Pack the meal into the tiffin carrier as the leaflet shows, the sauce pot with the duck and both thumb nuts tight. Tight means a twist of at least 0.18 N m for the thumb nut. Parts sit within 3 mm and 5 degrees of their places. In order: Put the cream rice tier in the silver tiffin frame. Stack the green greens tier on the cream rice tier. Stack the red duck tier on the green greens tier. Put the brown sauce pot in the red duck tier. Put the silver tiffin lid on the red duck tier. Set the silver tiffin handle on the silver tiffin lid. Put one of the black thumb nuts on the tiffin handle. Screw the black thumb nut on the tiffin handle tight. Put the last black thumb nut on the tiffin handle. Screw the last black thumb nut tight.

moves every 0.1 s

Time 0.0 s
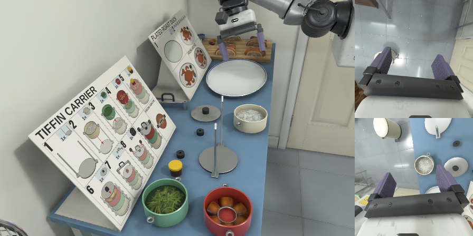C534 R544576433518590460409531529094e543540533 L650576371456587521538497592094e741576359

R500500500500500500460
R501505499501501502460
R503512498502503505460
R507525496505508509460
R510538494507513515460
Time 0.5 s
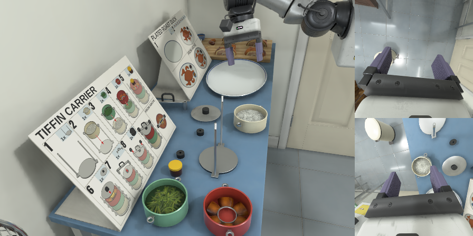C534 R545581432509592463409523535070e544537531 L650576371456587521538497592094e741576359

R513547493508515518460
R515550493507515518500e487496461
R517550494506515513500e481509458
R520549497505515505500e482516457
R522549501508514496500e483520461
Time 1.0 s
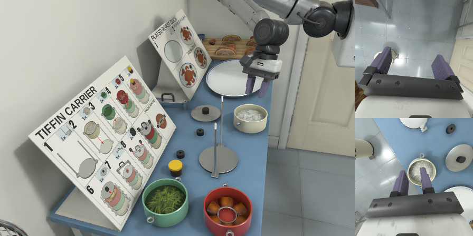C534 R555610429479596480421495561030e537535511 L650576371456587521538497592094e741576359

R525549505513512486500e486520463
R523543506514510483500
R517531505512508486500
R510518503508504491500
R504507502
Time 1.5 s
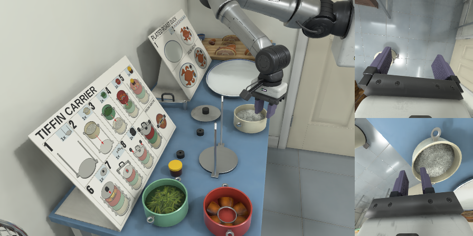C534 R564626431499600500430499571030e532541496 L650576371456587521538497592094e741576359

hold
hold
hold
R500505500500501499500
R500510500
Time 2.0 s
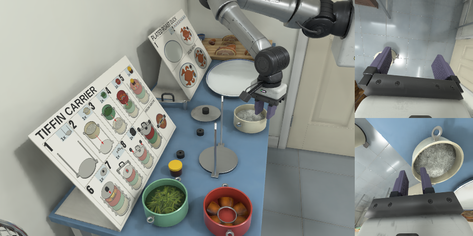C534 R564628431500600500430500572030e532542495 L650576371456587521538497592094e741576359

R500515500
R501517500
R501515500
R500512500
R500507500
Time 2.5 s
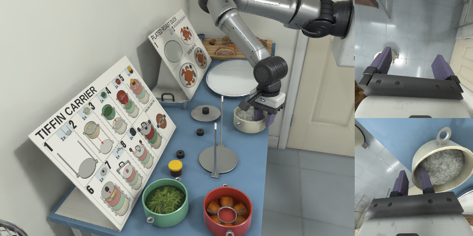C534 R564635431500600500430500572030e531544491 L650576371456587521538497592094e741576359

hold
hold
R500500500500500500470
hold
hold
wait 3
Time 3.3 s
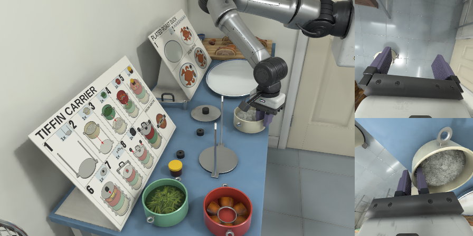C534 R564635431500600500430500572012e531544491 L650576371456587521538497592094e741576359

hold
hold
hold
hold
R500492500
R499482499500499500500
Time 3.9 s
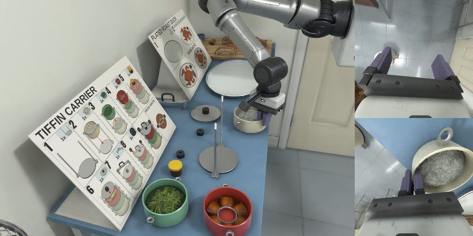C534 R564634431501600500430500572006e531544491 L650576371456587521538497592094e741576359

R498469494500498500500
R497459487500497501500
R495451481500496501500
R494448478501494500500
R492447476501493500500
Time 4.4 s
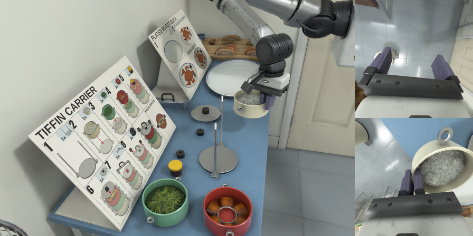C534 R562613424501600500426500567006e535535494 L650576371456587521538497592094e741576359

R491448475500493501500
R488449473500492501500
R485451471500490500500
R480457467500488500500
R474464464500486500500e507492477
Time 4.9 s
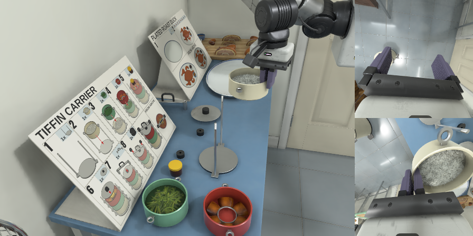C534 R555587409501600500416501554006e540524488 L650576371456587521538497592094e741576359

R466479463500483501500
R461496465500482501500
R463517475500486501500
R469531486500490501500
R480531496
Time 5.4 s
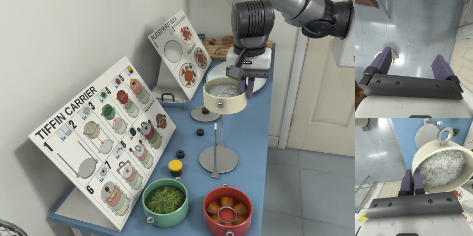C534 R537588395501600500404501529006e540527475 L650576371456587521538497592094e741576359

R491523500
R497512500
R499504500
hold
hold
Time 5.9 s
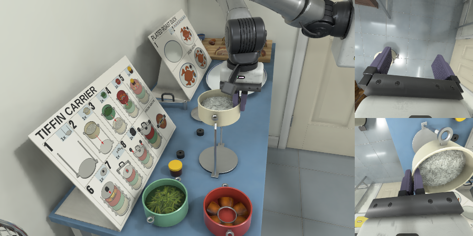C534 R534595395500600500404500528006e539530474 L650576371456587521538497592094e741576359

R500503500500499501500
R500507500500498501500
R500510500
R499511500
R499513500
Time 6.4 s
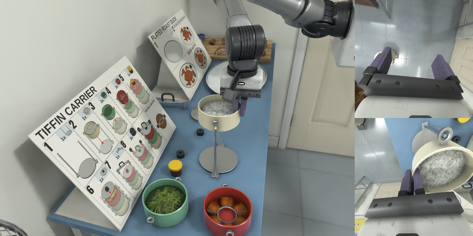C534 R534600395500600500404500527006e538531474 L650576371456587521538497592094e741576359

R499514500
R500517500
R500521500
R500530500e496512494
R500538500e495517491
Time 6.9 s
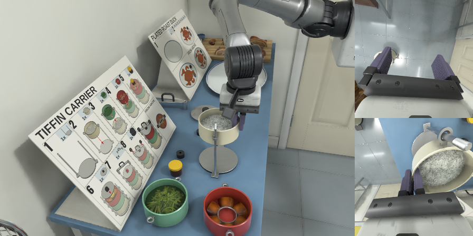C534 R534612395500600500404500527006e537535471 L650576371456587521538497592094e741576359

R500543500
R500542500
R499537500
R499529500
R499519500
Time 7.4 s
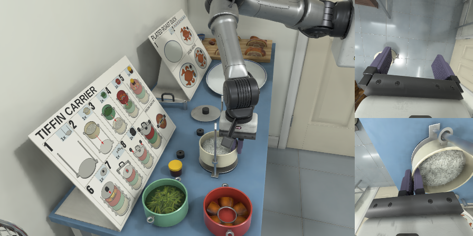C534 R534631395500600500404500527006e535543465 L650576371456587521538497592094e741576359

R499511499
R499504499
hold
R500500500
hold
R500501500500500500516
hold
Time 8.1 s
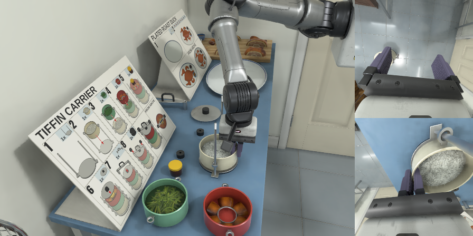C534 R534634395500600500404500527006e535544464 L650576371456587521538497592094e741576359

hold
hold
hold
hold
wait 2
R500491500
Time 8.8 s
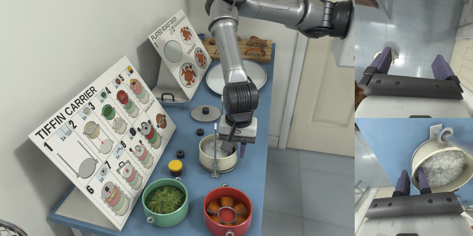C534 R534634395500600500404500527022e535544464 L650576371456587521538497592094e741576359

R500481500
R500469500
R499461500
R500456500e501486514
R500455500
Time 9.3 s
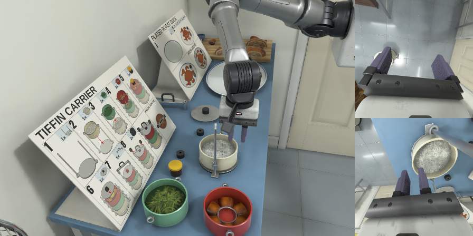C534 R534617395500600500404500527022e536538469 L650576371456587521538497592094e741576359

R500456500
R500455500
R500456500
R500455500
R500456500
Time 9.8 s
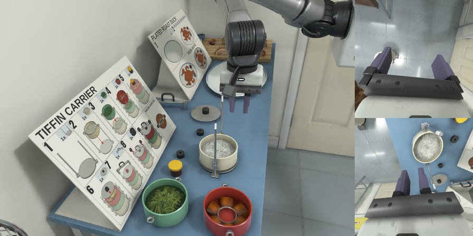C534 R534594395500600500404500527022e539529475 L650576371456587521538497592094e741576359

R500457500e505488505
R500465499
R500476500
R500487500
hold
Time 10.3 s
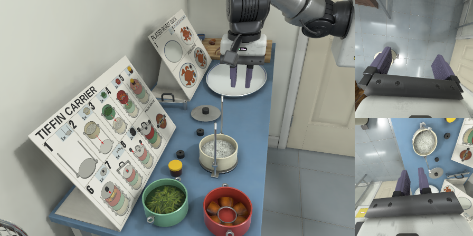C534 R534578395500600500404500527022e541525476 L650576371456587521538497592094e741576359

hold
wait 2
B500499501
B500495507
B500487518
B500477532
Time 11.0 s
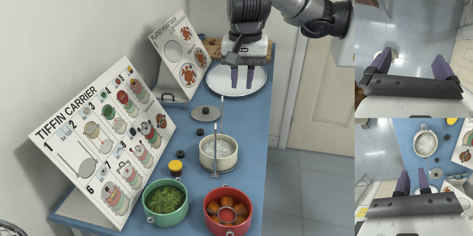C534 R534578392500600500403500525022e539525474 L651576371455587520536497593094e742576361

B499467545
B498458557
B496452565
B493447572
B490444576
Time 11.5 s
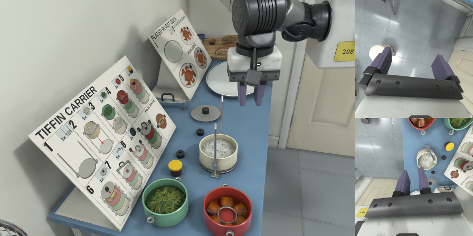C534 R535578371500600500400500504022e523525452 L653576375452587510515497599094e745576385

B487443578
B484445577
B482449573
B480454567
B481462559
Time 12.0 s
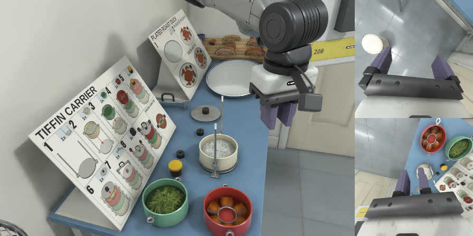C534 R543578352500600501403500477022e510525426 L656576388451587497488497599094e742576422

B483470549
B487478536
B491486523
hold
hold
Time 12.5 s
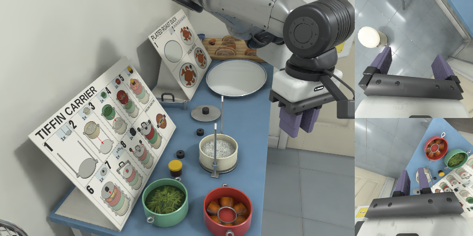C534 R549578347500600500406500465022e508525417 L657576396451587491477497597094e739576439

hold
hold
hold
hold
hold
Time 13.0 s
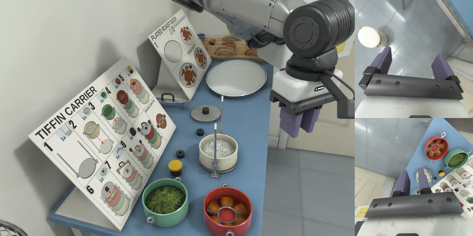C534 R549578347500600500406500466022e508525417 L657576395452587491477497597094e739576439

R501500500
hold
hold
R494507500497504501508
R488515499493510502500
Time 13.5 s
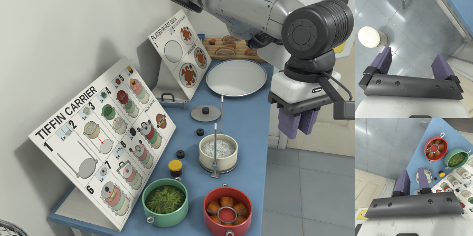C534 R548580347499600497405498469022e507525418 L657576395452587491477497597094e739576439

R477528497488517503500
R469538496483523504500
R463544497480525503500
R461544498479524502500e470525518
R458543499481519501500
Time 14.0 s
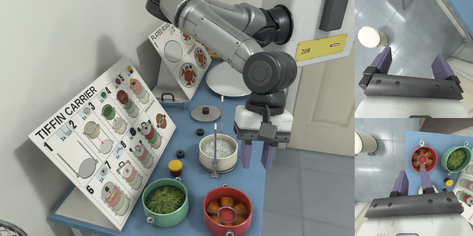C534 R530600346486594469401489512030e495532425 L657576395452587491477497597094e739576439

R455540500485514500500
R451532505494508499500
R447526511504504497500
R445522515509504495500
R445521517512507493500e482531522
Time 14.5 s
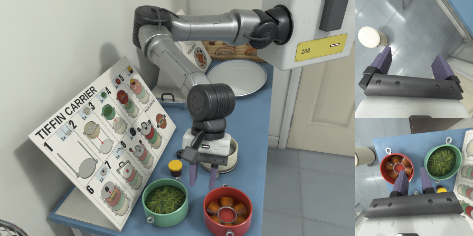C534 R504616352487595470403495525030e480553438 L657576395452587491477497597094e739576439

R447520518513510492500e491510515
R446517518514512492500
R446516518514513492500
R449515518514512493500
R461512514511510495500
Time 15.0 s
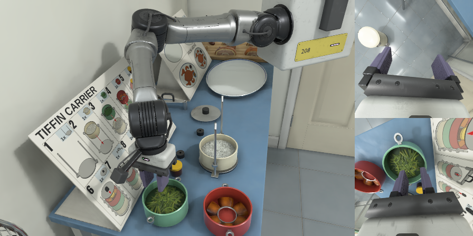C534 R477625362499600496410501544030e478557443 L657576395452587491477497597094e739576439

R475508509507507497500
R488504504
hold
R500500501501500501500
hold
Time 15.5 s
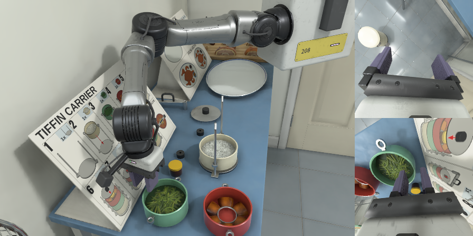C534 R472626364500600500412500548030e477559443 L657576395452587491477497597094e739576439

hold
R500505499
R500510499
R500515500
R500516500499500500500
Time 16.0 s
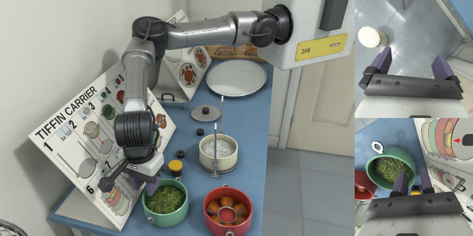C534 R472631364500600500412500548030e477562442 L657576395452587491477497597094e739576439

R500516500
R500512500
R500507500
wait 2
R500500500500500500470
hold
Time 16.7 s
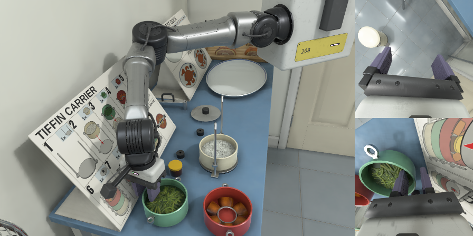C534 R472635364500600500412500548030e477565442 L657576395452587491477497597094e739576439

hold
hold
hold
hold
hold
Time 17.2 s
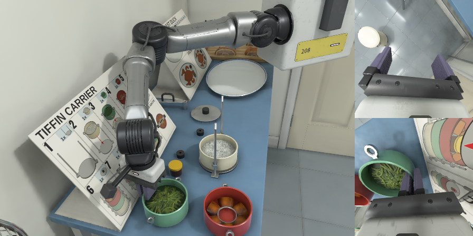C534 R472635364500600500412500548006e477565442 L657576395452587491477497597094e739576439

hold
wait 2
R500492500
R501482501
R504469507
R506459515
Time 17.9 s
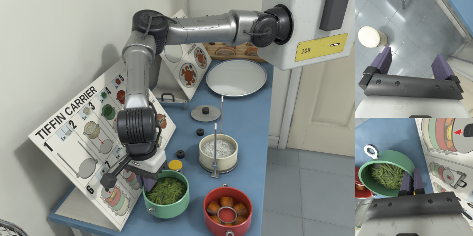C534 R474627366499600500412500548006e478558443 L657576395452587491477497597094e739576439

R508451522
R511449527500499499500
R513448529
R515449530500499499500
R517450531500498500500
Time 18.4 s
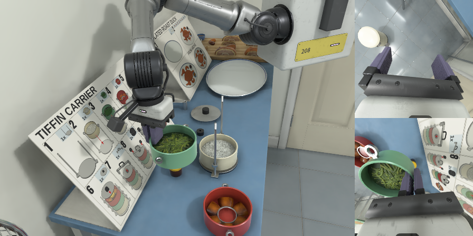C534 R481601380500600499411500546006e482531456 L657576395452587491477497597094e739576439

R519452532501497500500
R524457533501495499500
R530463534500493499500
R538476535500491499500e508485535
R543490534500489500500
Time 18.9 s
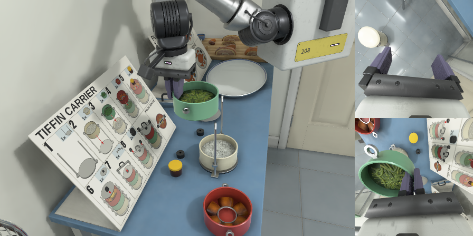C534 R497583397499600500406500535006e488517475 L657576395452587491477497597094e739576439

R542512524500490499500
R535527513500493499500
R522530505
R510521501
R503511500500499499500
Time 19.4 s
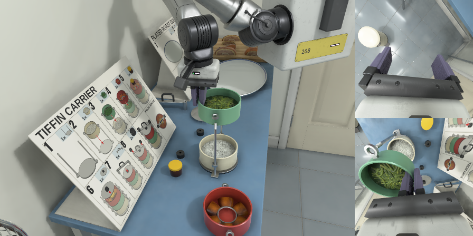C534 R509594402499600500404500527006e488517475 L657576395452587491477497597094e739576439

hold
hold
hold
R500503499
R500507499
R500509499
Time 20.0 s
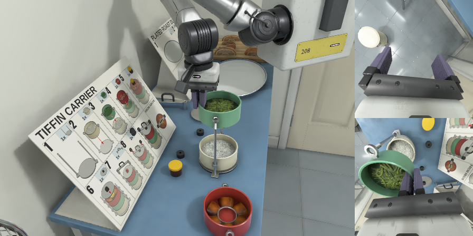C534 R510597402500600500404500527006e487518474 L657576395452587491477497597094e739576439

R500509499
R500512500499500499500
R500515500
R500517500
R500519500
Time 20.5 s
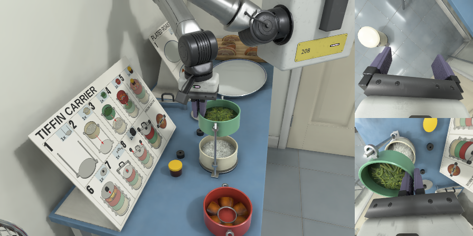C534 R509604402500600499404500527006e486520471 L657576396452587491477497597094e739576439

R500527500
R500535500
R500532500
R500525500
R500517499
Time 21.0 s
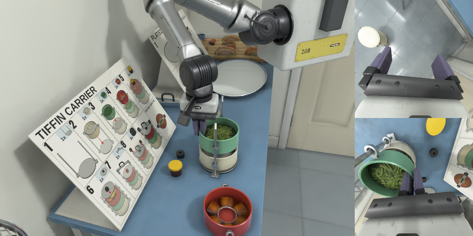C534 R509619402500600499404500527006e483526464 L657576395452587491477497597094e739576439

R500511499
R500504500
R500501500
hold
hold
R500500500500500500516
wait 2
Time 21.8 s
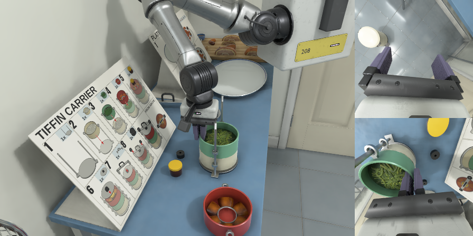C534 R509622402500600500404500527006e483528462 L657576395452587491477497597094e739576439

hold
hold
hold
hold
hold
R500491500
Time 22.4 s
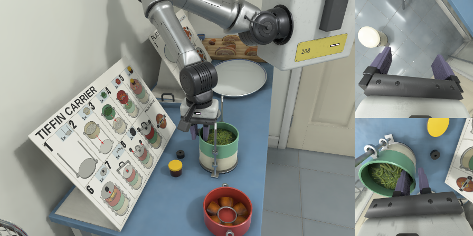C534 R509622402500600499404500527022e483528462 L657576395452587491477497597094e739576439

R499482498499499501508
R495472489496491503500
R490467478492481506500
R486467469490474508500
R485469465489470510500
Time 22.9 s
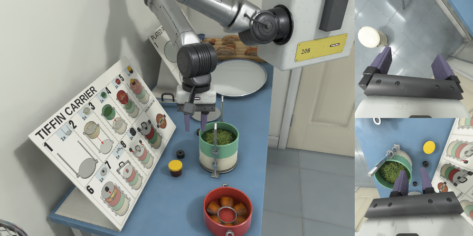C534 R505607392493599487400492498030e484524467 L657576395452587491477497597094e739576439

R486472464490468512500
R488473463492467513500
R490476463494467514500
R491478462496467514500
R493481462498467514500
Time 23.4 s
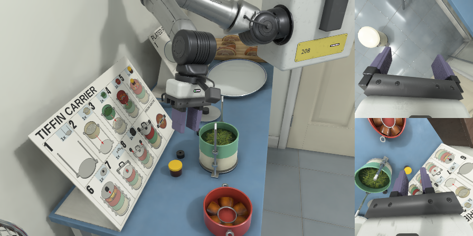C534 R498594373483594469423468445030e483527463 L657576395452587491477497597094e739576439

R494484463500467515500
R496487464502468515500
R499490464504468514500
R501494466505467513500e504510472
R502498469506467513500
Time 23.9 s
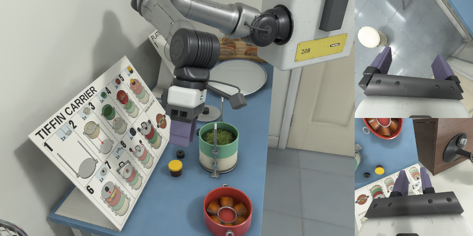C534 R497588354480591464477460411030e482534450 L657576395452587491477497597094e739576439

R503503473508467512500
R504507477509467511500
R505512482510467510500
R506516487511467509500
R506521491511467507500
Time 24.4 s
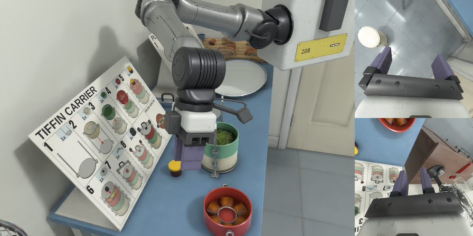C534 R499594344484594471538479410030e486537437 L657576395452587491477497597094e739576439

R507524494511467506500
R508528498512466505500
R508530501512466504500
R508533504512466502500
R509535507512466500500
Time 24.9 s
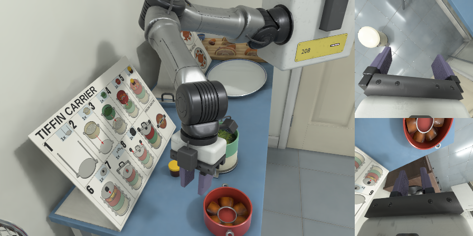C534 R503610344492598485585499447030e489541429 L657576395452587491477497597094e739576439

R510538510512466499500
R510538511512468498500
R508532510510474497500
R505523507506481497500
R502512504503490498500
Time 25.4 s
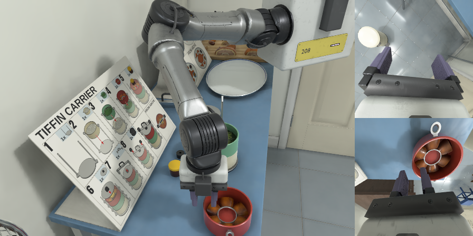C534 R507626348500600499600500491030e491548423 L657576395452587491477497597094e739576439

hold
hold
R500500500
hold
R500505501
R500510500500500501500
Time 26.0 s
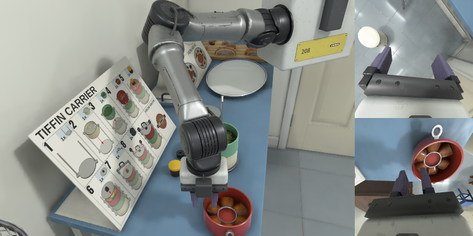C534 R507627349500600500600500491030e491549422 L657576395452587491477497597094e739576439

R500516500
R501517500
R500516500
R500512500
R500507500
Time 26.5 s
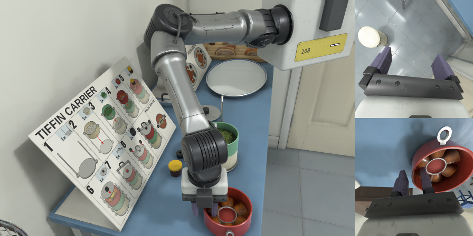C534 R507635349500600500600500491030e492551420 L657576395452587491477497597094e739576439

hold
hold
R500499500500500500470
hold
R500500500
hold
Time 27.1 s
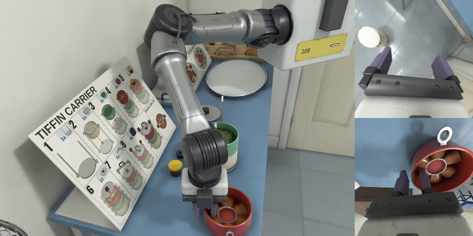C534 R507635349500600500600500491022e492551420 L657576395452587491477497597094e739576439

hold
hold
hold
hold
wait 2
R500491500
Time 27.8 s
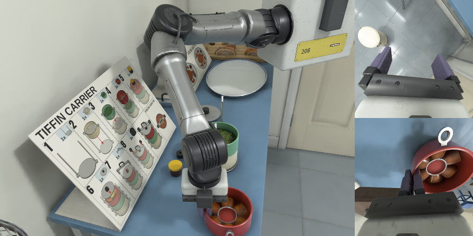C534 R507635349500600500600500491006e492551420 L657576395452587491477497597094e739576439

R502480500
R508465499500503500500
R514453500500506500500
R518445506500507499500
R518443515500507499500
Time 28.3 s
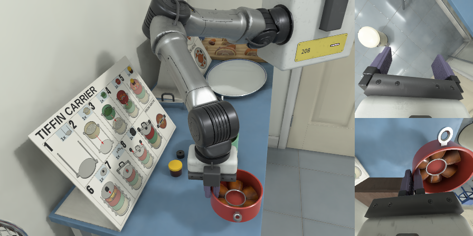C534 R512616349499600499599501485006e491543424 L657576395452587491477497597094e739576439

R515446527500507500500
R512449536501506500500e481496532
R508457541501504499500e476512534
R505464541e477521531
R503471540501502500500e480522528
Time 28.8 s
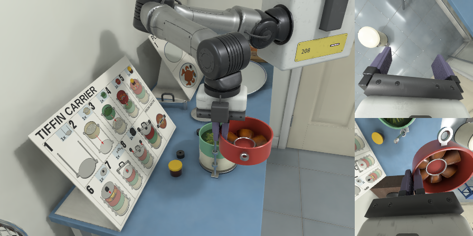C534 R518592367499600499597500476006e482544440 L657576395452587491477497597094e739576439

R502476538e487503528
R501479537500501500500e495478533
R496483541500501500500e500460545
R490488550501502499500e501463555
R484501551501502499500e497481557
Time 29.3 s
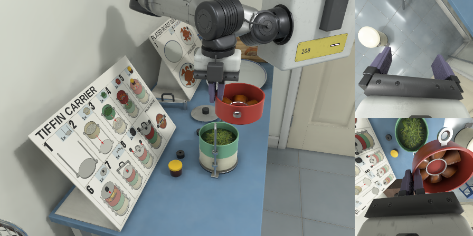C534 R518582389499600500597501474006e479534461 L657576395452587491477497597094e739576439

R478522541e495497548
R478533527e496502533
R485530513
R493519504
R497508500
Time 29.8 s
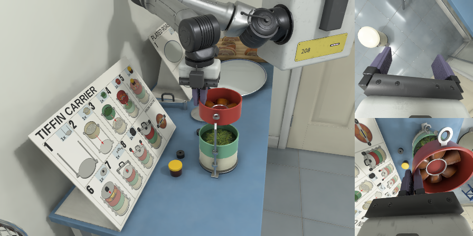C534 R510594402499600500596501473006e478534476 L657576395452587491477497597094e739576439

hold
hold
hold
R500503499
R500507500499500499500
R500510500
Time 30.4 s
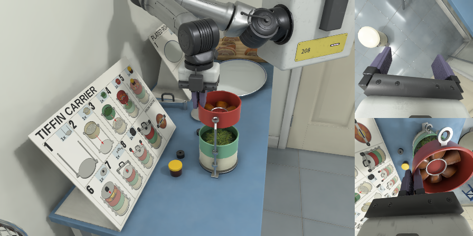C534 R510596402499600500596500473006e478535476 L657576395452587491477497597094e739576439

R500510500500500499500
R500512500
R500515500
R500516500
R501515500
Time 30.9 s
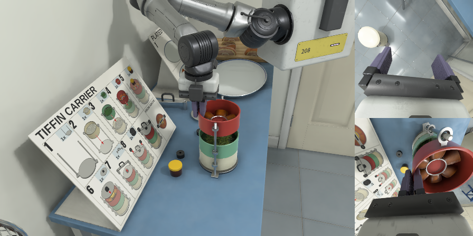C534 R509604402500600500596500473006e477536474 L657576395452587491477497597094e739576439

R500514500
R500514499
R500512499
R500509500
hold
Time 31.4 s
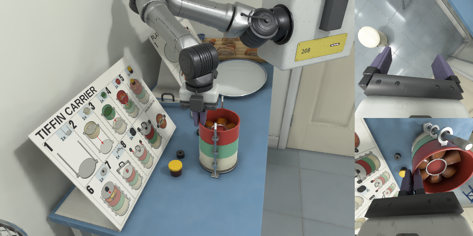C534 R510611402500600500596500473006e477538472 L657576395452587491477497597094e739576439

hold
R500501500500500500516
hold
hold
hold
hold
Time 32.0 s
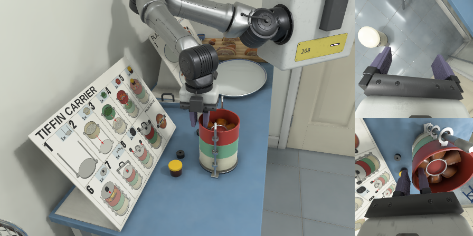C534 R510611402500600500596500473022e477538472 L657576395452587491477497597094e739576439

hold
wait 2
R500490500
R499480499499502501540
R494473495494512503500
R488472491489522506500
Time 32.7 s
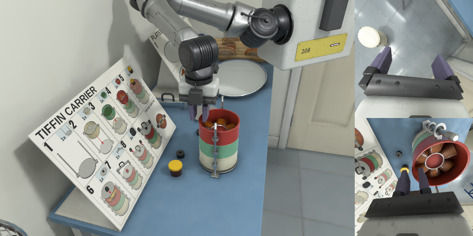C534 R509604401498600496594501466022e478535474 L657576395452587491477497597094e739576439

R485474489486529507500
R485478488484532506500
R485481487483533503500
R484484487484533500500
R484487487485534498500
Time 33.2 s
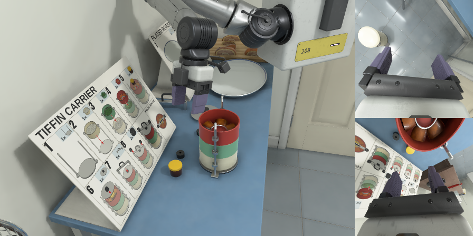C534 R500593395481595476561492421062e481529480 L657576395452587491477497597094e739576439

R485491487486534496500
R485497487487534493500
R486503487489534490500
R488511489491534487500
R491518491494533485500
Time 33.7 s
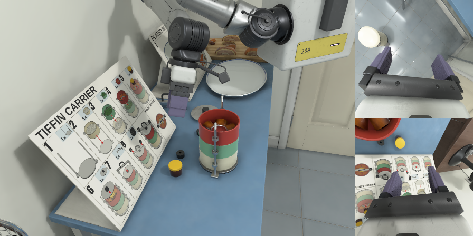C534 R493593389476592469502469405062e480530478 L657576395452587491477497597094e739576439

R493527493496532483500
R495534495498532481500
R497539497499531480500
R499543499501530480500
R500548501504530479500
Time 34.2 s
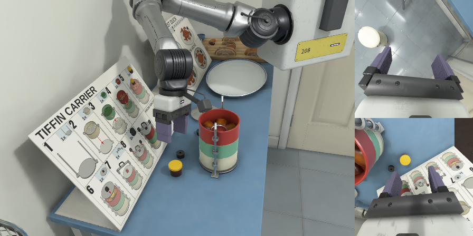C534 R490611386493597475441476423062e477538473 L657576395452587491477497597094e739576439

R501549501506528479500
R501540501505522484500
R501528501504515489500
R501514501503508495500
R500504501
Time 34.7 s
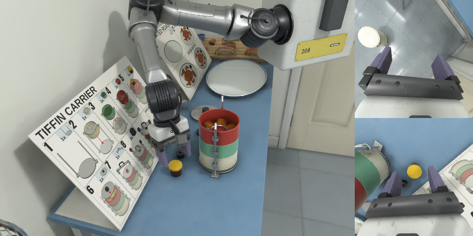C534 R491629387511598482414500449062e475545466 L657576395452587491477497597094e739576439

R500500500500500500500
hold
R500501500
R500505500
R501510501500499500500
R501515500
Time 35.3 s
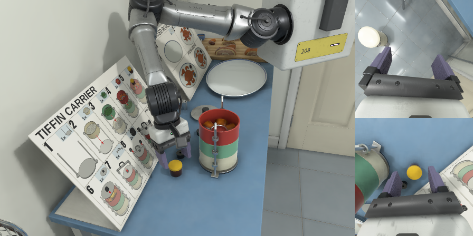C534 R491631387511598482414500448062e475546466 L657576395452587491477497597094e739576439

R500517500
R499515500
R500512500
R500507500
hold
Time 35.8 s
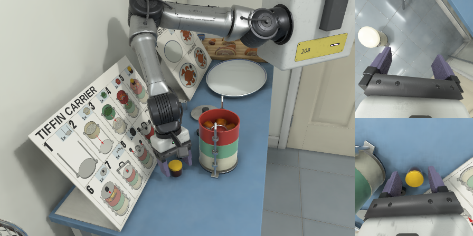C534 R491638387511598482415500448062e474549463 L657576395452587491477497597094e739576439

hold
R500500500500500500460
R500500500500500500460
R500500500500500500460
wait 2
R500500500500500500460
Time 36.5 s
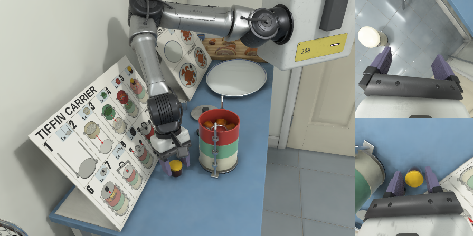C534 R491638387511598482415500448045e474549463 L657576395452587491477497597094e739576439

R500500500500500500460
R500500500500500500490
R500500500500500500490
R500500500500500500490
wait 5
R500491500e499500506
R501481499
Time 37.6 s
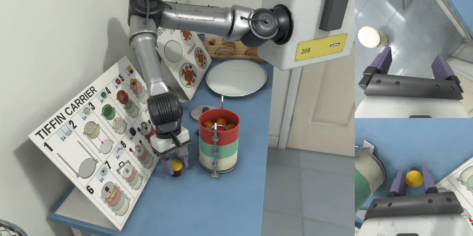C534 R491637387511598482415500448038e474549464 L657576395452587491477497597094e739576439

R505467498
R511456496
R516446495
R519443496
R522443500
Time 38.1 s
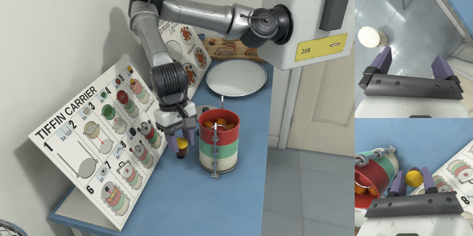C534 R497613385510598482414500448038e475542469 L657576395452587491477497597094e739576439

R525446504
R533458515
R540475525
R543499528e502494510
R540518525
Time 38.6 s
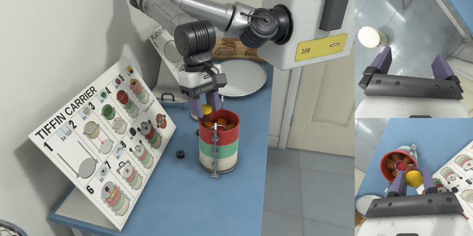C534 R515596393510598482414499448038e477536475 L657576395452587491477497597094e739576439

R528524516
R515520508
R505512502
hold
hold
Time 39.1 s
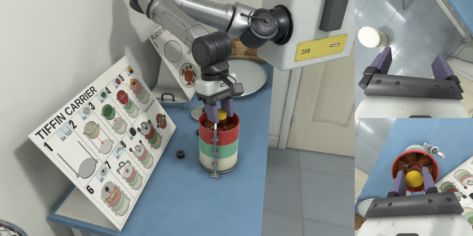C534 R523604397511598482414500448038e477537473 L657576395452587491477497597094e739576439

hold
R499503500
R499507500
R500511500
R500513500
R500513500
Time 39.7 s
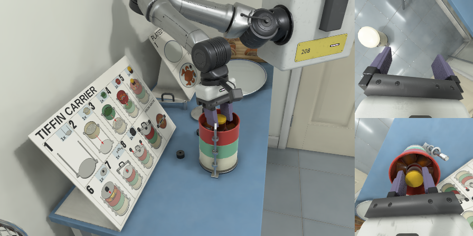C534 R523608397511598482415500448038e477538472 L657576395452587491477497597094e739576439

R500512500
R500508500
hold
hold
R500500500
hold
hold
hold
R500500500500500500512
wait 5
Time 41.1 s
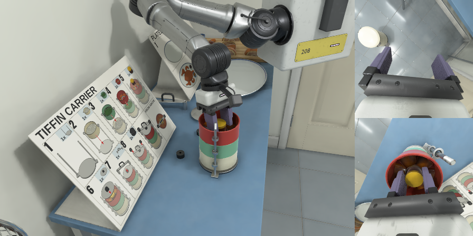C534 R523611397511598482414500448038e477539471 L657576395452587491477497597094e739576439

hold
hold
hold
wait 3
R500494500
R500485500
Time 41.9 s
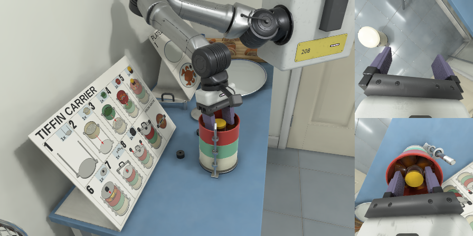C534 R523611397511598482414500448050e477538471 L657576395452587491477497597094e739576439

R500473500
R500465500
R500460500
R500459500
R500459500
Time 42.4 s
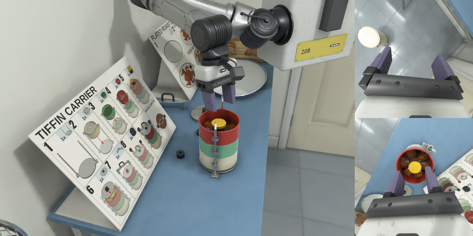C534 R523592397511598482414500448050e478535476 L657576395452587491477497597094e739576439

R500461500
R500469500
R500478500
R500489500
hold
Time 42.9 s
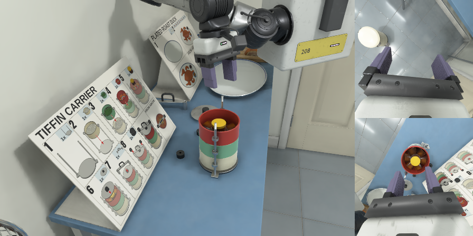C534 R523578397511598482414500448050e479532478 L657576395452587491477497597094e739576439

hold
hold
B502502497
B507510486
B515521472
B523533457
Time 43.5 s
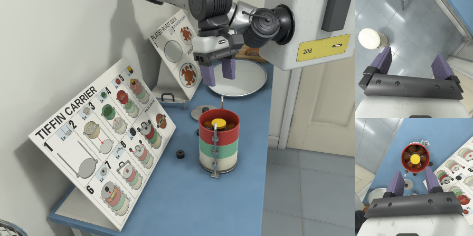C534 R522578400510598482413500452050e483532482 L657576393451587493481497598094e741576433

B528543446
B530550438
B530554434
B528556433
B524555435
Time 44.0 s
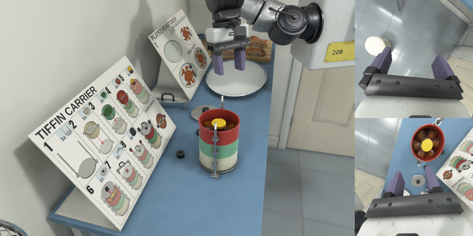C534 R532578414506598480404500472050e511533503 L661576378451587504503497600094e751576398

B519550442
B513542453
B508531466
B504517480
hold
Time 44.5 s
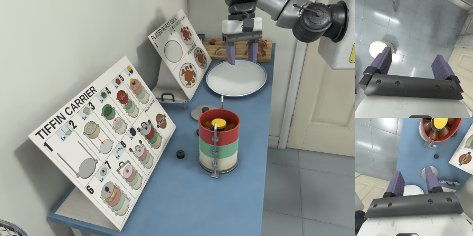C534 R542578427503598479401500487050e534532518 L664576371452587512518497598094e755576377

hold
hold
hold
hold
hold
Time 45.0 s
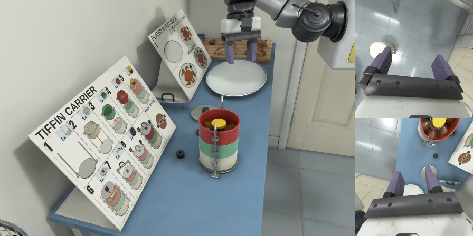C534 R541578427503598479401500487050e534532518 L663576371452587512518497598094e755576378

hold
R496506504500494503500
R493513508501488507500
R488522514501480512500
R484528518502474516500
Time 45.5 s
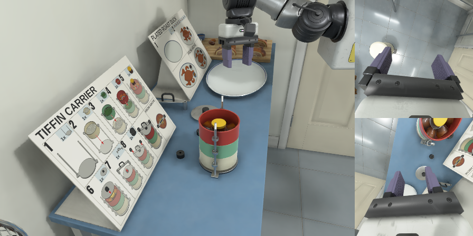C534 R538583430497598480405491471050e535534521 L663576371452587512518497598094e755576377

R481531520504471518500
R481532520505470518500
R482533520507470517500
R482533521508470516500
R482534521509470515500
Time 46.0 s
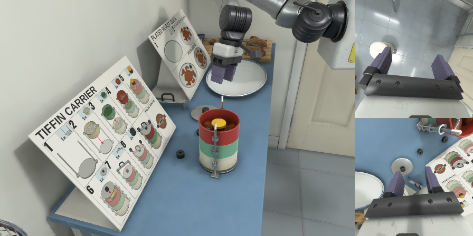C534 R529600441477596484440472425050e538534528 L663576371452587512518497598094e755576377

R482535522510470515500
R483538524511470513500
R483541525512470510500
R485542526514470509500
R487539524515472509500
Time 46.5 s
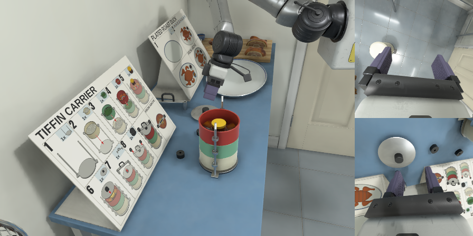C534 R520621454465593487495484401050e539532528 L663576371452587512518497598094e755576377

R490530519513478508500
R493520513510485505500
R497510507506493503500
hold
R500500500500500500500
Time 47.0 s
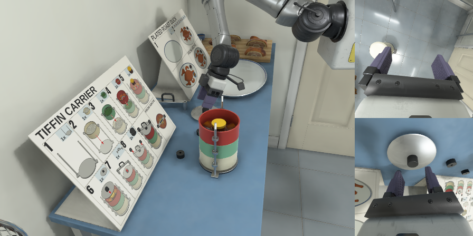C534 R517631460460591492519500402050e536533524 L663576371452587512518497598094e755576377

hold
R500500500
R500501500
R500508500
R500515499
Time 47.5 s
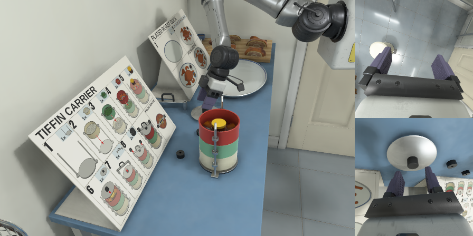C534 R517633460460591492519500402050e536533523 L663576371452587512518497598094e755576377

R501519499
R500518500
R500511501
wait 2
R500500500500500500460
R500500500500500500460
R500500500500500500460
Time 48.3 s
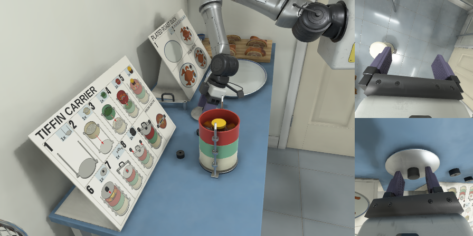C534 R517639460460591492519500402050e533538521 L663576371452587512518497598094e755576377

hold
hold
R500500500500500500460
R500500500500500500467
hold
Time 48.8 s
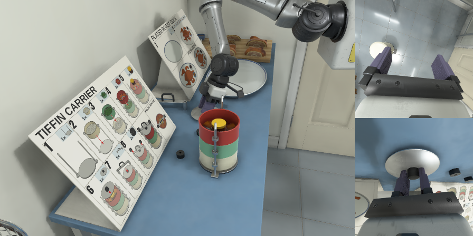C534 R517639460460591492519500402025e533538521 L663576371452587512518497598094e755576377

hold
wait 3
R500491499
R499480496501499500500
R497466487501497500500e510484505
R496455476500495500500
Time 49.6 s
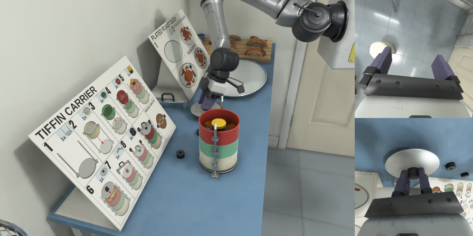C534 R517631458460591492521501402024e535534522 L663576371452587512518497598094e755576377

R495448469500493499500
R495447466500492499500
R497448464500491500500
R497449463500491500500e499495493
R499451460500491500500
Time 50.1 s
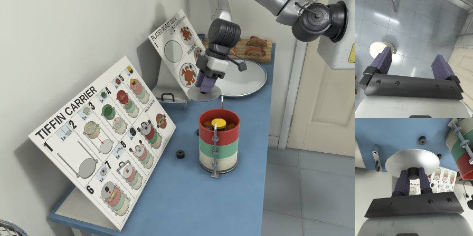C534 R514604440463592487535501406024e538526520 L663576371452587512518497598094e755576377

R500454456499490500500
R503460452499488500500
R506466447499487500500
R510479443499486500500
R513494441499486501500
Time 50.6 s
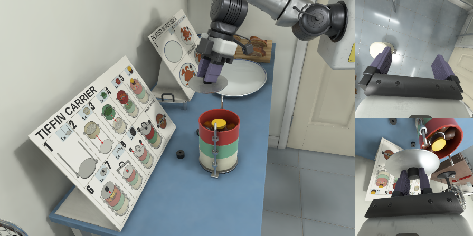C534 R516584414467592479554500416024e529531505 L663576371452587512518497598094e755576377

R514516449499488501500
R513533462499491501500
R508534480499494500500
R504526493
R501514499
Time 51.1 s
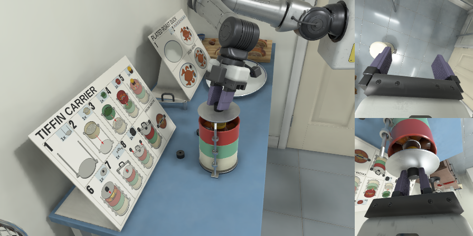C534 R521596398470592473566500425024e522544490 L663576371452587512518497598094e755576377

hold
hold
hold
R500502500
R501505499
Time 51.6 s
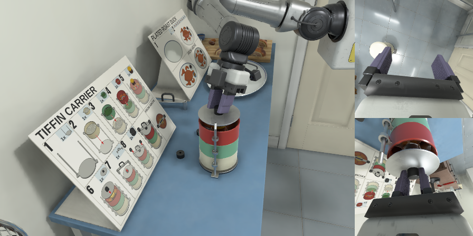C534 R521598397470591473566500425024e521545490 L663576371452587512518497598094e755576377

R501508499
R500508500
R500509500
R500508500
R500505500
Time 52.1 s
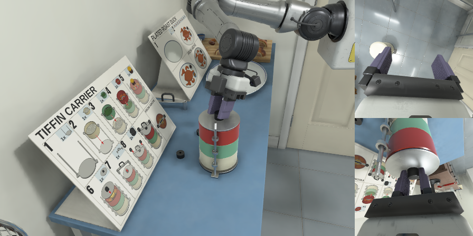C534 R521603397470591473566500425024e521547489 L663576371452587512518497598094e755576377

hold
hold
R500501500500500500516
hold
hold
hold
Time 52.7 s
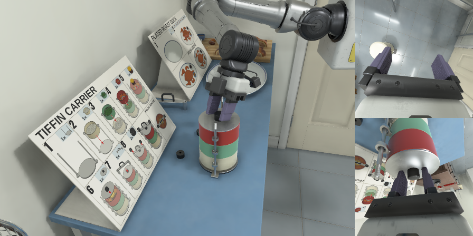C534 R521603397470591473566500425040e521547489 L663576371452587512518497598094e755576377

hold
hold
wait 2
R500491501
R499482504500501500492
R492475518500503500500
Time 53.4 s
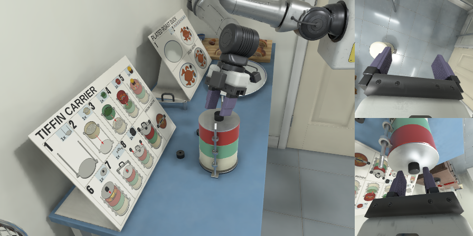C534 R521598399470591473565500424040e521545490 L663576371452587512518497598094e755576377

R485477535501507500500
R478484548501513499500
R474495554501518498500
R471505555501521498500
R471512555502521499500
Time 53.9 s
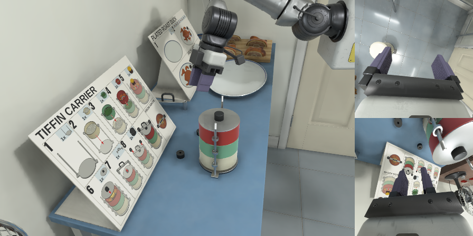C534 R509594425466592484541499409032e531530509 L663576371452587512518497598094e755576377

R471518554502520500500
R471522552501519501500
R472525550500519501500
R472526550500518501500
R473528549500517501500
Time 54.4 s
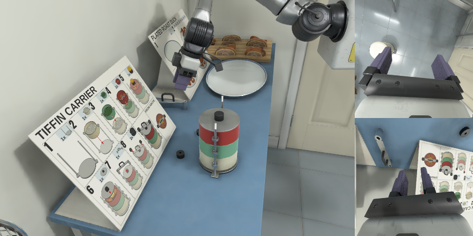C534 R494607452461592497509500400032e539525520 L663576371452587512518497598094e755576377

R473529548501516502500
R474530547501515503500
R476528543500514503500
R482521533500511502500
R488514521500507501500
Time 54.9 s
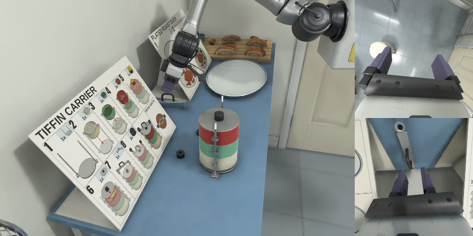C534 R484620473459591506486500401032e539527523 L663576371452587512518497598094e755576377

R494507510
hold
hold
hold
R500505500
R500510500
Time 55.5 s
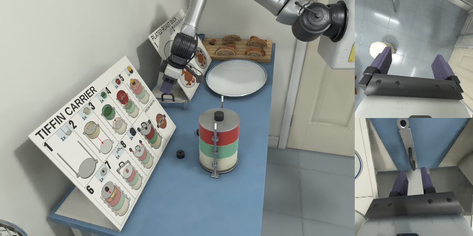C534 R482622476458591507483500401032e539528523 L663576371452587512518497598094e755576377

R500515500
R500517500
R500516500
R500512500
R500506500
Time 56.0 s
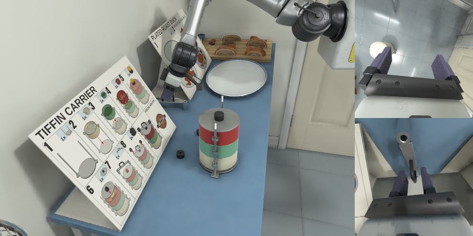C534 R482630476458591507483500401032e535532521 L663576371452587512518497598094e755576377

hold
hold
R500500499500501500468
hold
hold
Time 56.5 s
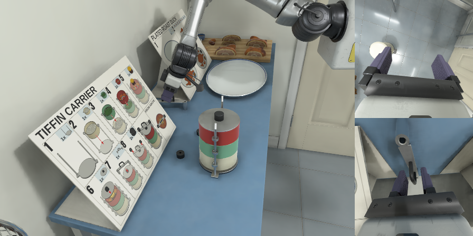C534 R482630475458591508482500402032e535532520 L663576371452587512518497598094e755576377

hold
hold
hold
hold
hold
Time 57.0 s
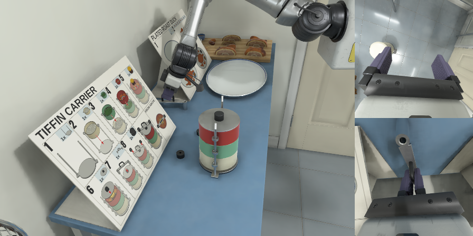C534 R482630475458591508482500402008e535532520 L663576371452587512518497598094e755576377

hold
hold
R500492500500499500500
R502482498500498500500
R507471490500492498500e512486508
R513463481501485496500e514484508
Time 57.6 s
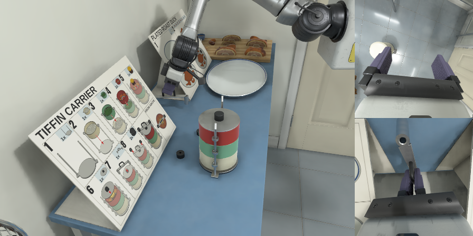C534 R484622473460591505490501400008e538529522 L663576371452587512518497598094e755576377

R518457473502479495500e515483508
R521455468502476495500
R523456463501475495500
R524457461500475496500
R524460458499474497500
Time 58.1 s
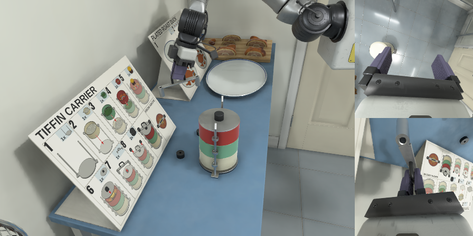C534 R495599454468594491533502406008e544522525 L663576371452587512518497598094e755576377

R525463456499474498500
R525468452499474498500
R525472450498475499500
R525476448498475500500
R526480447497475501500
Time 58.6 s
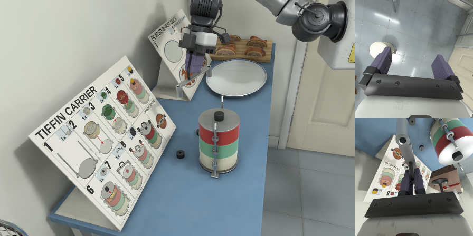C534 R508584428477594476572500431008e538525519 L663576371452587512518497598094e755576377

R526484445496474501500
R527488445496475502500
R526492445496476503500
R524496449495478503500
R517503464496484502500
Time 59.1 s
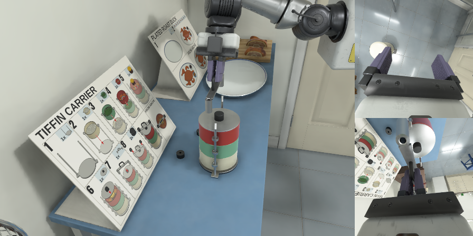C534 R520579400487591461594500467008e526537502 L663576371452587512518497598094e755576377

R509507480498491502500
R504506492499496501500
hold
hold
hold
R499504500
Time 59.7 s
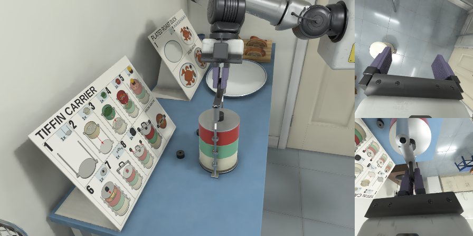C534 R522581397488591460596500472008e524540497 L663576371452587512518497598094e755576377

R499508500499499500500
R500510500
R500511500
R500513500
R500515500
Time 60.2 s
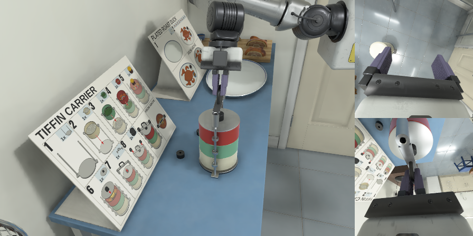C534 R522587397488590459596500473008e523542498 L663576371452587512518497598094e755576377

R500513500
R500511500
R500510500
R500512500
R500512500
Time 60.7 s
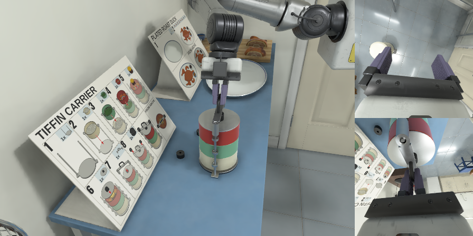C534 R522593397488590459596500473008e523544497 L663576371452587512518497598094e755576377

R500510500
hold
hold
R500502501
hold
R500500500
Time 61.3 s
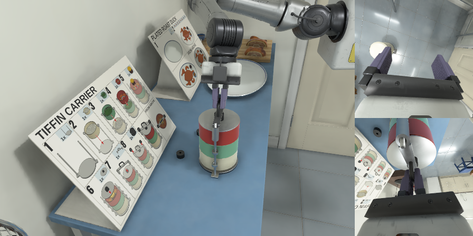C534 R522596397488590459596500473008e523544497 L663576371452587512518497598094e755576377

hold
hold
hold
R500500500500500500516
hold
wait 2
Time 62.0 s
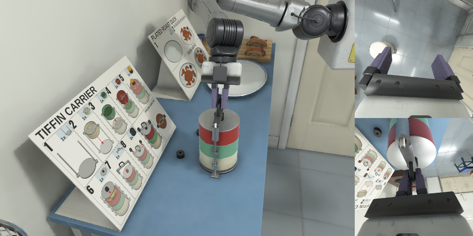C534 R522596397488590459596500473016e522544497 L663576371452587512518497598094e755576377

hold
hold
hold
hold
R500493500
R500484501501501500518
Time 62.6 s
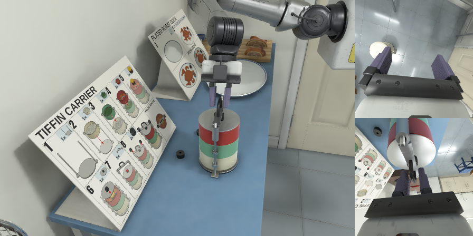C534 R522594397488591459596500473024e523544497 L663576371452587512518497598094e755576377

R500471505503505503500
R499463512505509506500
R494463526507514509500
R487474537508518511500
R481500540506515508500
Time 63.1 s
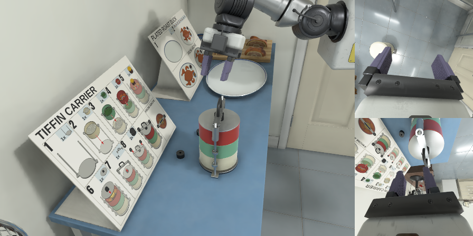C534 R518578409468591474587517453042e529531501 L663576371452587512518497598094e755576377

R478526537503509503500
R480543531502505497500
R484549526503504494500
R489554521505505491500
R493555518506505490500
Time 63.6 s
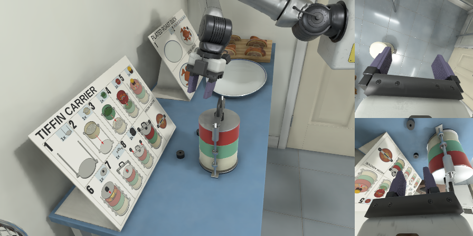C534 R510603424475595483583512446042e530533510 L663576371452587512518497598094e755576377

R497556516507505489500
R500557515508506488500
R502557513508506487500
R502552511508505487500
R502539508507504490500
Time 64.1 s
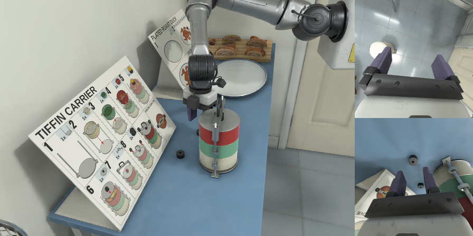C534 R511631431496600497579501439042e524543503 L663576371452587512518497598094e755576377

R502525505505503494500
R501512502
R500504501
R500500500500500500500
hold
R500501500
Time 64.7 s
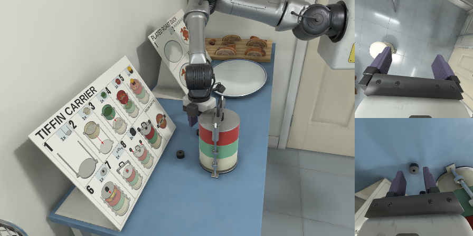C534 R511636432500600500578500437042e522547501 L663576371452587512518497598094e755576377

R500506500
R501513500
R501516500
R500515500
R500510500
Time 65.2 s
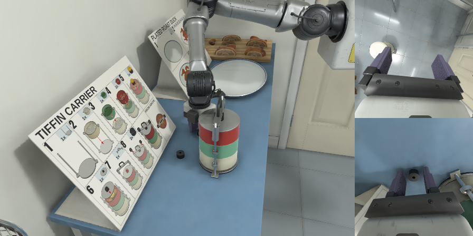C534 R511642432500600500578500437042e521550499 L663576371452587512518497598094e755576377

hold
hold
R499499500500500500460
R499499500500500500460
R500500500500500500460
hold
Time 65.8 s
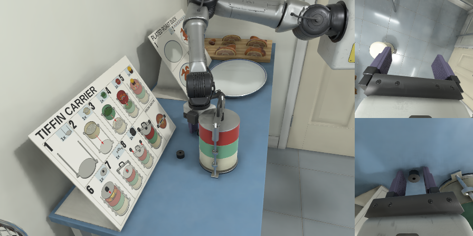C534 R511643432500600500578500437037e521551499 L663576371452587512518497598094e755576377

R500500500500500500463
hold
hold
hold
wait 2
R501492500
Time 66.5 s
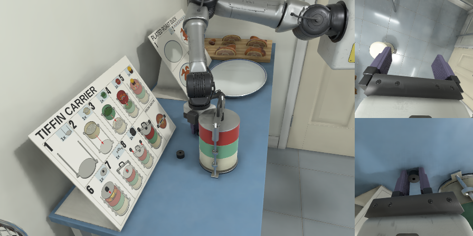C534 R511643432500600500578500437024e521551499 L663576371452587512518497598094e755576377

R501482500500499500500
R503468502500498500500
R507456504500496500500
R509447504500495500500
R511444503501495499500
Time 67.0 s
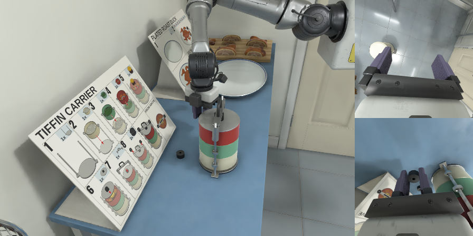C534 R514624433499600500581500441024e525540505 L663576371452587512518497598094e755576377

R512444499501496499500
R513444494500496500500
R516448485
R517454475500498500500
R518467464500497499500
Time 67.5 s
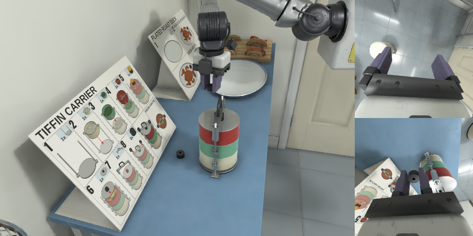C534 R521596427499600500584501446024e529534507 L663576371452587512518497598094e755576377

R518481459500495499500
R513497469500495500500
R507508483500497500500
R502509494
hold
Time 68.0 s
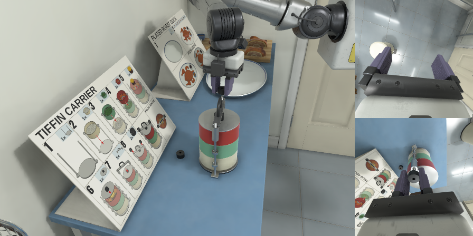C534 R526594414500600500587500451024e523541495 L663576371452587512518497598094e755576377

hold
hold
R501503500
R501506500
R501507500
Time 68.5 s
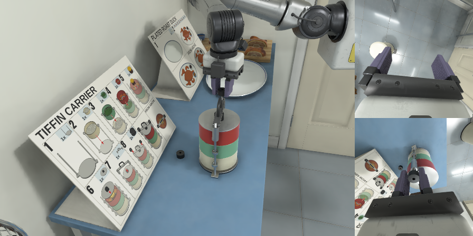C534 R526595414500600500587500451024e523541495 L663576371452587512518497598094e755576377

R500507500
R500507500
R500506500
R500504500
hold
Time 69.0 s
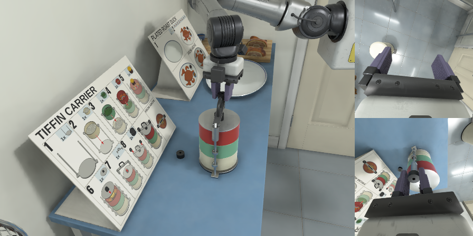C534 R526598414500600500587500451024e523542495 L663576371452587512518497598094e755576377

hold
R500501499499524500500
R500501499499549500500e505486498
R500502499500560500500
R500502499500561500500
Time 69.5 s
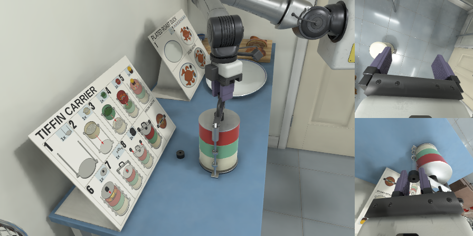C534 R526598414500600500539500408024e524538495 L663576371452587512518497598094e755576377

R500502499499561500500
R500502499499561500500e509479496
R500502499500562500500
R500502499500562500500
R500502499499561500500e512477493
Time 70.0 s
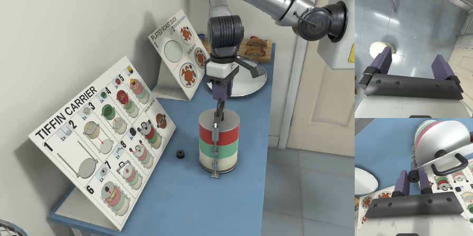C534 R526598414500600500435500424024e529528492 L663576371452587512518497598094e755576377

R500502499499561500500
R500502499499561500500
R500502499499561500500
R500502499500561500500e518473485
R500502499500561500500
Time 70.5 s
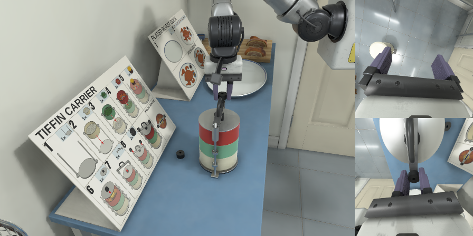C534 R526598414500600500403500523024e536515486 L663576371452587512518497598094e755576377

R500502499500562500500
R500502499500562500500
R500502499500560500500e518482482
R500502499500559500500e509492491
R500502499500558500500e503497496
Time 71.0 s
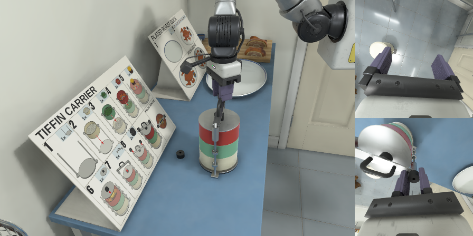C534 R526598414500600500476500597024e545505478 L663576371452587512518497598094e755576377

R500502499500558500500e500500499
R500502499500558500500e500499498
R500502499500559500500e500500499
R500502499500558500500e498501500
R500502499500558500510e504497495
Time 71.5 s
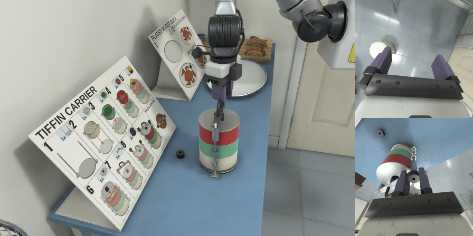C534 R526598414500600500572500570024e545504478 L663576371452587512518497598094e755576377

R500502499500544500508
R500502499500522500500
hold
hold
R500500501500484500500e482515517
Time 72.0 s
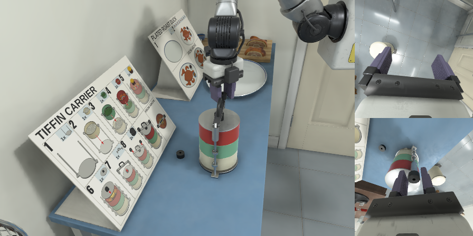C534 R526599414500600500588500547032e548503475 L663576371452587512518497598094e755576377

R500500501500461500500e466533532
R500500500500445500500
R499500500500441500500
R500500499500440500500
R500500499500440500500
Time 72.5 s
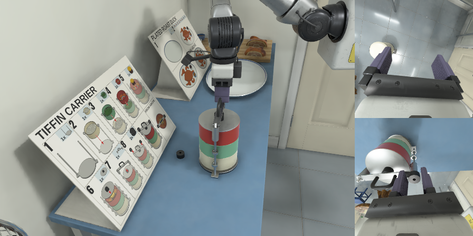C534 R526598414500600500508500600032e534518488 L663576371452587512518497598094e755576377

R500500500500440500500
R500500501500440500500
R500501500500441500500
R500501500500441500500
R500500500500440500500
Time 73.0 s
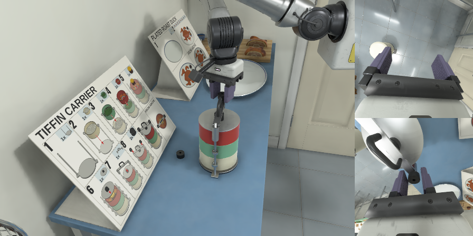C534 R526598414500600500416500554032e527531493 L663576371452587512518497598094e755576377

R500500500500440501500
R500500500500440500500
R501500500500440500500
R500500500500440500500
R500501500500440500500
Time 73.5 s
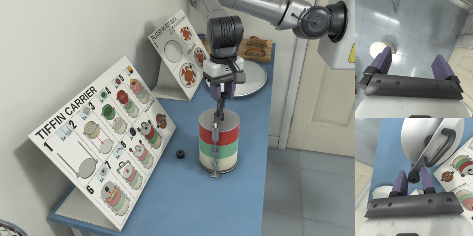C534 R526598414500600500413500451032e523541495 L663576371452587512518497598094e755576377

R500501500500440500500
R500500500500440500500
R500500500500440501500
R500500500500440501500
R500500500501440500500
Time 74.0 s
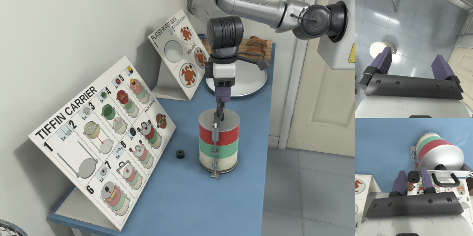C534 R526598414499600499504499400032e521547496 L663576371452587512518497598094e755576377

R500500500501440500500
R500500500500440500500
R500500500500440500500
R500500500500440500500
R500500500500440500489
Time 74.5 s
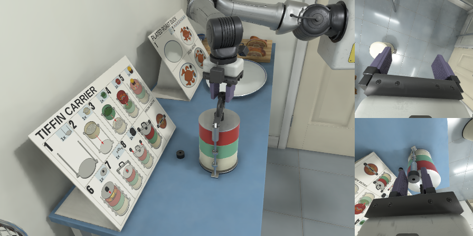C534 R526598414500600500590500457032e520552496 L663576371452587512518497598094e755576377

R500500500500455500500
R500501500500478501500
hold
R500500500500500500500
hold
hold
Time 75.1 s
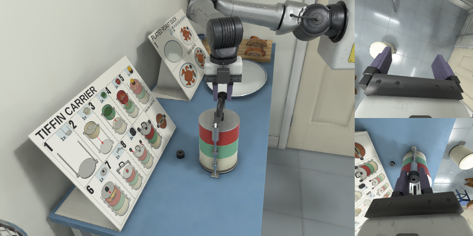C534 R526599414500600500599500486025e520553496 L663576371452587512518497598094e755576377

R500500500500500500496
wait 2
R500500500500524500500
R500500500500549500500
R500500500500560500500
R500500500500560500500
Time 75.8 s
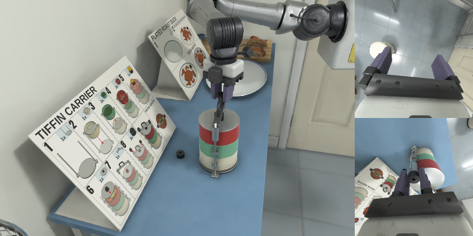C534 R526599414499600500569500427025e520552496 L663576371452587512518497598094e755576377

R500500500500560500500
R500500500500560499500
R501500500499561500500
R501500500499561500500e504485500
R501500499500560500500
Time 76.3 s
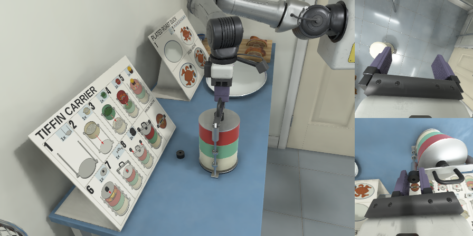C534 R526599414500600500467500406025e522547496 L663576371452587512518497598094e755576377

R501500499500560500500
R500500499499560500500
R500500499499561500500
R500500499499561500500
R500500499499560500500
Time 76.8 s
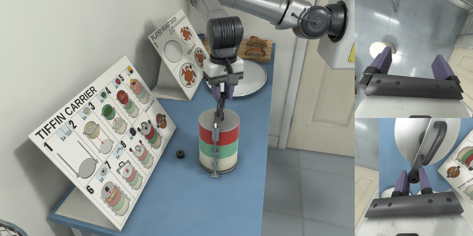C534 R526599414500600500401500486025e524540495 L663576371452587512518497598094e755576377

R500500499499560500500
R500500499500561500500
R500500499500561500500
R500500499500561500500e510477494
R500500499500560500500
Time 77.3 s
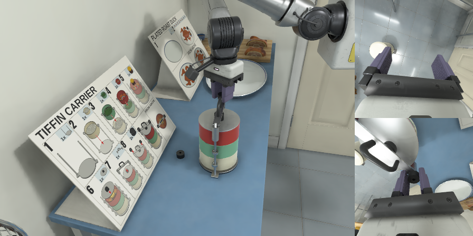C534 R527599414500600500442500582025e528530493 L663576371452587512518497598094e755576377

R499500499500560500500
R499500499500561500500
R499500499500560500500
R499500499500560500500
R499500499500561501500
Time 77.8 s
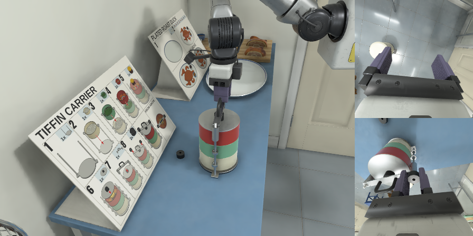C534 R527599414500600500546500589025e534518488 L663576371452587512518497598094e755576377

R499500500500561501500
R499500500500556500510
R500500500500536500507
hold
R500500500500502500500
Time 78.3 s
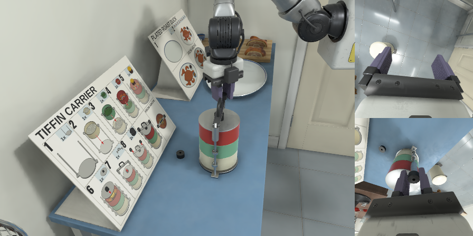C534 R526599414500600500590500543026e541508481 L663576371452587512518497598094e755576377

hold
hold
R500500500500496501500
R500500500500477501500
R500500500500456500500
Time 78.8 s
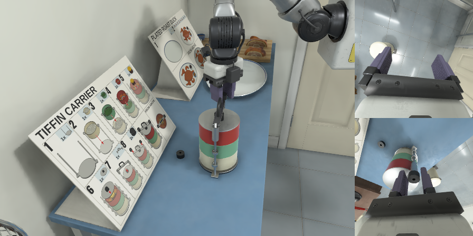C534 R527599414499600500579501561032e540509482 L663576371452587512518497598094e755576377

R500500500500445500500
R499500500500442500500
R500500500500442500500
R500500500500442500500
R500500500500443501500
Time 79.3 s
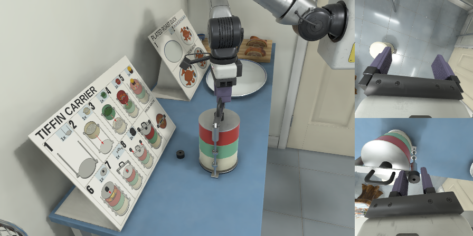C534 R526599414500600499487501599032e531522490 L663576371452587512518497598094e755576377

R500500500500443501500
R500500500500442500500
R500500500501442500500
R500500500500443500500
R500500500500443500500
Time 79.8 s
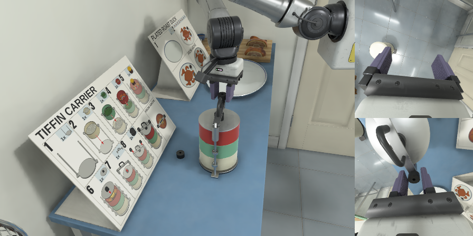C534 R526599414500600500408500538032e526534494 L663576371452587512518497598094e755576377

R500500500500443500500
R500500500500443501500
R500500500500442501500
R500501500500442500500
R500501500500442500500
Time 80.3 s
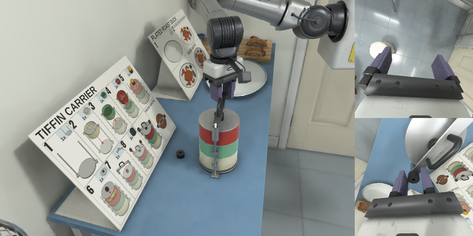C534 R526599414500600499420500439032e523542495 L663576371452587512518497598094e755576377

R500500500501442500500
R500499500501443500500
R500500499500443500500
R500500500500442500500
R500500500500442500500
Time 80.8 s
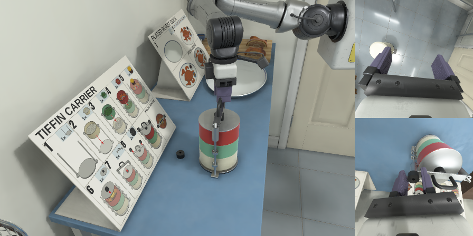C534 R526598414500600500513500401032e521548496 L663576371452587512518497598094e755576377

R500500500500442500500
R500500500500443500500
R500500500500443500500
R500500500500442501500
R500500500500442501500
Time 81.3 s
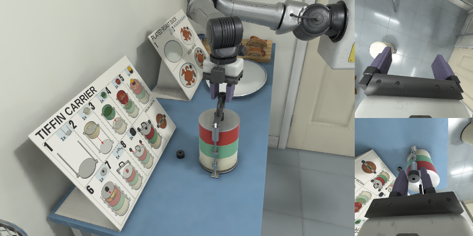C534 R526598414500600499592500462032e520552496 L663576371452587512518497598094e755576377

R500500500500446500489
R500500500500466500500
R500500500500487500500
hold
hold
hold
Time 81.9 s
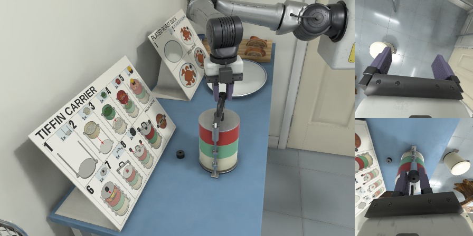C534 R526598414500600499600500502025e520553496 L663576371452587512518497598094e755576377

R500500500500525500500
R500500500500549500500
R500500500500560500500
R500501500500561500500
R500501500500561500500
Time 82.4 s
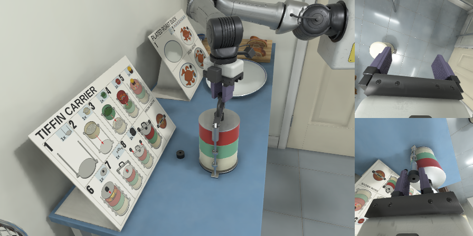C534 R526598414499600500564500423025e520551496 L663576371452587512518497598094e755576377

R500501500500561499500
R501501500500561499500
R501501500500561500500
R501501500500561500500
R501501499500561500500
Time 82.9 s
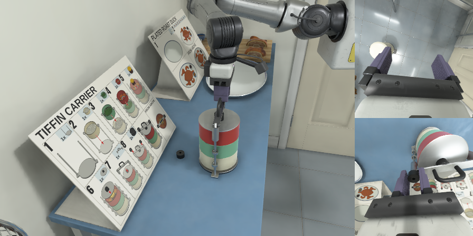C534 R526598414500600500460500409025e521547496 L663576371452587512518497598094e755576377

R501501499499561500500
R501501499499561500500e505485499
R501501499499562500500
R500501499499561500500
R500501499500561500500
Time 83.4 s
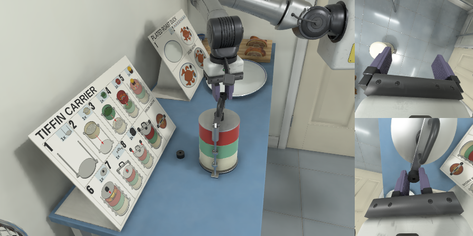C534 R526599414500600500400500495025e524540495 L663576371452587512518497598094e755576377

R500501498500561500500
R500501498499561500500
R500501498499562500500
R499501499500561500500
R499501499500561500500
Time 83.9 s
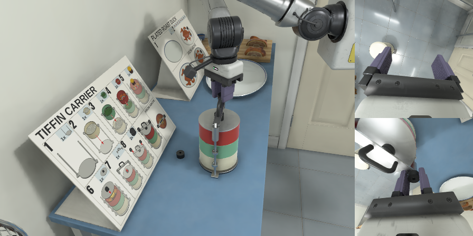C534 R527599414500600500451500587025e528530493 L663576371452587512518497598094e755576377

R499501499500561500500
R499501499500561500500
R499501499500561500500
R499501499500562501500
R499501500500561501500
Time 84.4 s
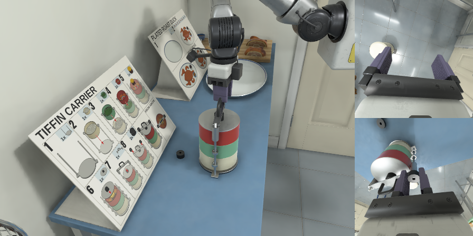C534 R527599414500600500556500583025e534518488 L663576371452587512518497598094e755576377

R499501500500557500510
R499501500500536500507
R499501500500514500500
hold
R500500500
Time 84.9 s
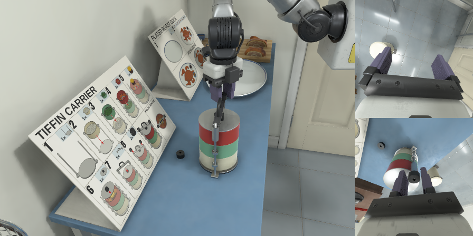C534 R526599414500600500586500551032e539512484 L663576371452587512518497598094e755576377

hold
R500500500500496501500
R500500500500476500500
R500500500500454500500
R500500500500443500500
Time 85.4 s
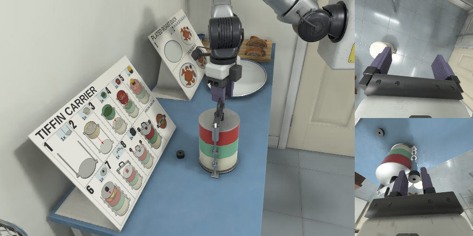C534 R526599414500600500555500583032e536515486 L663576371452587512518497598094e755576377

R500500500500440501500
R500500500500440500500
R500500500500440500500
R500500500500440500500
R500500500500440501500
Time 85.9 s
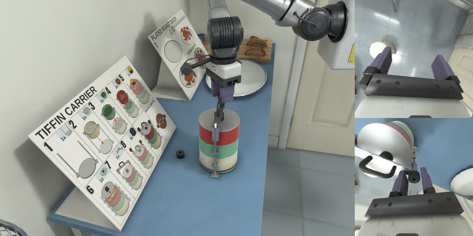C534 R526599414500600500452500588032e528528492 L663576371452587512518497598094e755576377

R500500500500440501500
R500500500500440500500
R500501500501440500500
R500501500500440500500
R500500500500440500500
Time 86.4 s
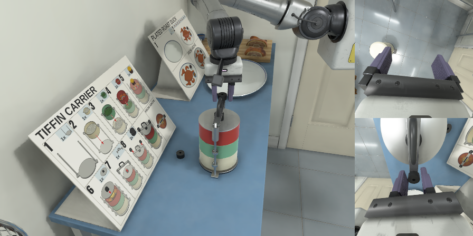C534 R526599414500600499400500498032e524539495 L663576371452587512518497598094e755576377

R500500500500440500500
R500500500500440501500
R500500500500440501500
R500500500500440500500
R500501500501440500500
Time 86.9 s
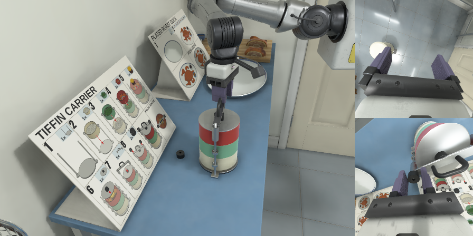C534 R526599414500600500456500410032e522546496 L663576371452587512518497598094e755576377

R500500500500440500500
R500500500500440500500
R500500500500440500500
R500500500500440501500
R500500500500440500500
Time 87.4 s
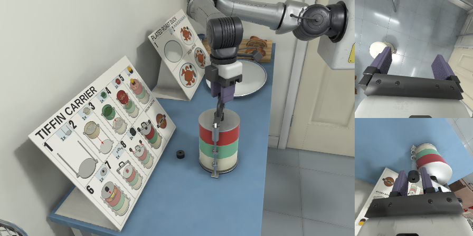C534 R526599414500600499559500419032e521551496 L663576371452587512518497598094e755576377

R500501500501443500489
R500500500501464500500
R500500500500486500500
hold
hold
hold
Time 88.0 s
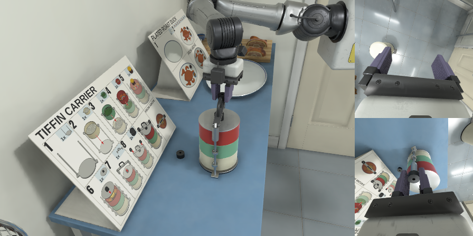C534 R526599414500600500588500452025e520553496 L663576371452587512518497598094e755576377

R500500500500525500500
R500500500500549500500
R500500500500560500500
R500500500500561500500
R500500500500561500500
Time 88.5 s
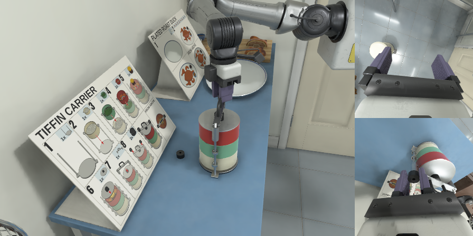C534 R526599414500600500528500404025e521550496 L663576371452587512518497598094e755576377

R500500500500561500500
R500500499500561500500e503487499
R500500499500561500500
R500500499500561500500
R500500499500561500500
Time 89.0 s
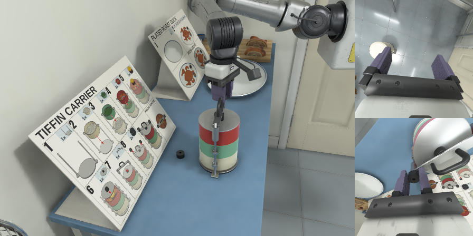C534 R526599414500600500427500432025e522544495 L663576371452587512518497598094e755576377

R500500499500561500500
R500500499500561500500
R500500499500561500500
R500500499500561500500
R500500499500561500500
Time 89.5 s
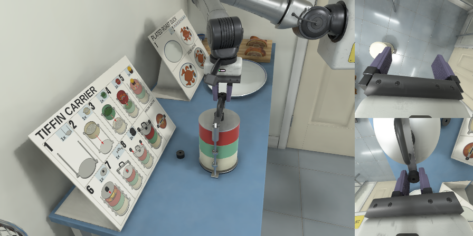C534 R527599414500600500406500535025e525536494 L663576371452587512518497598094e755576377

R500500499500561500500
R499500499500561501500
R499500499500561501500
R499500499500561500500
R499500499500561500500
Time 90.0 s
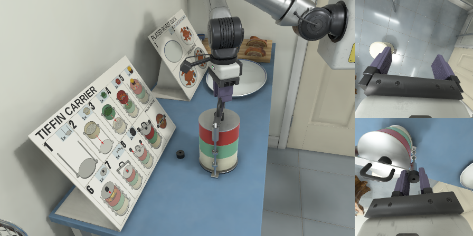C534 R527599414500600500490500599025e530526491 L663576371452587512518497598094e755576377

R499501499500561500500
R499501499500561500500
R499501500500561500500
R499501500500557500510
R499500500500536500507
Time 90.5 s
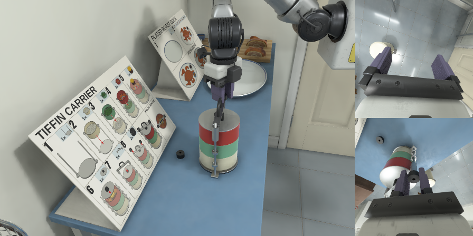C534 R527599414500600499583500556025e538513485 L663576371452587512518497598094e755576377

R500500500500514501500
R500500500
R500500500501496500500
R500500500501475500500
R500500500500453500500
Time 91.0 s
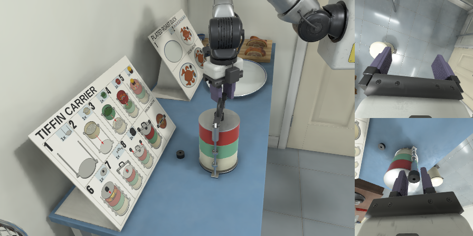C534 R526599414500600500582500557032e538513484 L663576371452587512518497598094e755576377

R500500500500441500500
R500500501500439500500
R500500500500439500500
R500500499500438500500
R500500500500439500500
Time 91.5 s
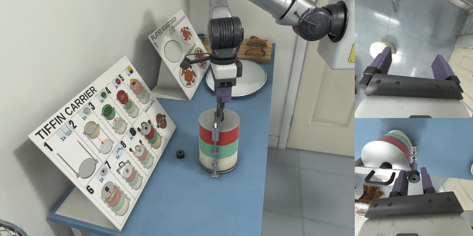C534 R526599414500600500487500599032e529526491 L663576371452587512518497598094e755576377

R500501500500439500500
R500501500500439500500
R500500500500439501500
R500499500500439501500
R500500500500439500500
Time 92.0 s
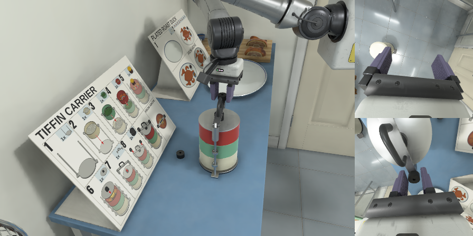C534 R526599414499600500406500533032e525537494 L663576371452587512518497598094e755576377

R500501500500438500500
R500500500500439500500
R500500500500439500500
R500500500501439500500
R500500500500438501500
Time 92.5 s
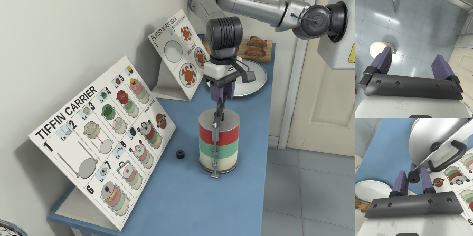C534 R526599414500600500429500430032e522545495 L663576371452587512518497598094e755576377

R500500500500438501500
R500500500500439500500
R500500500501439500500
R500500500500439500500
R500500500500439500500
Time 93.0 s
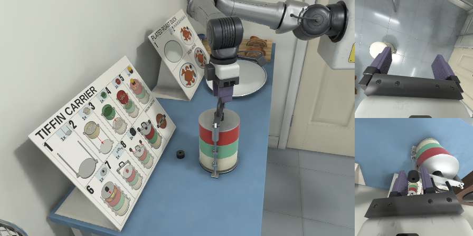C534 R526599414500600500531500405032e521550496 L663576371452587512518497598094e755576377

R500500500500439500500
R500500500500439500500
R500500500500438501500
R500500500500443501492
R500500500500463500500
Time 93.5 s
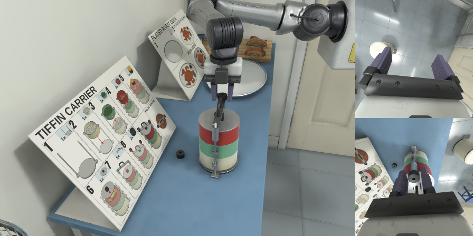C534 R526599414500600499599500484032e520553496 L663576371452587512518497598094e755576377

hold
R500500500501498500492
hold
R500500500500500500492
hold
hold
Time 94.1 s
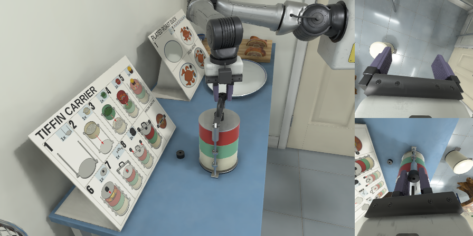C534 R526599414500600500600500497024e520554496 L663576371452587512518497598094e755576377

R500500500500523500500
R500500500500547500500
R500500500500558500500
R500500500500557500500
R500500500500557500500
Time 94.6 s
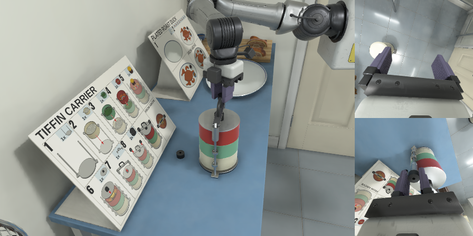C534 R526599414500600500564500423024e520552496 L663576371452587512518497598094e755576377

R500500500500558500500
R501500500500558500500
R501500500500558500500
R501500500500558500500
R501500499500557500500
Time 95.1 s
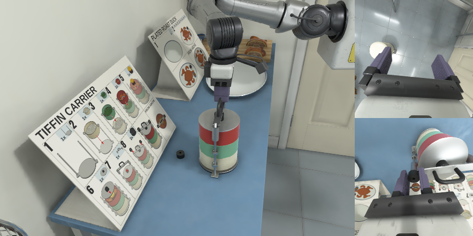C534 R526599414500600500465500406024e521548496 L663576371452587512518497598094e755576377

R501500499500558500500
R500501499500558500500
R500501499500558500500
R500501499499557500500
R500500499499550500500
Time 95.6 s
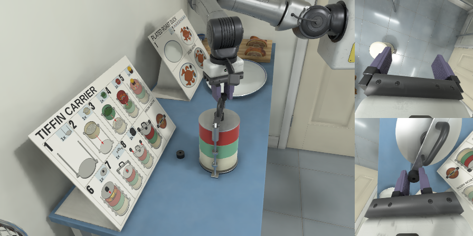C534 R526599414500600500402500482024e523543495 L663576371452587512518497598094e755576377

R500500498500542500500
R500500498500539500500e504488497
R500500498499538500500
R499500498499538500500
R499500499499538500500
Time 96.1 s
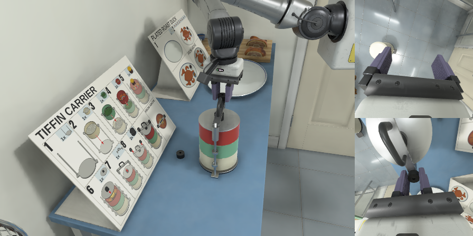C534 R527599414500600500410500543024e525537494 L663576371452587512518497598094e755576377

R499500499499539500500
R499500498500539500500
R499500499500539500500
R499500499499536500500
R499500499499524501500
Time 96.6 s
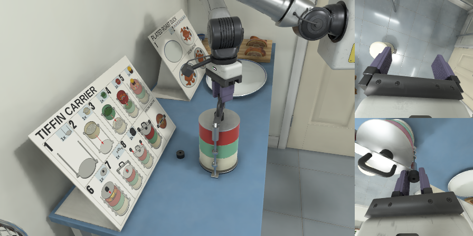C534 R527599414500600500461500592025e527530493 L663576371452587512518497598094e755576377

hold
hold
hold
R500500500500501500511
hold
hold
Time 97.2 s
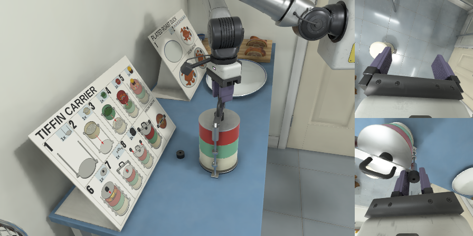C534 R526599414499600499464500593031e528529493 L663576371452587512518497598094e755576377

hold
hold
hold
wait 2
R498491500
R492482502498500503506
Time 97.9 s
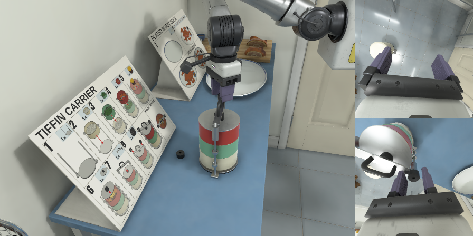C534 R526596414499600499464500593036e528529493 L663576371452587512518497598094e755576377

R474475504492499511500
R455474505486499518500
R443477496486499518500
R440483484490498515500
R442490471495497509500
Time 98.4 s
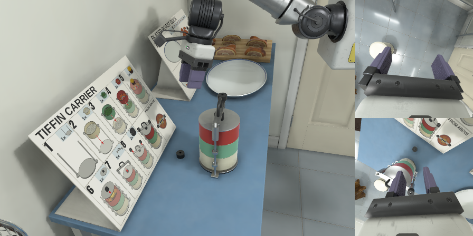C534 R501585412473594481461507592042e531526500 L663576371452587512518497598094e755576377

R448497465499496505500
R459510468503495500500
R469522473507493497500e484531459
R478533480510491494500e487533462
R490548490513488490500
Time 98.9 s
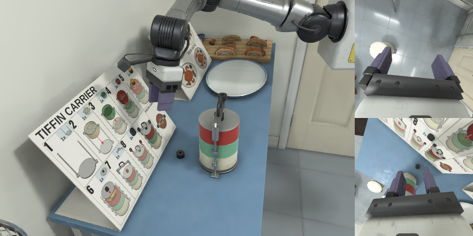C534 R483595399480597488450500586042e523540482 L663576371452587512518497598094e755576377

R503558500516485487500e497517466
R513563508516484485500e498515469
R518561512515484484500e498518472
R521559515514485484500e499520478
R521552515512487485500e499520479
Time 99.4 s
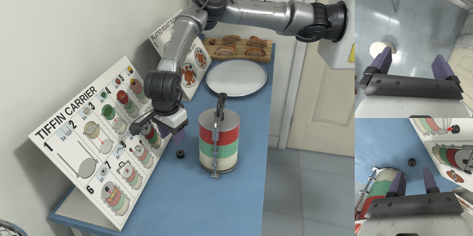C534 R491626404508599513427497568042e521549466 L663576371452587512518497598094e755576377

R516539511509491488500e500517483
R510524507505494492500e501510490
R504510503e500505496
hold
hold
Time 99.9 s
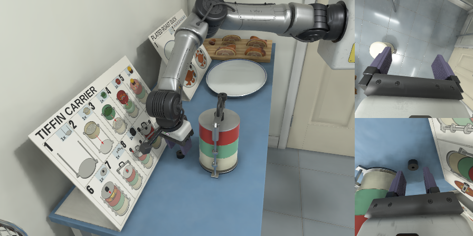C534 R494635406517596520422500562042e521554461 L663576371452587512518497598094e755576377

hold
R500507500
R500514500
R500516500
R500515500
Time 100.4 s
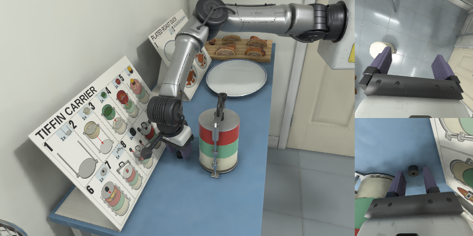C534 R494640406517596520422500562042e521556460 L663576371452587512518497598094e755576377

R500510500
hold
hold
R500499500500500500492
hold
hold
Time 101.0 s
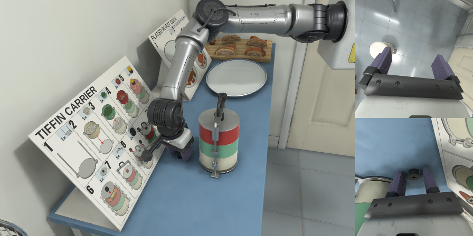C534 R494642406517596520422500563042e521557459 L663576371452587512518497598094e755576377

hold
R500500500500500500492
R500500500500500500492
R500500500500500500492
R500500500500500500492
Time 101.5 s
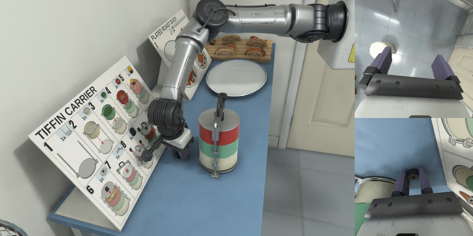C534 R494642406517596520422500563025e521557459 L663576371452587512518497598094e755576377

hold
R500500500500500500492
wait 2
R499493500
R498483499500498501500
R493470495500492501500
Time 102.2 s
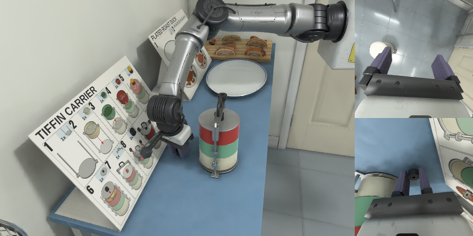C534 R494639406516597520421500562025e521555460 L663576371452587512518497598094e755576377

R488459491499485500500
R486451486499481500500
R489447484499478500500
R497446482500476501500
R506448481500476501500
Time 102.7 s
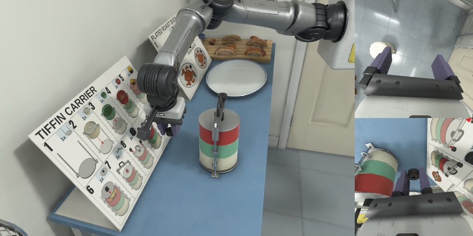C534 R489611398506597523404500527025e524546457 L663576371452587512518497598094e755576377

R519453479501478500500
R529459478501479499500e510480492
R538466478501481500500
R543473479501483500500
R547481482502484500500
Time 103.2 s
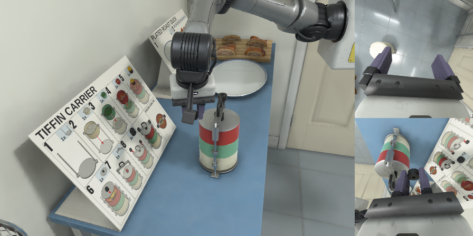C534 R507592386497597526400500491025e530534452 L663576371452587512518497598094e755576377

R545489486502486499500
R530501493501492499500
R515510498500497499500
R504510500
hold
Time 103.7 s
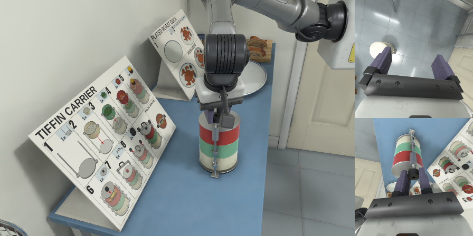C534 R518593383496596527402501481025e533531450 L663576371452587512518497598094e755576377

hold
hold
R499503501
R499505501
R499507500
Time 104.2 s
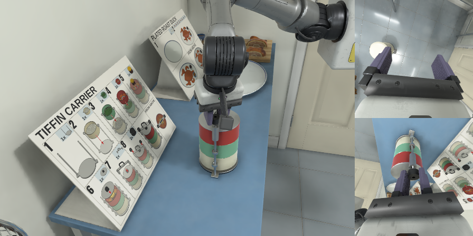C534 R517595383496596526402501481025e532531450 L663576371452587512518497598094e755576377

R500506499
R500506500
R500506500
R500505500
hold
hold
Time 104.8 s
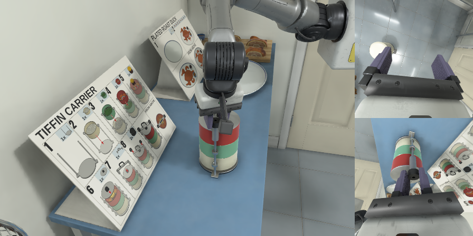C534 R517597383496596526402501481025e532532449 L663576371452587512518497598094e755576377

R500500500
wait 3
R500500499500500500510
R500500499500500500507
hold
hold
R500500500497500500500
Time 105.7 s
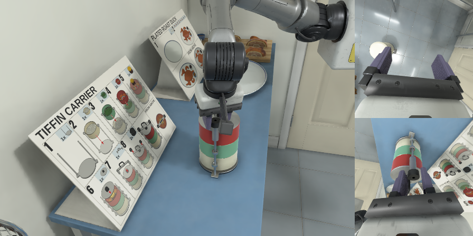C534 R517597383496596526402501481032e532532449 L663576371452587512518497598094e755576377

R500502500490500498500
R500503499485500497500
R500503499483500496500
R501501498485491496500
R501501499491471497500
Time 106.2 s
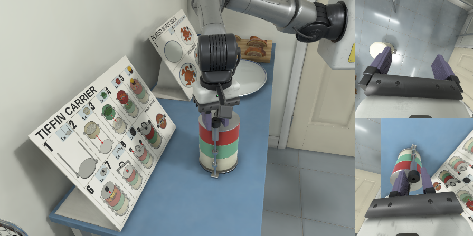C534 R517598383500600501404500471032e526536461 L663576371452587512518497598094e755576377

R500500499497454499500
R500500499500447500500
R500500500500445500500
R500500500500445500500
R500500500500446500500e496510501
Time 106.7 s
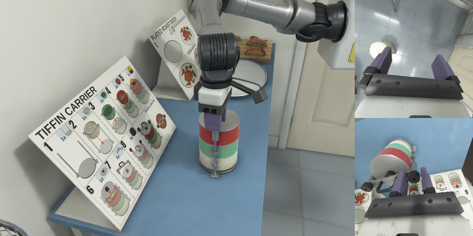C534 R518598382500600500469500405032e524540463 L663576371452587512518497598094e755576377

R500500500500446500500
R500500500501445500500
R500500500500445500500
R500500500500445500500
R500500500500445500500
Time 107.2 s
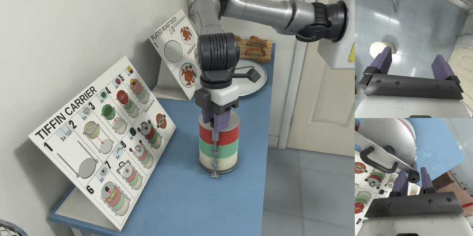C534 R518598382500600500563500422032e523544464 L663576371452587512518497598094e755576377

R500500500500454500500
R500500500500474500500
R500500500
hold
R500500500501500500492
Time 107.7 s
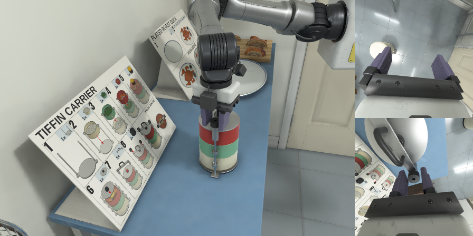C534 R517598382500600500585500447032e523544464 L663576371452587512518497598094e755576377

hold
hold
hold
hold
R500500500499501500496
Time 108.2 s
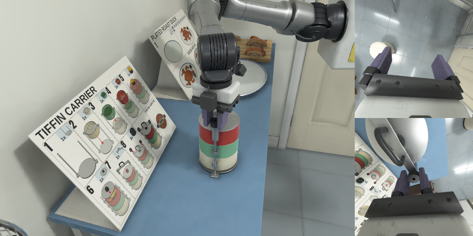C534 R517598382500600501585500447025e523544463 L663576371452587512518497598094e755576377

hold
R500500500500500500496
hold
hold
R500500500500523500500e499503500
R500500500500546500500
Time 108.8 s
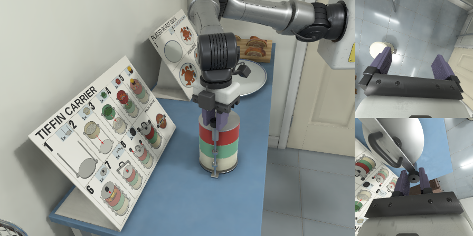C534 R517598382500600500571500430025e523545464 L663576371452587512518497598094e755576377

R500500500500557500500
R500500500500558500500
R500500500500558500500
R500500500500557500500
R500500500500558500500e502495499
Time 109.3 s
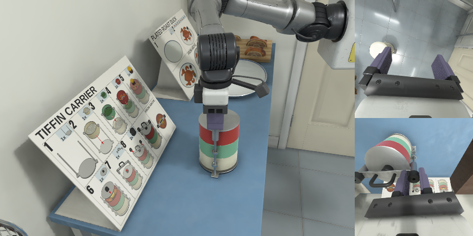C534 R517598382500600500475500403025e524541463 L663576371452587512518497598094e755576377

R500500500500558500500
R500500500500558500500
R500500500500557500500
R500500500500557500500e503493499
R500500500500557500500
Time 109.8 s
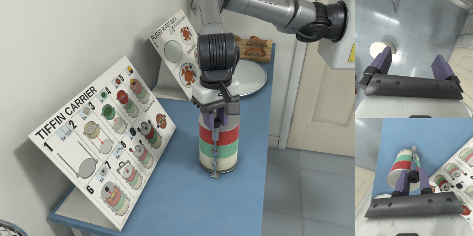C534 R517598382500600500404500473025e526538463 L663576371452587512518497598094e755576377

R500500500500558500500
R500500500500558500500
R500500500500558500500e505491497
R500501500501557500500
R500501500501557500500
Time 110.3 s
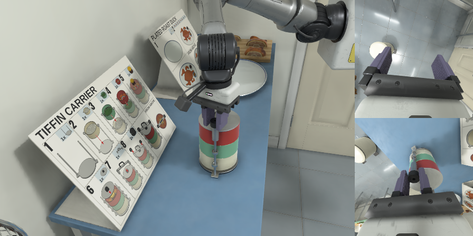C534 R517598382500600500428500569025e528533461 L663576371452587512518497598094e755576377

R500501500500558500500
R500501500500558501500e507488495
R500501500501557500500
R500501500500558500500
R500501500500558500500
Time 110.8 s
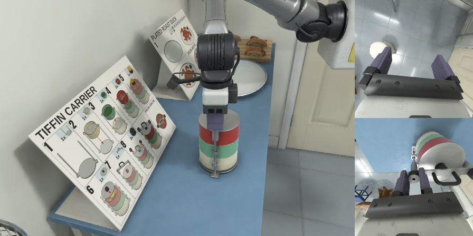C534 R517598382500600500525500597025e532525458 L663576371452587512518497598094e755576377

R500501500501557500500
R500501500501557500500
R500501500500558500500
R500501500500554501510
R500501500501534501507e509492493
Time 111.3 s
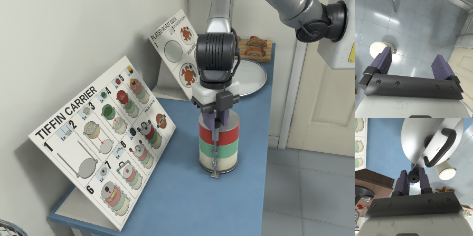C534 R517598382500600500595500533025e540517453 L663576371452587512518497598094e755576377

R500501500501513500500
R500500500500502500500
R500500500
hold
R500500500500495500500
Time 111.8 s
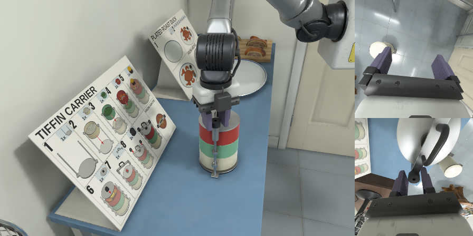C534 R517598382500600500596500528032e541516452 L663576371452587512518497598094e755576377

R500500500500475500500
R500500500500453500500
R500500500500441500500
R500500500500439500500
R500500500500439500500
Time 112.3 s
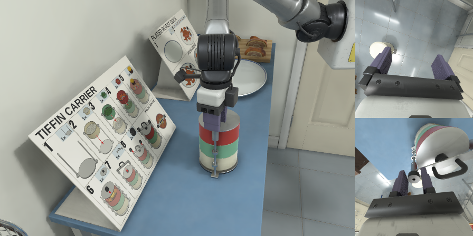C534 R517598383500600500538500592032e535522457 L663576371452587512518497598094e755576377

R500500500500439500500
R500500500500440499500
R500500500500440500500
R500500500500439500500e490517506
R501501500500439500500
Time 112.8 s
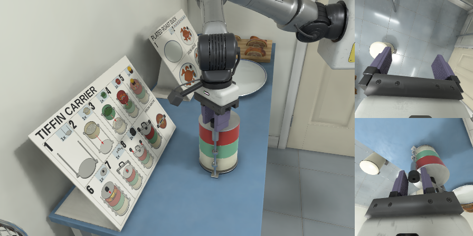C534 R517598383500600500435500576032e529531461 L663576371452587512518497598094e755576377

R500501500500439500500
R500500500500439500500
R500500500500439500500
R500500500500439500500
R500500500500439499500
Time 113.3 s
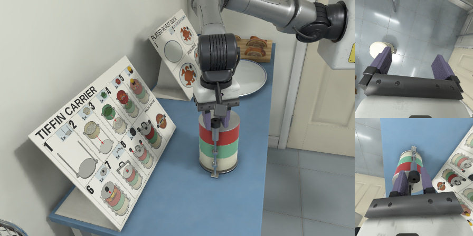C534 R518598382500600500403500475032e526537462 L663576371452587512518497598094e755576377

R500500500500439500500e494513502
R500500500500439500500
R500500500500439500500
R500500499500439500500
R500500500500439500500
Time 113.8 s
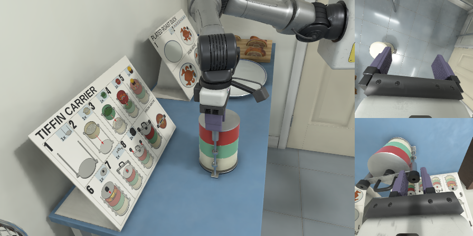C534 R518598382500600500479500402032e524541463 L663576371452587512518497598094e755576377

R500500500500439500500
R500500500500439500500
R500500500500439500500e497509500
R500500500500439500500
R500501500501439500500
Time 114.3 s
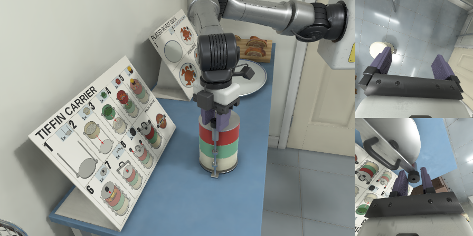C534 R518598382500600500578500437032e523545464 L663576371452587512518497598094e755576377

R500500500500443500492
R500500500500464500500
R500500500500486500500
R500500500500497500493
R500500500500500500500
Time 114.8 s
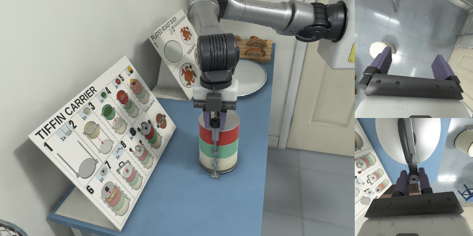C534 R517598383500600500597500477025e523546464 L663576371452587512518497598094e755576377

hold
R500500500500500500496
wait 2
R500500500500525500500
R500500500500549500500e501497499
R500500500500560500500
R500500500500561500500
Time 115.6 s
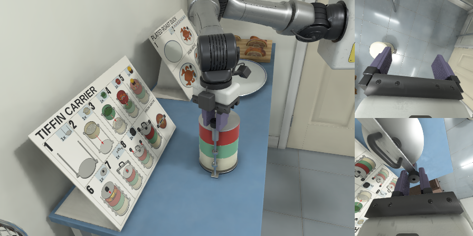C534 R517598382500600500570500429025e523544464 L663576371452587512518497598094e755576377

R500500500500561500500e501497499
R500500500500560500500
R500500500500561500500
R500500500500561500500
R500500500500561500500
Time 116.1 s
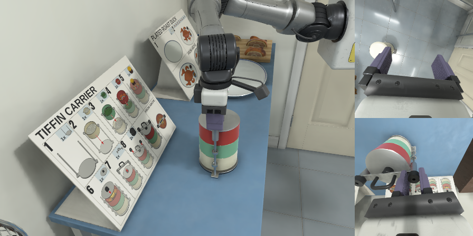C534 R517598382500600500468500405025e524541463 L663576371452587512518497598094e755576377

R500500500500561500500e502495499
R500500500500561500500
R500500500500561500500
R500500500500560500500
R500500500500561500500
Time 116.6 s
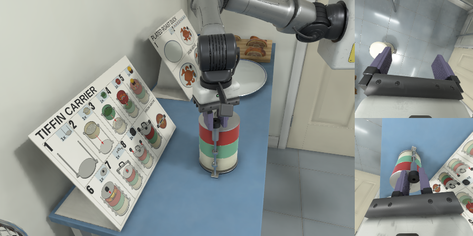C534 R517598382500600500401500485025e526537462 L663576371452587512518497598094e755576377

R500500500500561500500e504491497
R500500500500561500500
R500500500500560500500
R500500500500560500500
R500500500500560500500
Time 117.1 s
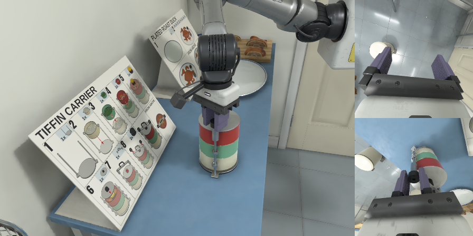C534 R517598382500600500442500581025e529531461 L663576371452587512518497598094e755576377

R500500500500561500500e508488495
R500500500500561500500
R500500500500561500500
R500500500500561500500
R500501500500561500500
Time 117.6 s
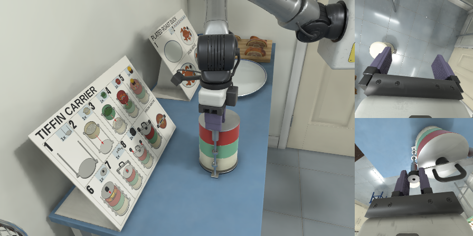C534 R517598382500600500547500588025e534523457 L663576371452587512518497598094e755576377

R500501500500560500500
R500501500500556500510
R500500500501536500507
R500500500501514500500
hold
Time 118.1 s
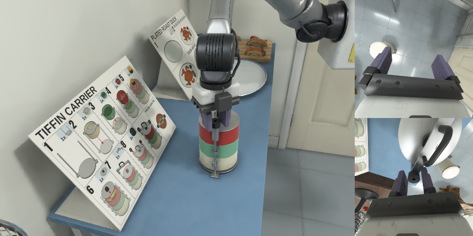C534 R517599382500600500595500532035e540517452 L663576371452587512518497598094e755576377

R500500500500496500500e496503503
R500500500500475500500
R500500500500453500500
R500500500500441500500
R500500500500439500500
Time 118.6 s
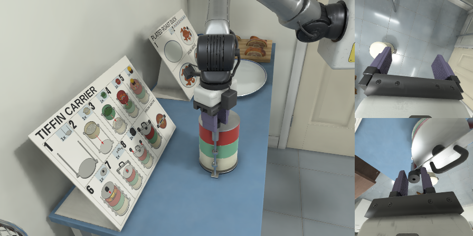C534 R517598382500600500563500577032e535522456 L663576371452587512518497598094e755576377

R500500500500439500500
R500500500500439500500
R500500500500439500500
R500501500500439500500e489518507
R500501500500439499500
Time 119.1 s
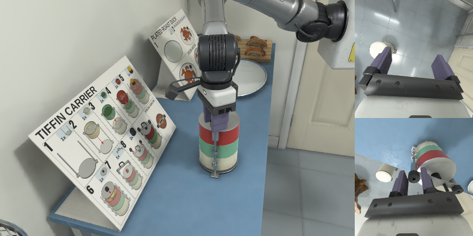C534 R517598382500600500459499591032e529530460 L663576371452587512518497598094e755576377

R500500500500439499500
R500499500500439500500
R500500500500439500500
R501500500500439500500
R500500500500439499500
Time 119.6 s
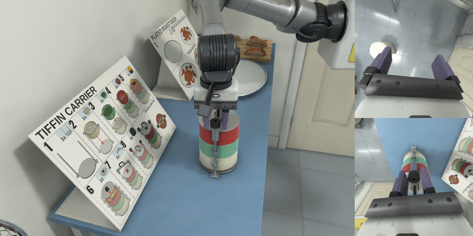C534 R517598382500600501400500504032e526536462 L663576371452587512518497598094e755576377

R500500500500439499500
R499500500500439500500e495511503
R500500500499439500500
R500500500500439500500
R500500500500439500500
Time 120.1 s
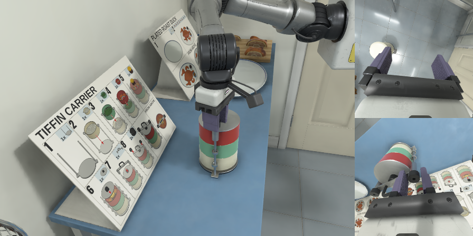C534 R517598383500600500451500413032e524541463 L663576371452587512518497598094e755576377

R500500500500439500500
R500500500500439500500e497508501
R500500500500439500500
R500500500500439500500
R500500500500439500500
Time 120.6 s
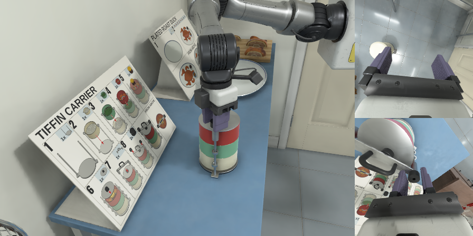C534 R517598382500600500556500417032e523544464 L663576371452587512518497598094e755576377

R500500500501439500500e498506500
R500500500501443500492
R500500500500463500500
hold
R500500500500498500493
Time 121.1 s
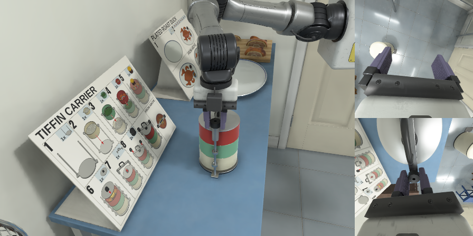C534 R517598383500600500598500480025e522546464 L663576371452587512518497598094e755576377

hold
hold
R500500500500500500496
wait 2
R500500500500525500500
R500500500500549500500
R500500500500560500500e501497499
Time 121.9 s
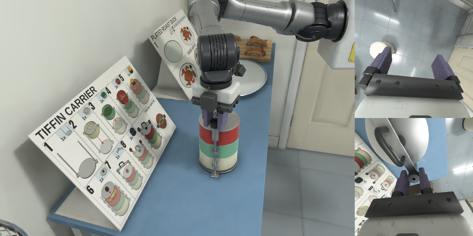C534 R517598383500600500580500440025e523545464 L663576371452587512518497598094e755576377

R500500500500561500500
R500500500500562500500
R500500500500562500500
R500500500500561500500
R500500500500561500500e502496499
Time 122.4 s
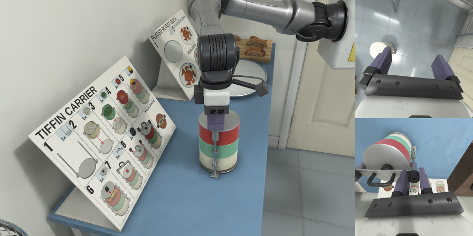C534 R517598382500600500481500402025e524542463 L663576371452587512518497598094e755576377

R500500500500561500500
R500500500500561500500
R500500500500561500500
R500500500500561500500e503493498
R500500500500561500500
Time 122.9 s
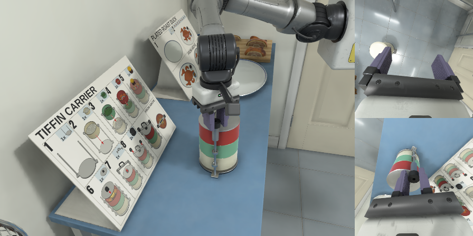C534 R517598382500600500404500473025e525539463 L663576371452587512518497598094e755576377

R500500500501561500500
R500500500501561500500e504491497
R500500500500561500500
R500500500500561501500
R500500500500561501500
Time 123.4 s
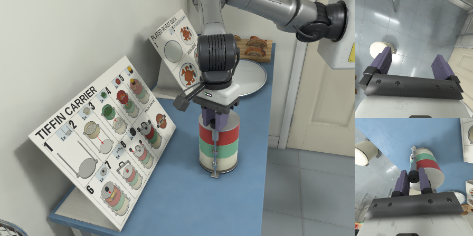C534 R517598382500600500425500566025e527534461 L663576371452587512518497598094e755576377

R500500500500561500500
R500500500500561500500
R500500500500561500500
R500500500501561500500e510487493
R500500500501561500500
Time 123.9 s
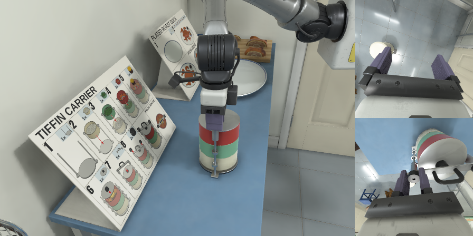C534 R517599382500600500536500593025e532526458 L663576371452587512518497598094e755576377

R500500500500561500500
R500500500500561500500
R500500500500557500510
R500500500501536500507
R500500500501514500500
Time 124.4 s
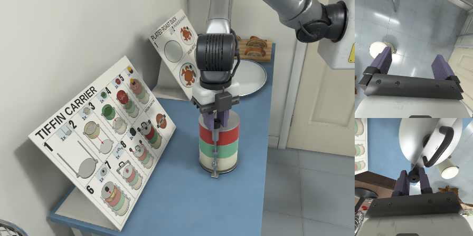C534 R517599382500600500595500532027e539518454 L663576371452587512518497598094e755576377

hold
R500500500500496500500
R500500500500475500500
R501500500500453500500e485515510
R500500500500441500500
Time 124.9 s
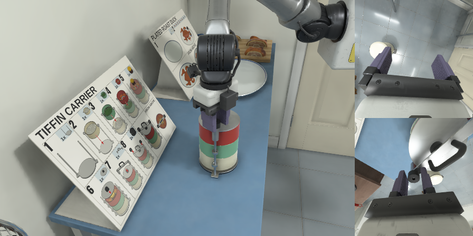C534 R518599382500600500572500570032e536521455 L663576371452587512518497598094e755576377

R500500500500439500500
R500501500500439500500
R500501500500439500500
R500500500500439500500
R500500500500439500500
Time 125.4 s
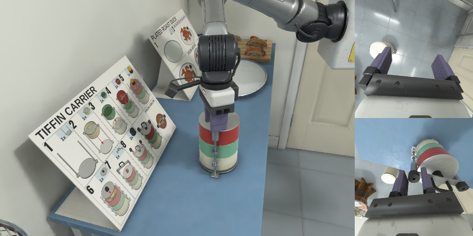C534 R518599382500600501470499595032e530529460 L663576371452587512518497598094e755576377

R500500500500439499500
R500500500500439499500
R500500500499439500500e492515505
R500501500500439500500
R500501500500439500500
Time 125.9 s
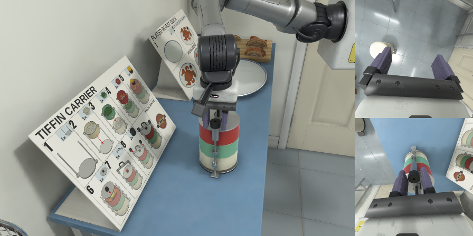C534 R518599383500600501401500515032e526536462 L663576371452587512518497598094e755576377

R500500499500439500500
R500500500500439500500
R500500500500439500500
R500500500500439500500e495511502
R500500500500439499500
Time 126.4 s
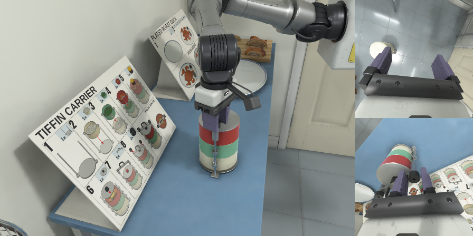C534 R518599382500600500442500418032e524541463 L663576371452587512518497598094e755576377

R500500500500439499500
R500500500500439500500
R500500500500439500500
R500500500500439500500
R500500500500439500500e497509501
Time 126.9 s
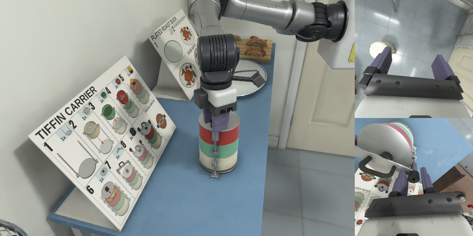C534 R518598382500600500547500412032e523544463 L663576371452587512518497598094e755576377

R500500500500439500500
R500501500500439500500
R500500500500443500492
R500500500500464500500
R500500500500486500500
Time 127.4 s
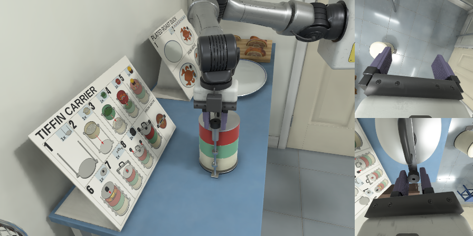C534 R517599382500600500598500479025e522546464 L663576371452587512518497598094e755576377

R500500500500498500493
hold
hold
R500500500500500500496
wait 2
R500500500500525500500
R500500500500549500500
R500500500500560500500e501498499
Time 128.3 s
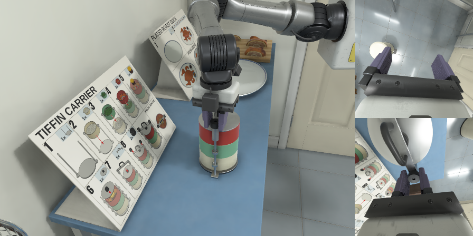C534 R517599382500600500591500458025e523545464 L663576371452587512518497598094e755576377

R500500500500561500500
R500500500500561500500
R500500500500561500500
R500500500500561500500e501496499
R500500500500561500500
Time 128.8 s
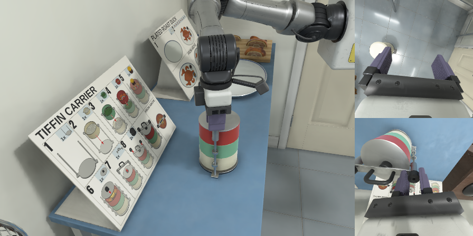C534 R517599382500600500493500400025e523543463 L663576371452587512518497598094e755576377

R500500500500561500500
R500500500500561500500
R500500500500561500500
R500500500500561500500e503494498
R500500500500562500500
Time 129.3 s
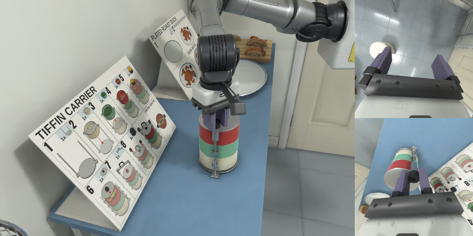C534 R517599382500600500407500462025e525539463 L663576371452587512518497598094e755576377

R500500500500561500500
R500500500500561500500
R500500500500561500500e504491497
R500500500500561500500
R500500500500561500500
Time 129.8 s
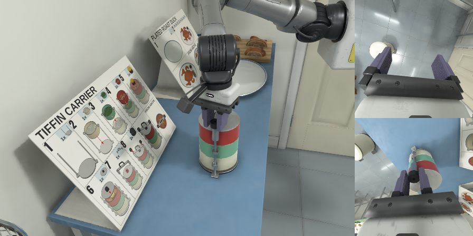C534 R518599382500600500425500566025e527534462 L663576371452587512518497598094e755576377

R500500500500561500500
R500500500500561500500
R500500500501561500500e508488494
R500500500501561500500
R500500500500561500500
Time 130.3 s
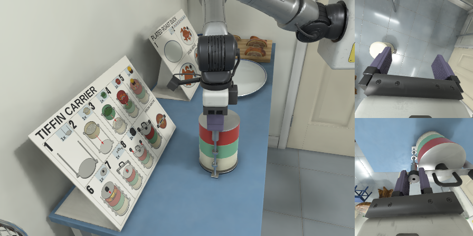C534 R518599382500600500525500597025e531527459 L663576371452587512518497598094e755576377

R500500500500561500500
R500501500500561500500
R500501500501557500510
R500500500501537500507
hold
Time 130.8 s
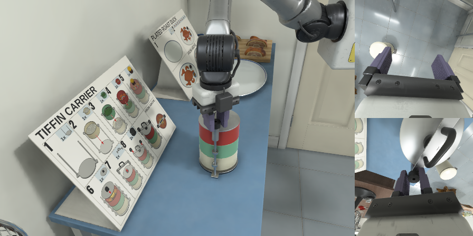C534 R517599382500600500594500534025e538519454 L663576371452587512518497598094e755576377

hold
R500500500500496501500
R500500500500475500500
R500500500500453500500
R500500501500442500500e483519511
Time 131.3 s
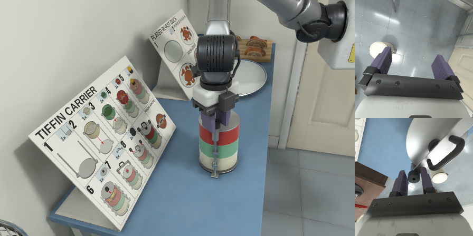C534 R517599382500600500578500562032e536521456 L663576371452587512518497598094e755576377

R500500500500440500500
R500501500500439500500
R500500499500439500500
R500500500500439500500
R500500500500439500500
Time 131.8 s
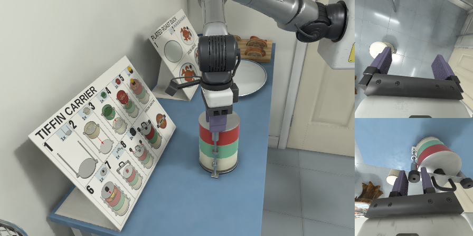C534 R518599382500600500480500598032e530530460 L663576371452587512518497598094e755576377

R500500500500439500500
R500500500500440499500
R500500500500440499500e492515504
R500501500500439500500
R500501500500439500500
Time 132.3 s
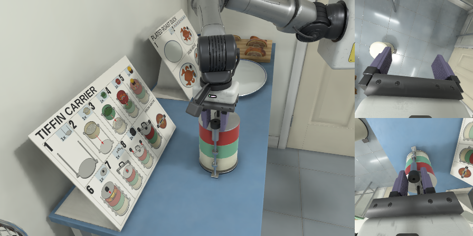C534 R517599382500600500404500526032e526537462 L663576371452587512518497598094e755576377

R500500500500439500500
R500500500500439500500
R500500500500439500500
R500500500500439499500e496510502
R500500500500439499500
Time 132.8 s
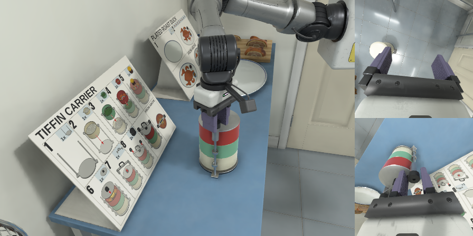C534 R518599382500600500433500425032e524541463 L663576371452587512518497598094e755576377

R500500500500440500500
R500500500500439500500
R500500500500439500500
R500500500500439500500e497509501
R500500500500439500500
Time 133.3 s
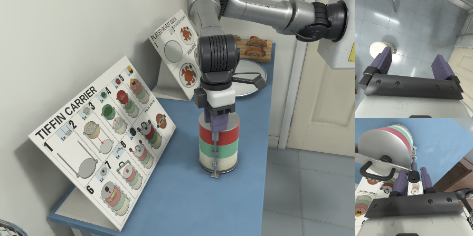C534 R518599382500600500537500407032e523544464 L663576371452587512518497598094e755576377

R500501500500443500492
R500500500500464500500
R500500500500486500500
hold
R500500500500500500492
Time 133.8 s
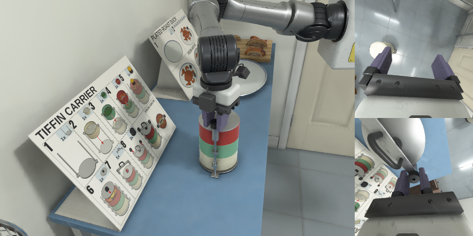C534 R518599382500600500580500440025e522546464 L663576371452587512518497598094e755576377

hold
hold
R500500500500500500492
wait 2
R500500500500524500500
R500500500500547500500
R500500500500557500500e501497499
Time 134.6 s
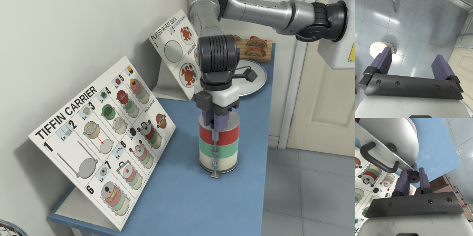C534 R518599382500600500556500417024e523545464 L663576371452587512518497598094e755576377

R500500500500557500500
R500500500500558500500
R500500500500558500500
R500500500500559500500
R500500500500557500500e502496499
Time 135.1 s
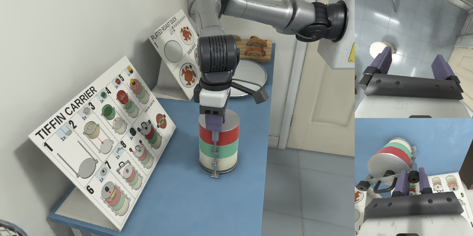C534 R518599382500600500457500410024e524542463 L663576371452587512518497598094e755576377

R500500500500551500500
R500500500500545500500
R500500500500541500500
R500500500500540500500
R500500500500541500500e501497499
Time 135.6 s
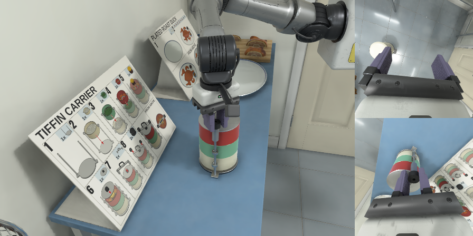C534 R518599382500600500405500470024e525539463 L663576371452587512518497598094e755576377

R500500500500541500500
R500500500500541500500
R500500500500541501500
R500500500501540500500
R500500500501538500500
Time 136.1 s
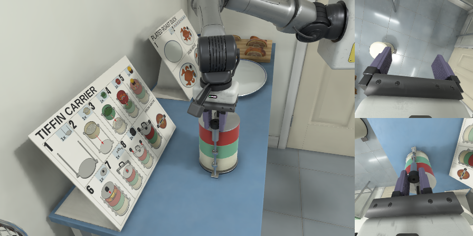C534 R517599382500600500409500540024e526536462 L663576371452587512518497598094e755576377

R500500500500525500500
R500500500500511500500
hold
hold
R500500500500520500500
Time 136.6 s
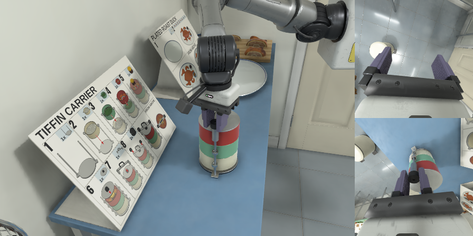C534 R517599382500600500419500559024e527535461 L663576371452587512518497598094e755576377

R500500500500536500500e502496499
R500500500500529500500
R500500500500512500500
hold
hold
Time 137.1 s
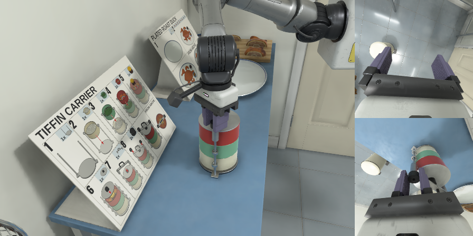C534 R517599382500600500445500583025e528534461 L663576371452587512518497598094e755576377

R500500500500501500511
hold
hold
hold
hold
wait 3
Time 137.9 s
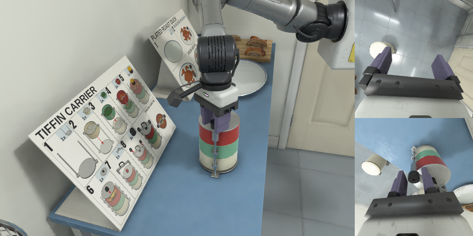C534 R517599382500600500445500584036e528533461 L663576371452587512518497598094e755576377

R500492500
R500484500500498501514
R500474497496493505500
R500468495492487509500
R502465498489481512500
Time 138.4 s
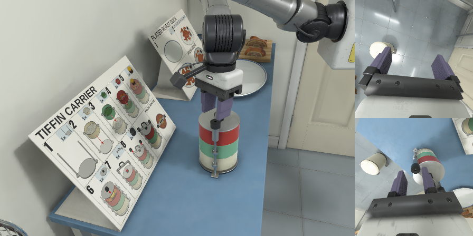C534 R517587381492599492435500576041e529530464 L663576371452587512518497598094e755576377

R505466504488478515500
R509465512488477518500
R511465516490479518500
R510472514493484514500e496504530
R507481510496490510500
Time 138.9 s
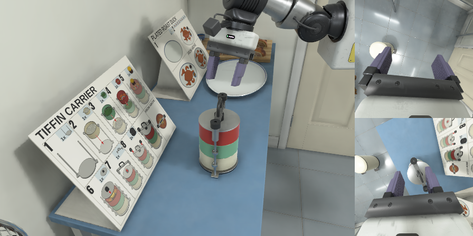C534 R522571387471591469414489549050e528528482 L663576371452587512518497598094e755576377

R504491505498495505500
hold
hold
hold
hold
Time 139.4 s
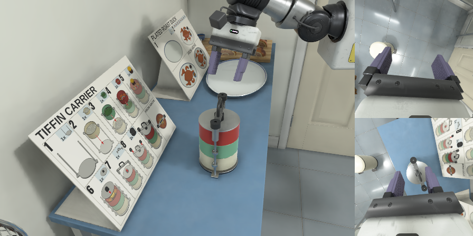C534 R523569388469589468413487547050e527529484 L663576371452587512518497598094e755576377

hold
hold
hold
hold
hold
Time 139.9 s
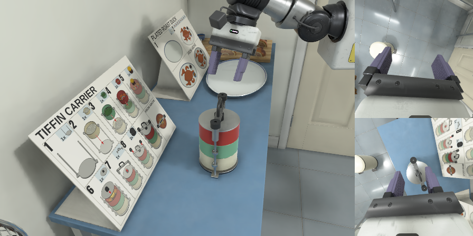C534 R523569388469589468413487547050e527529484 L663576371452587512518497598094e755576377

done
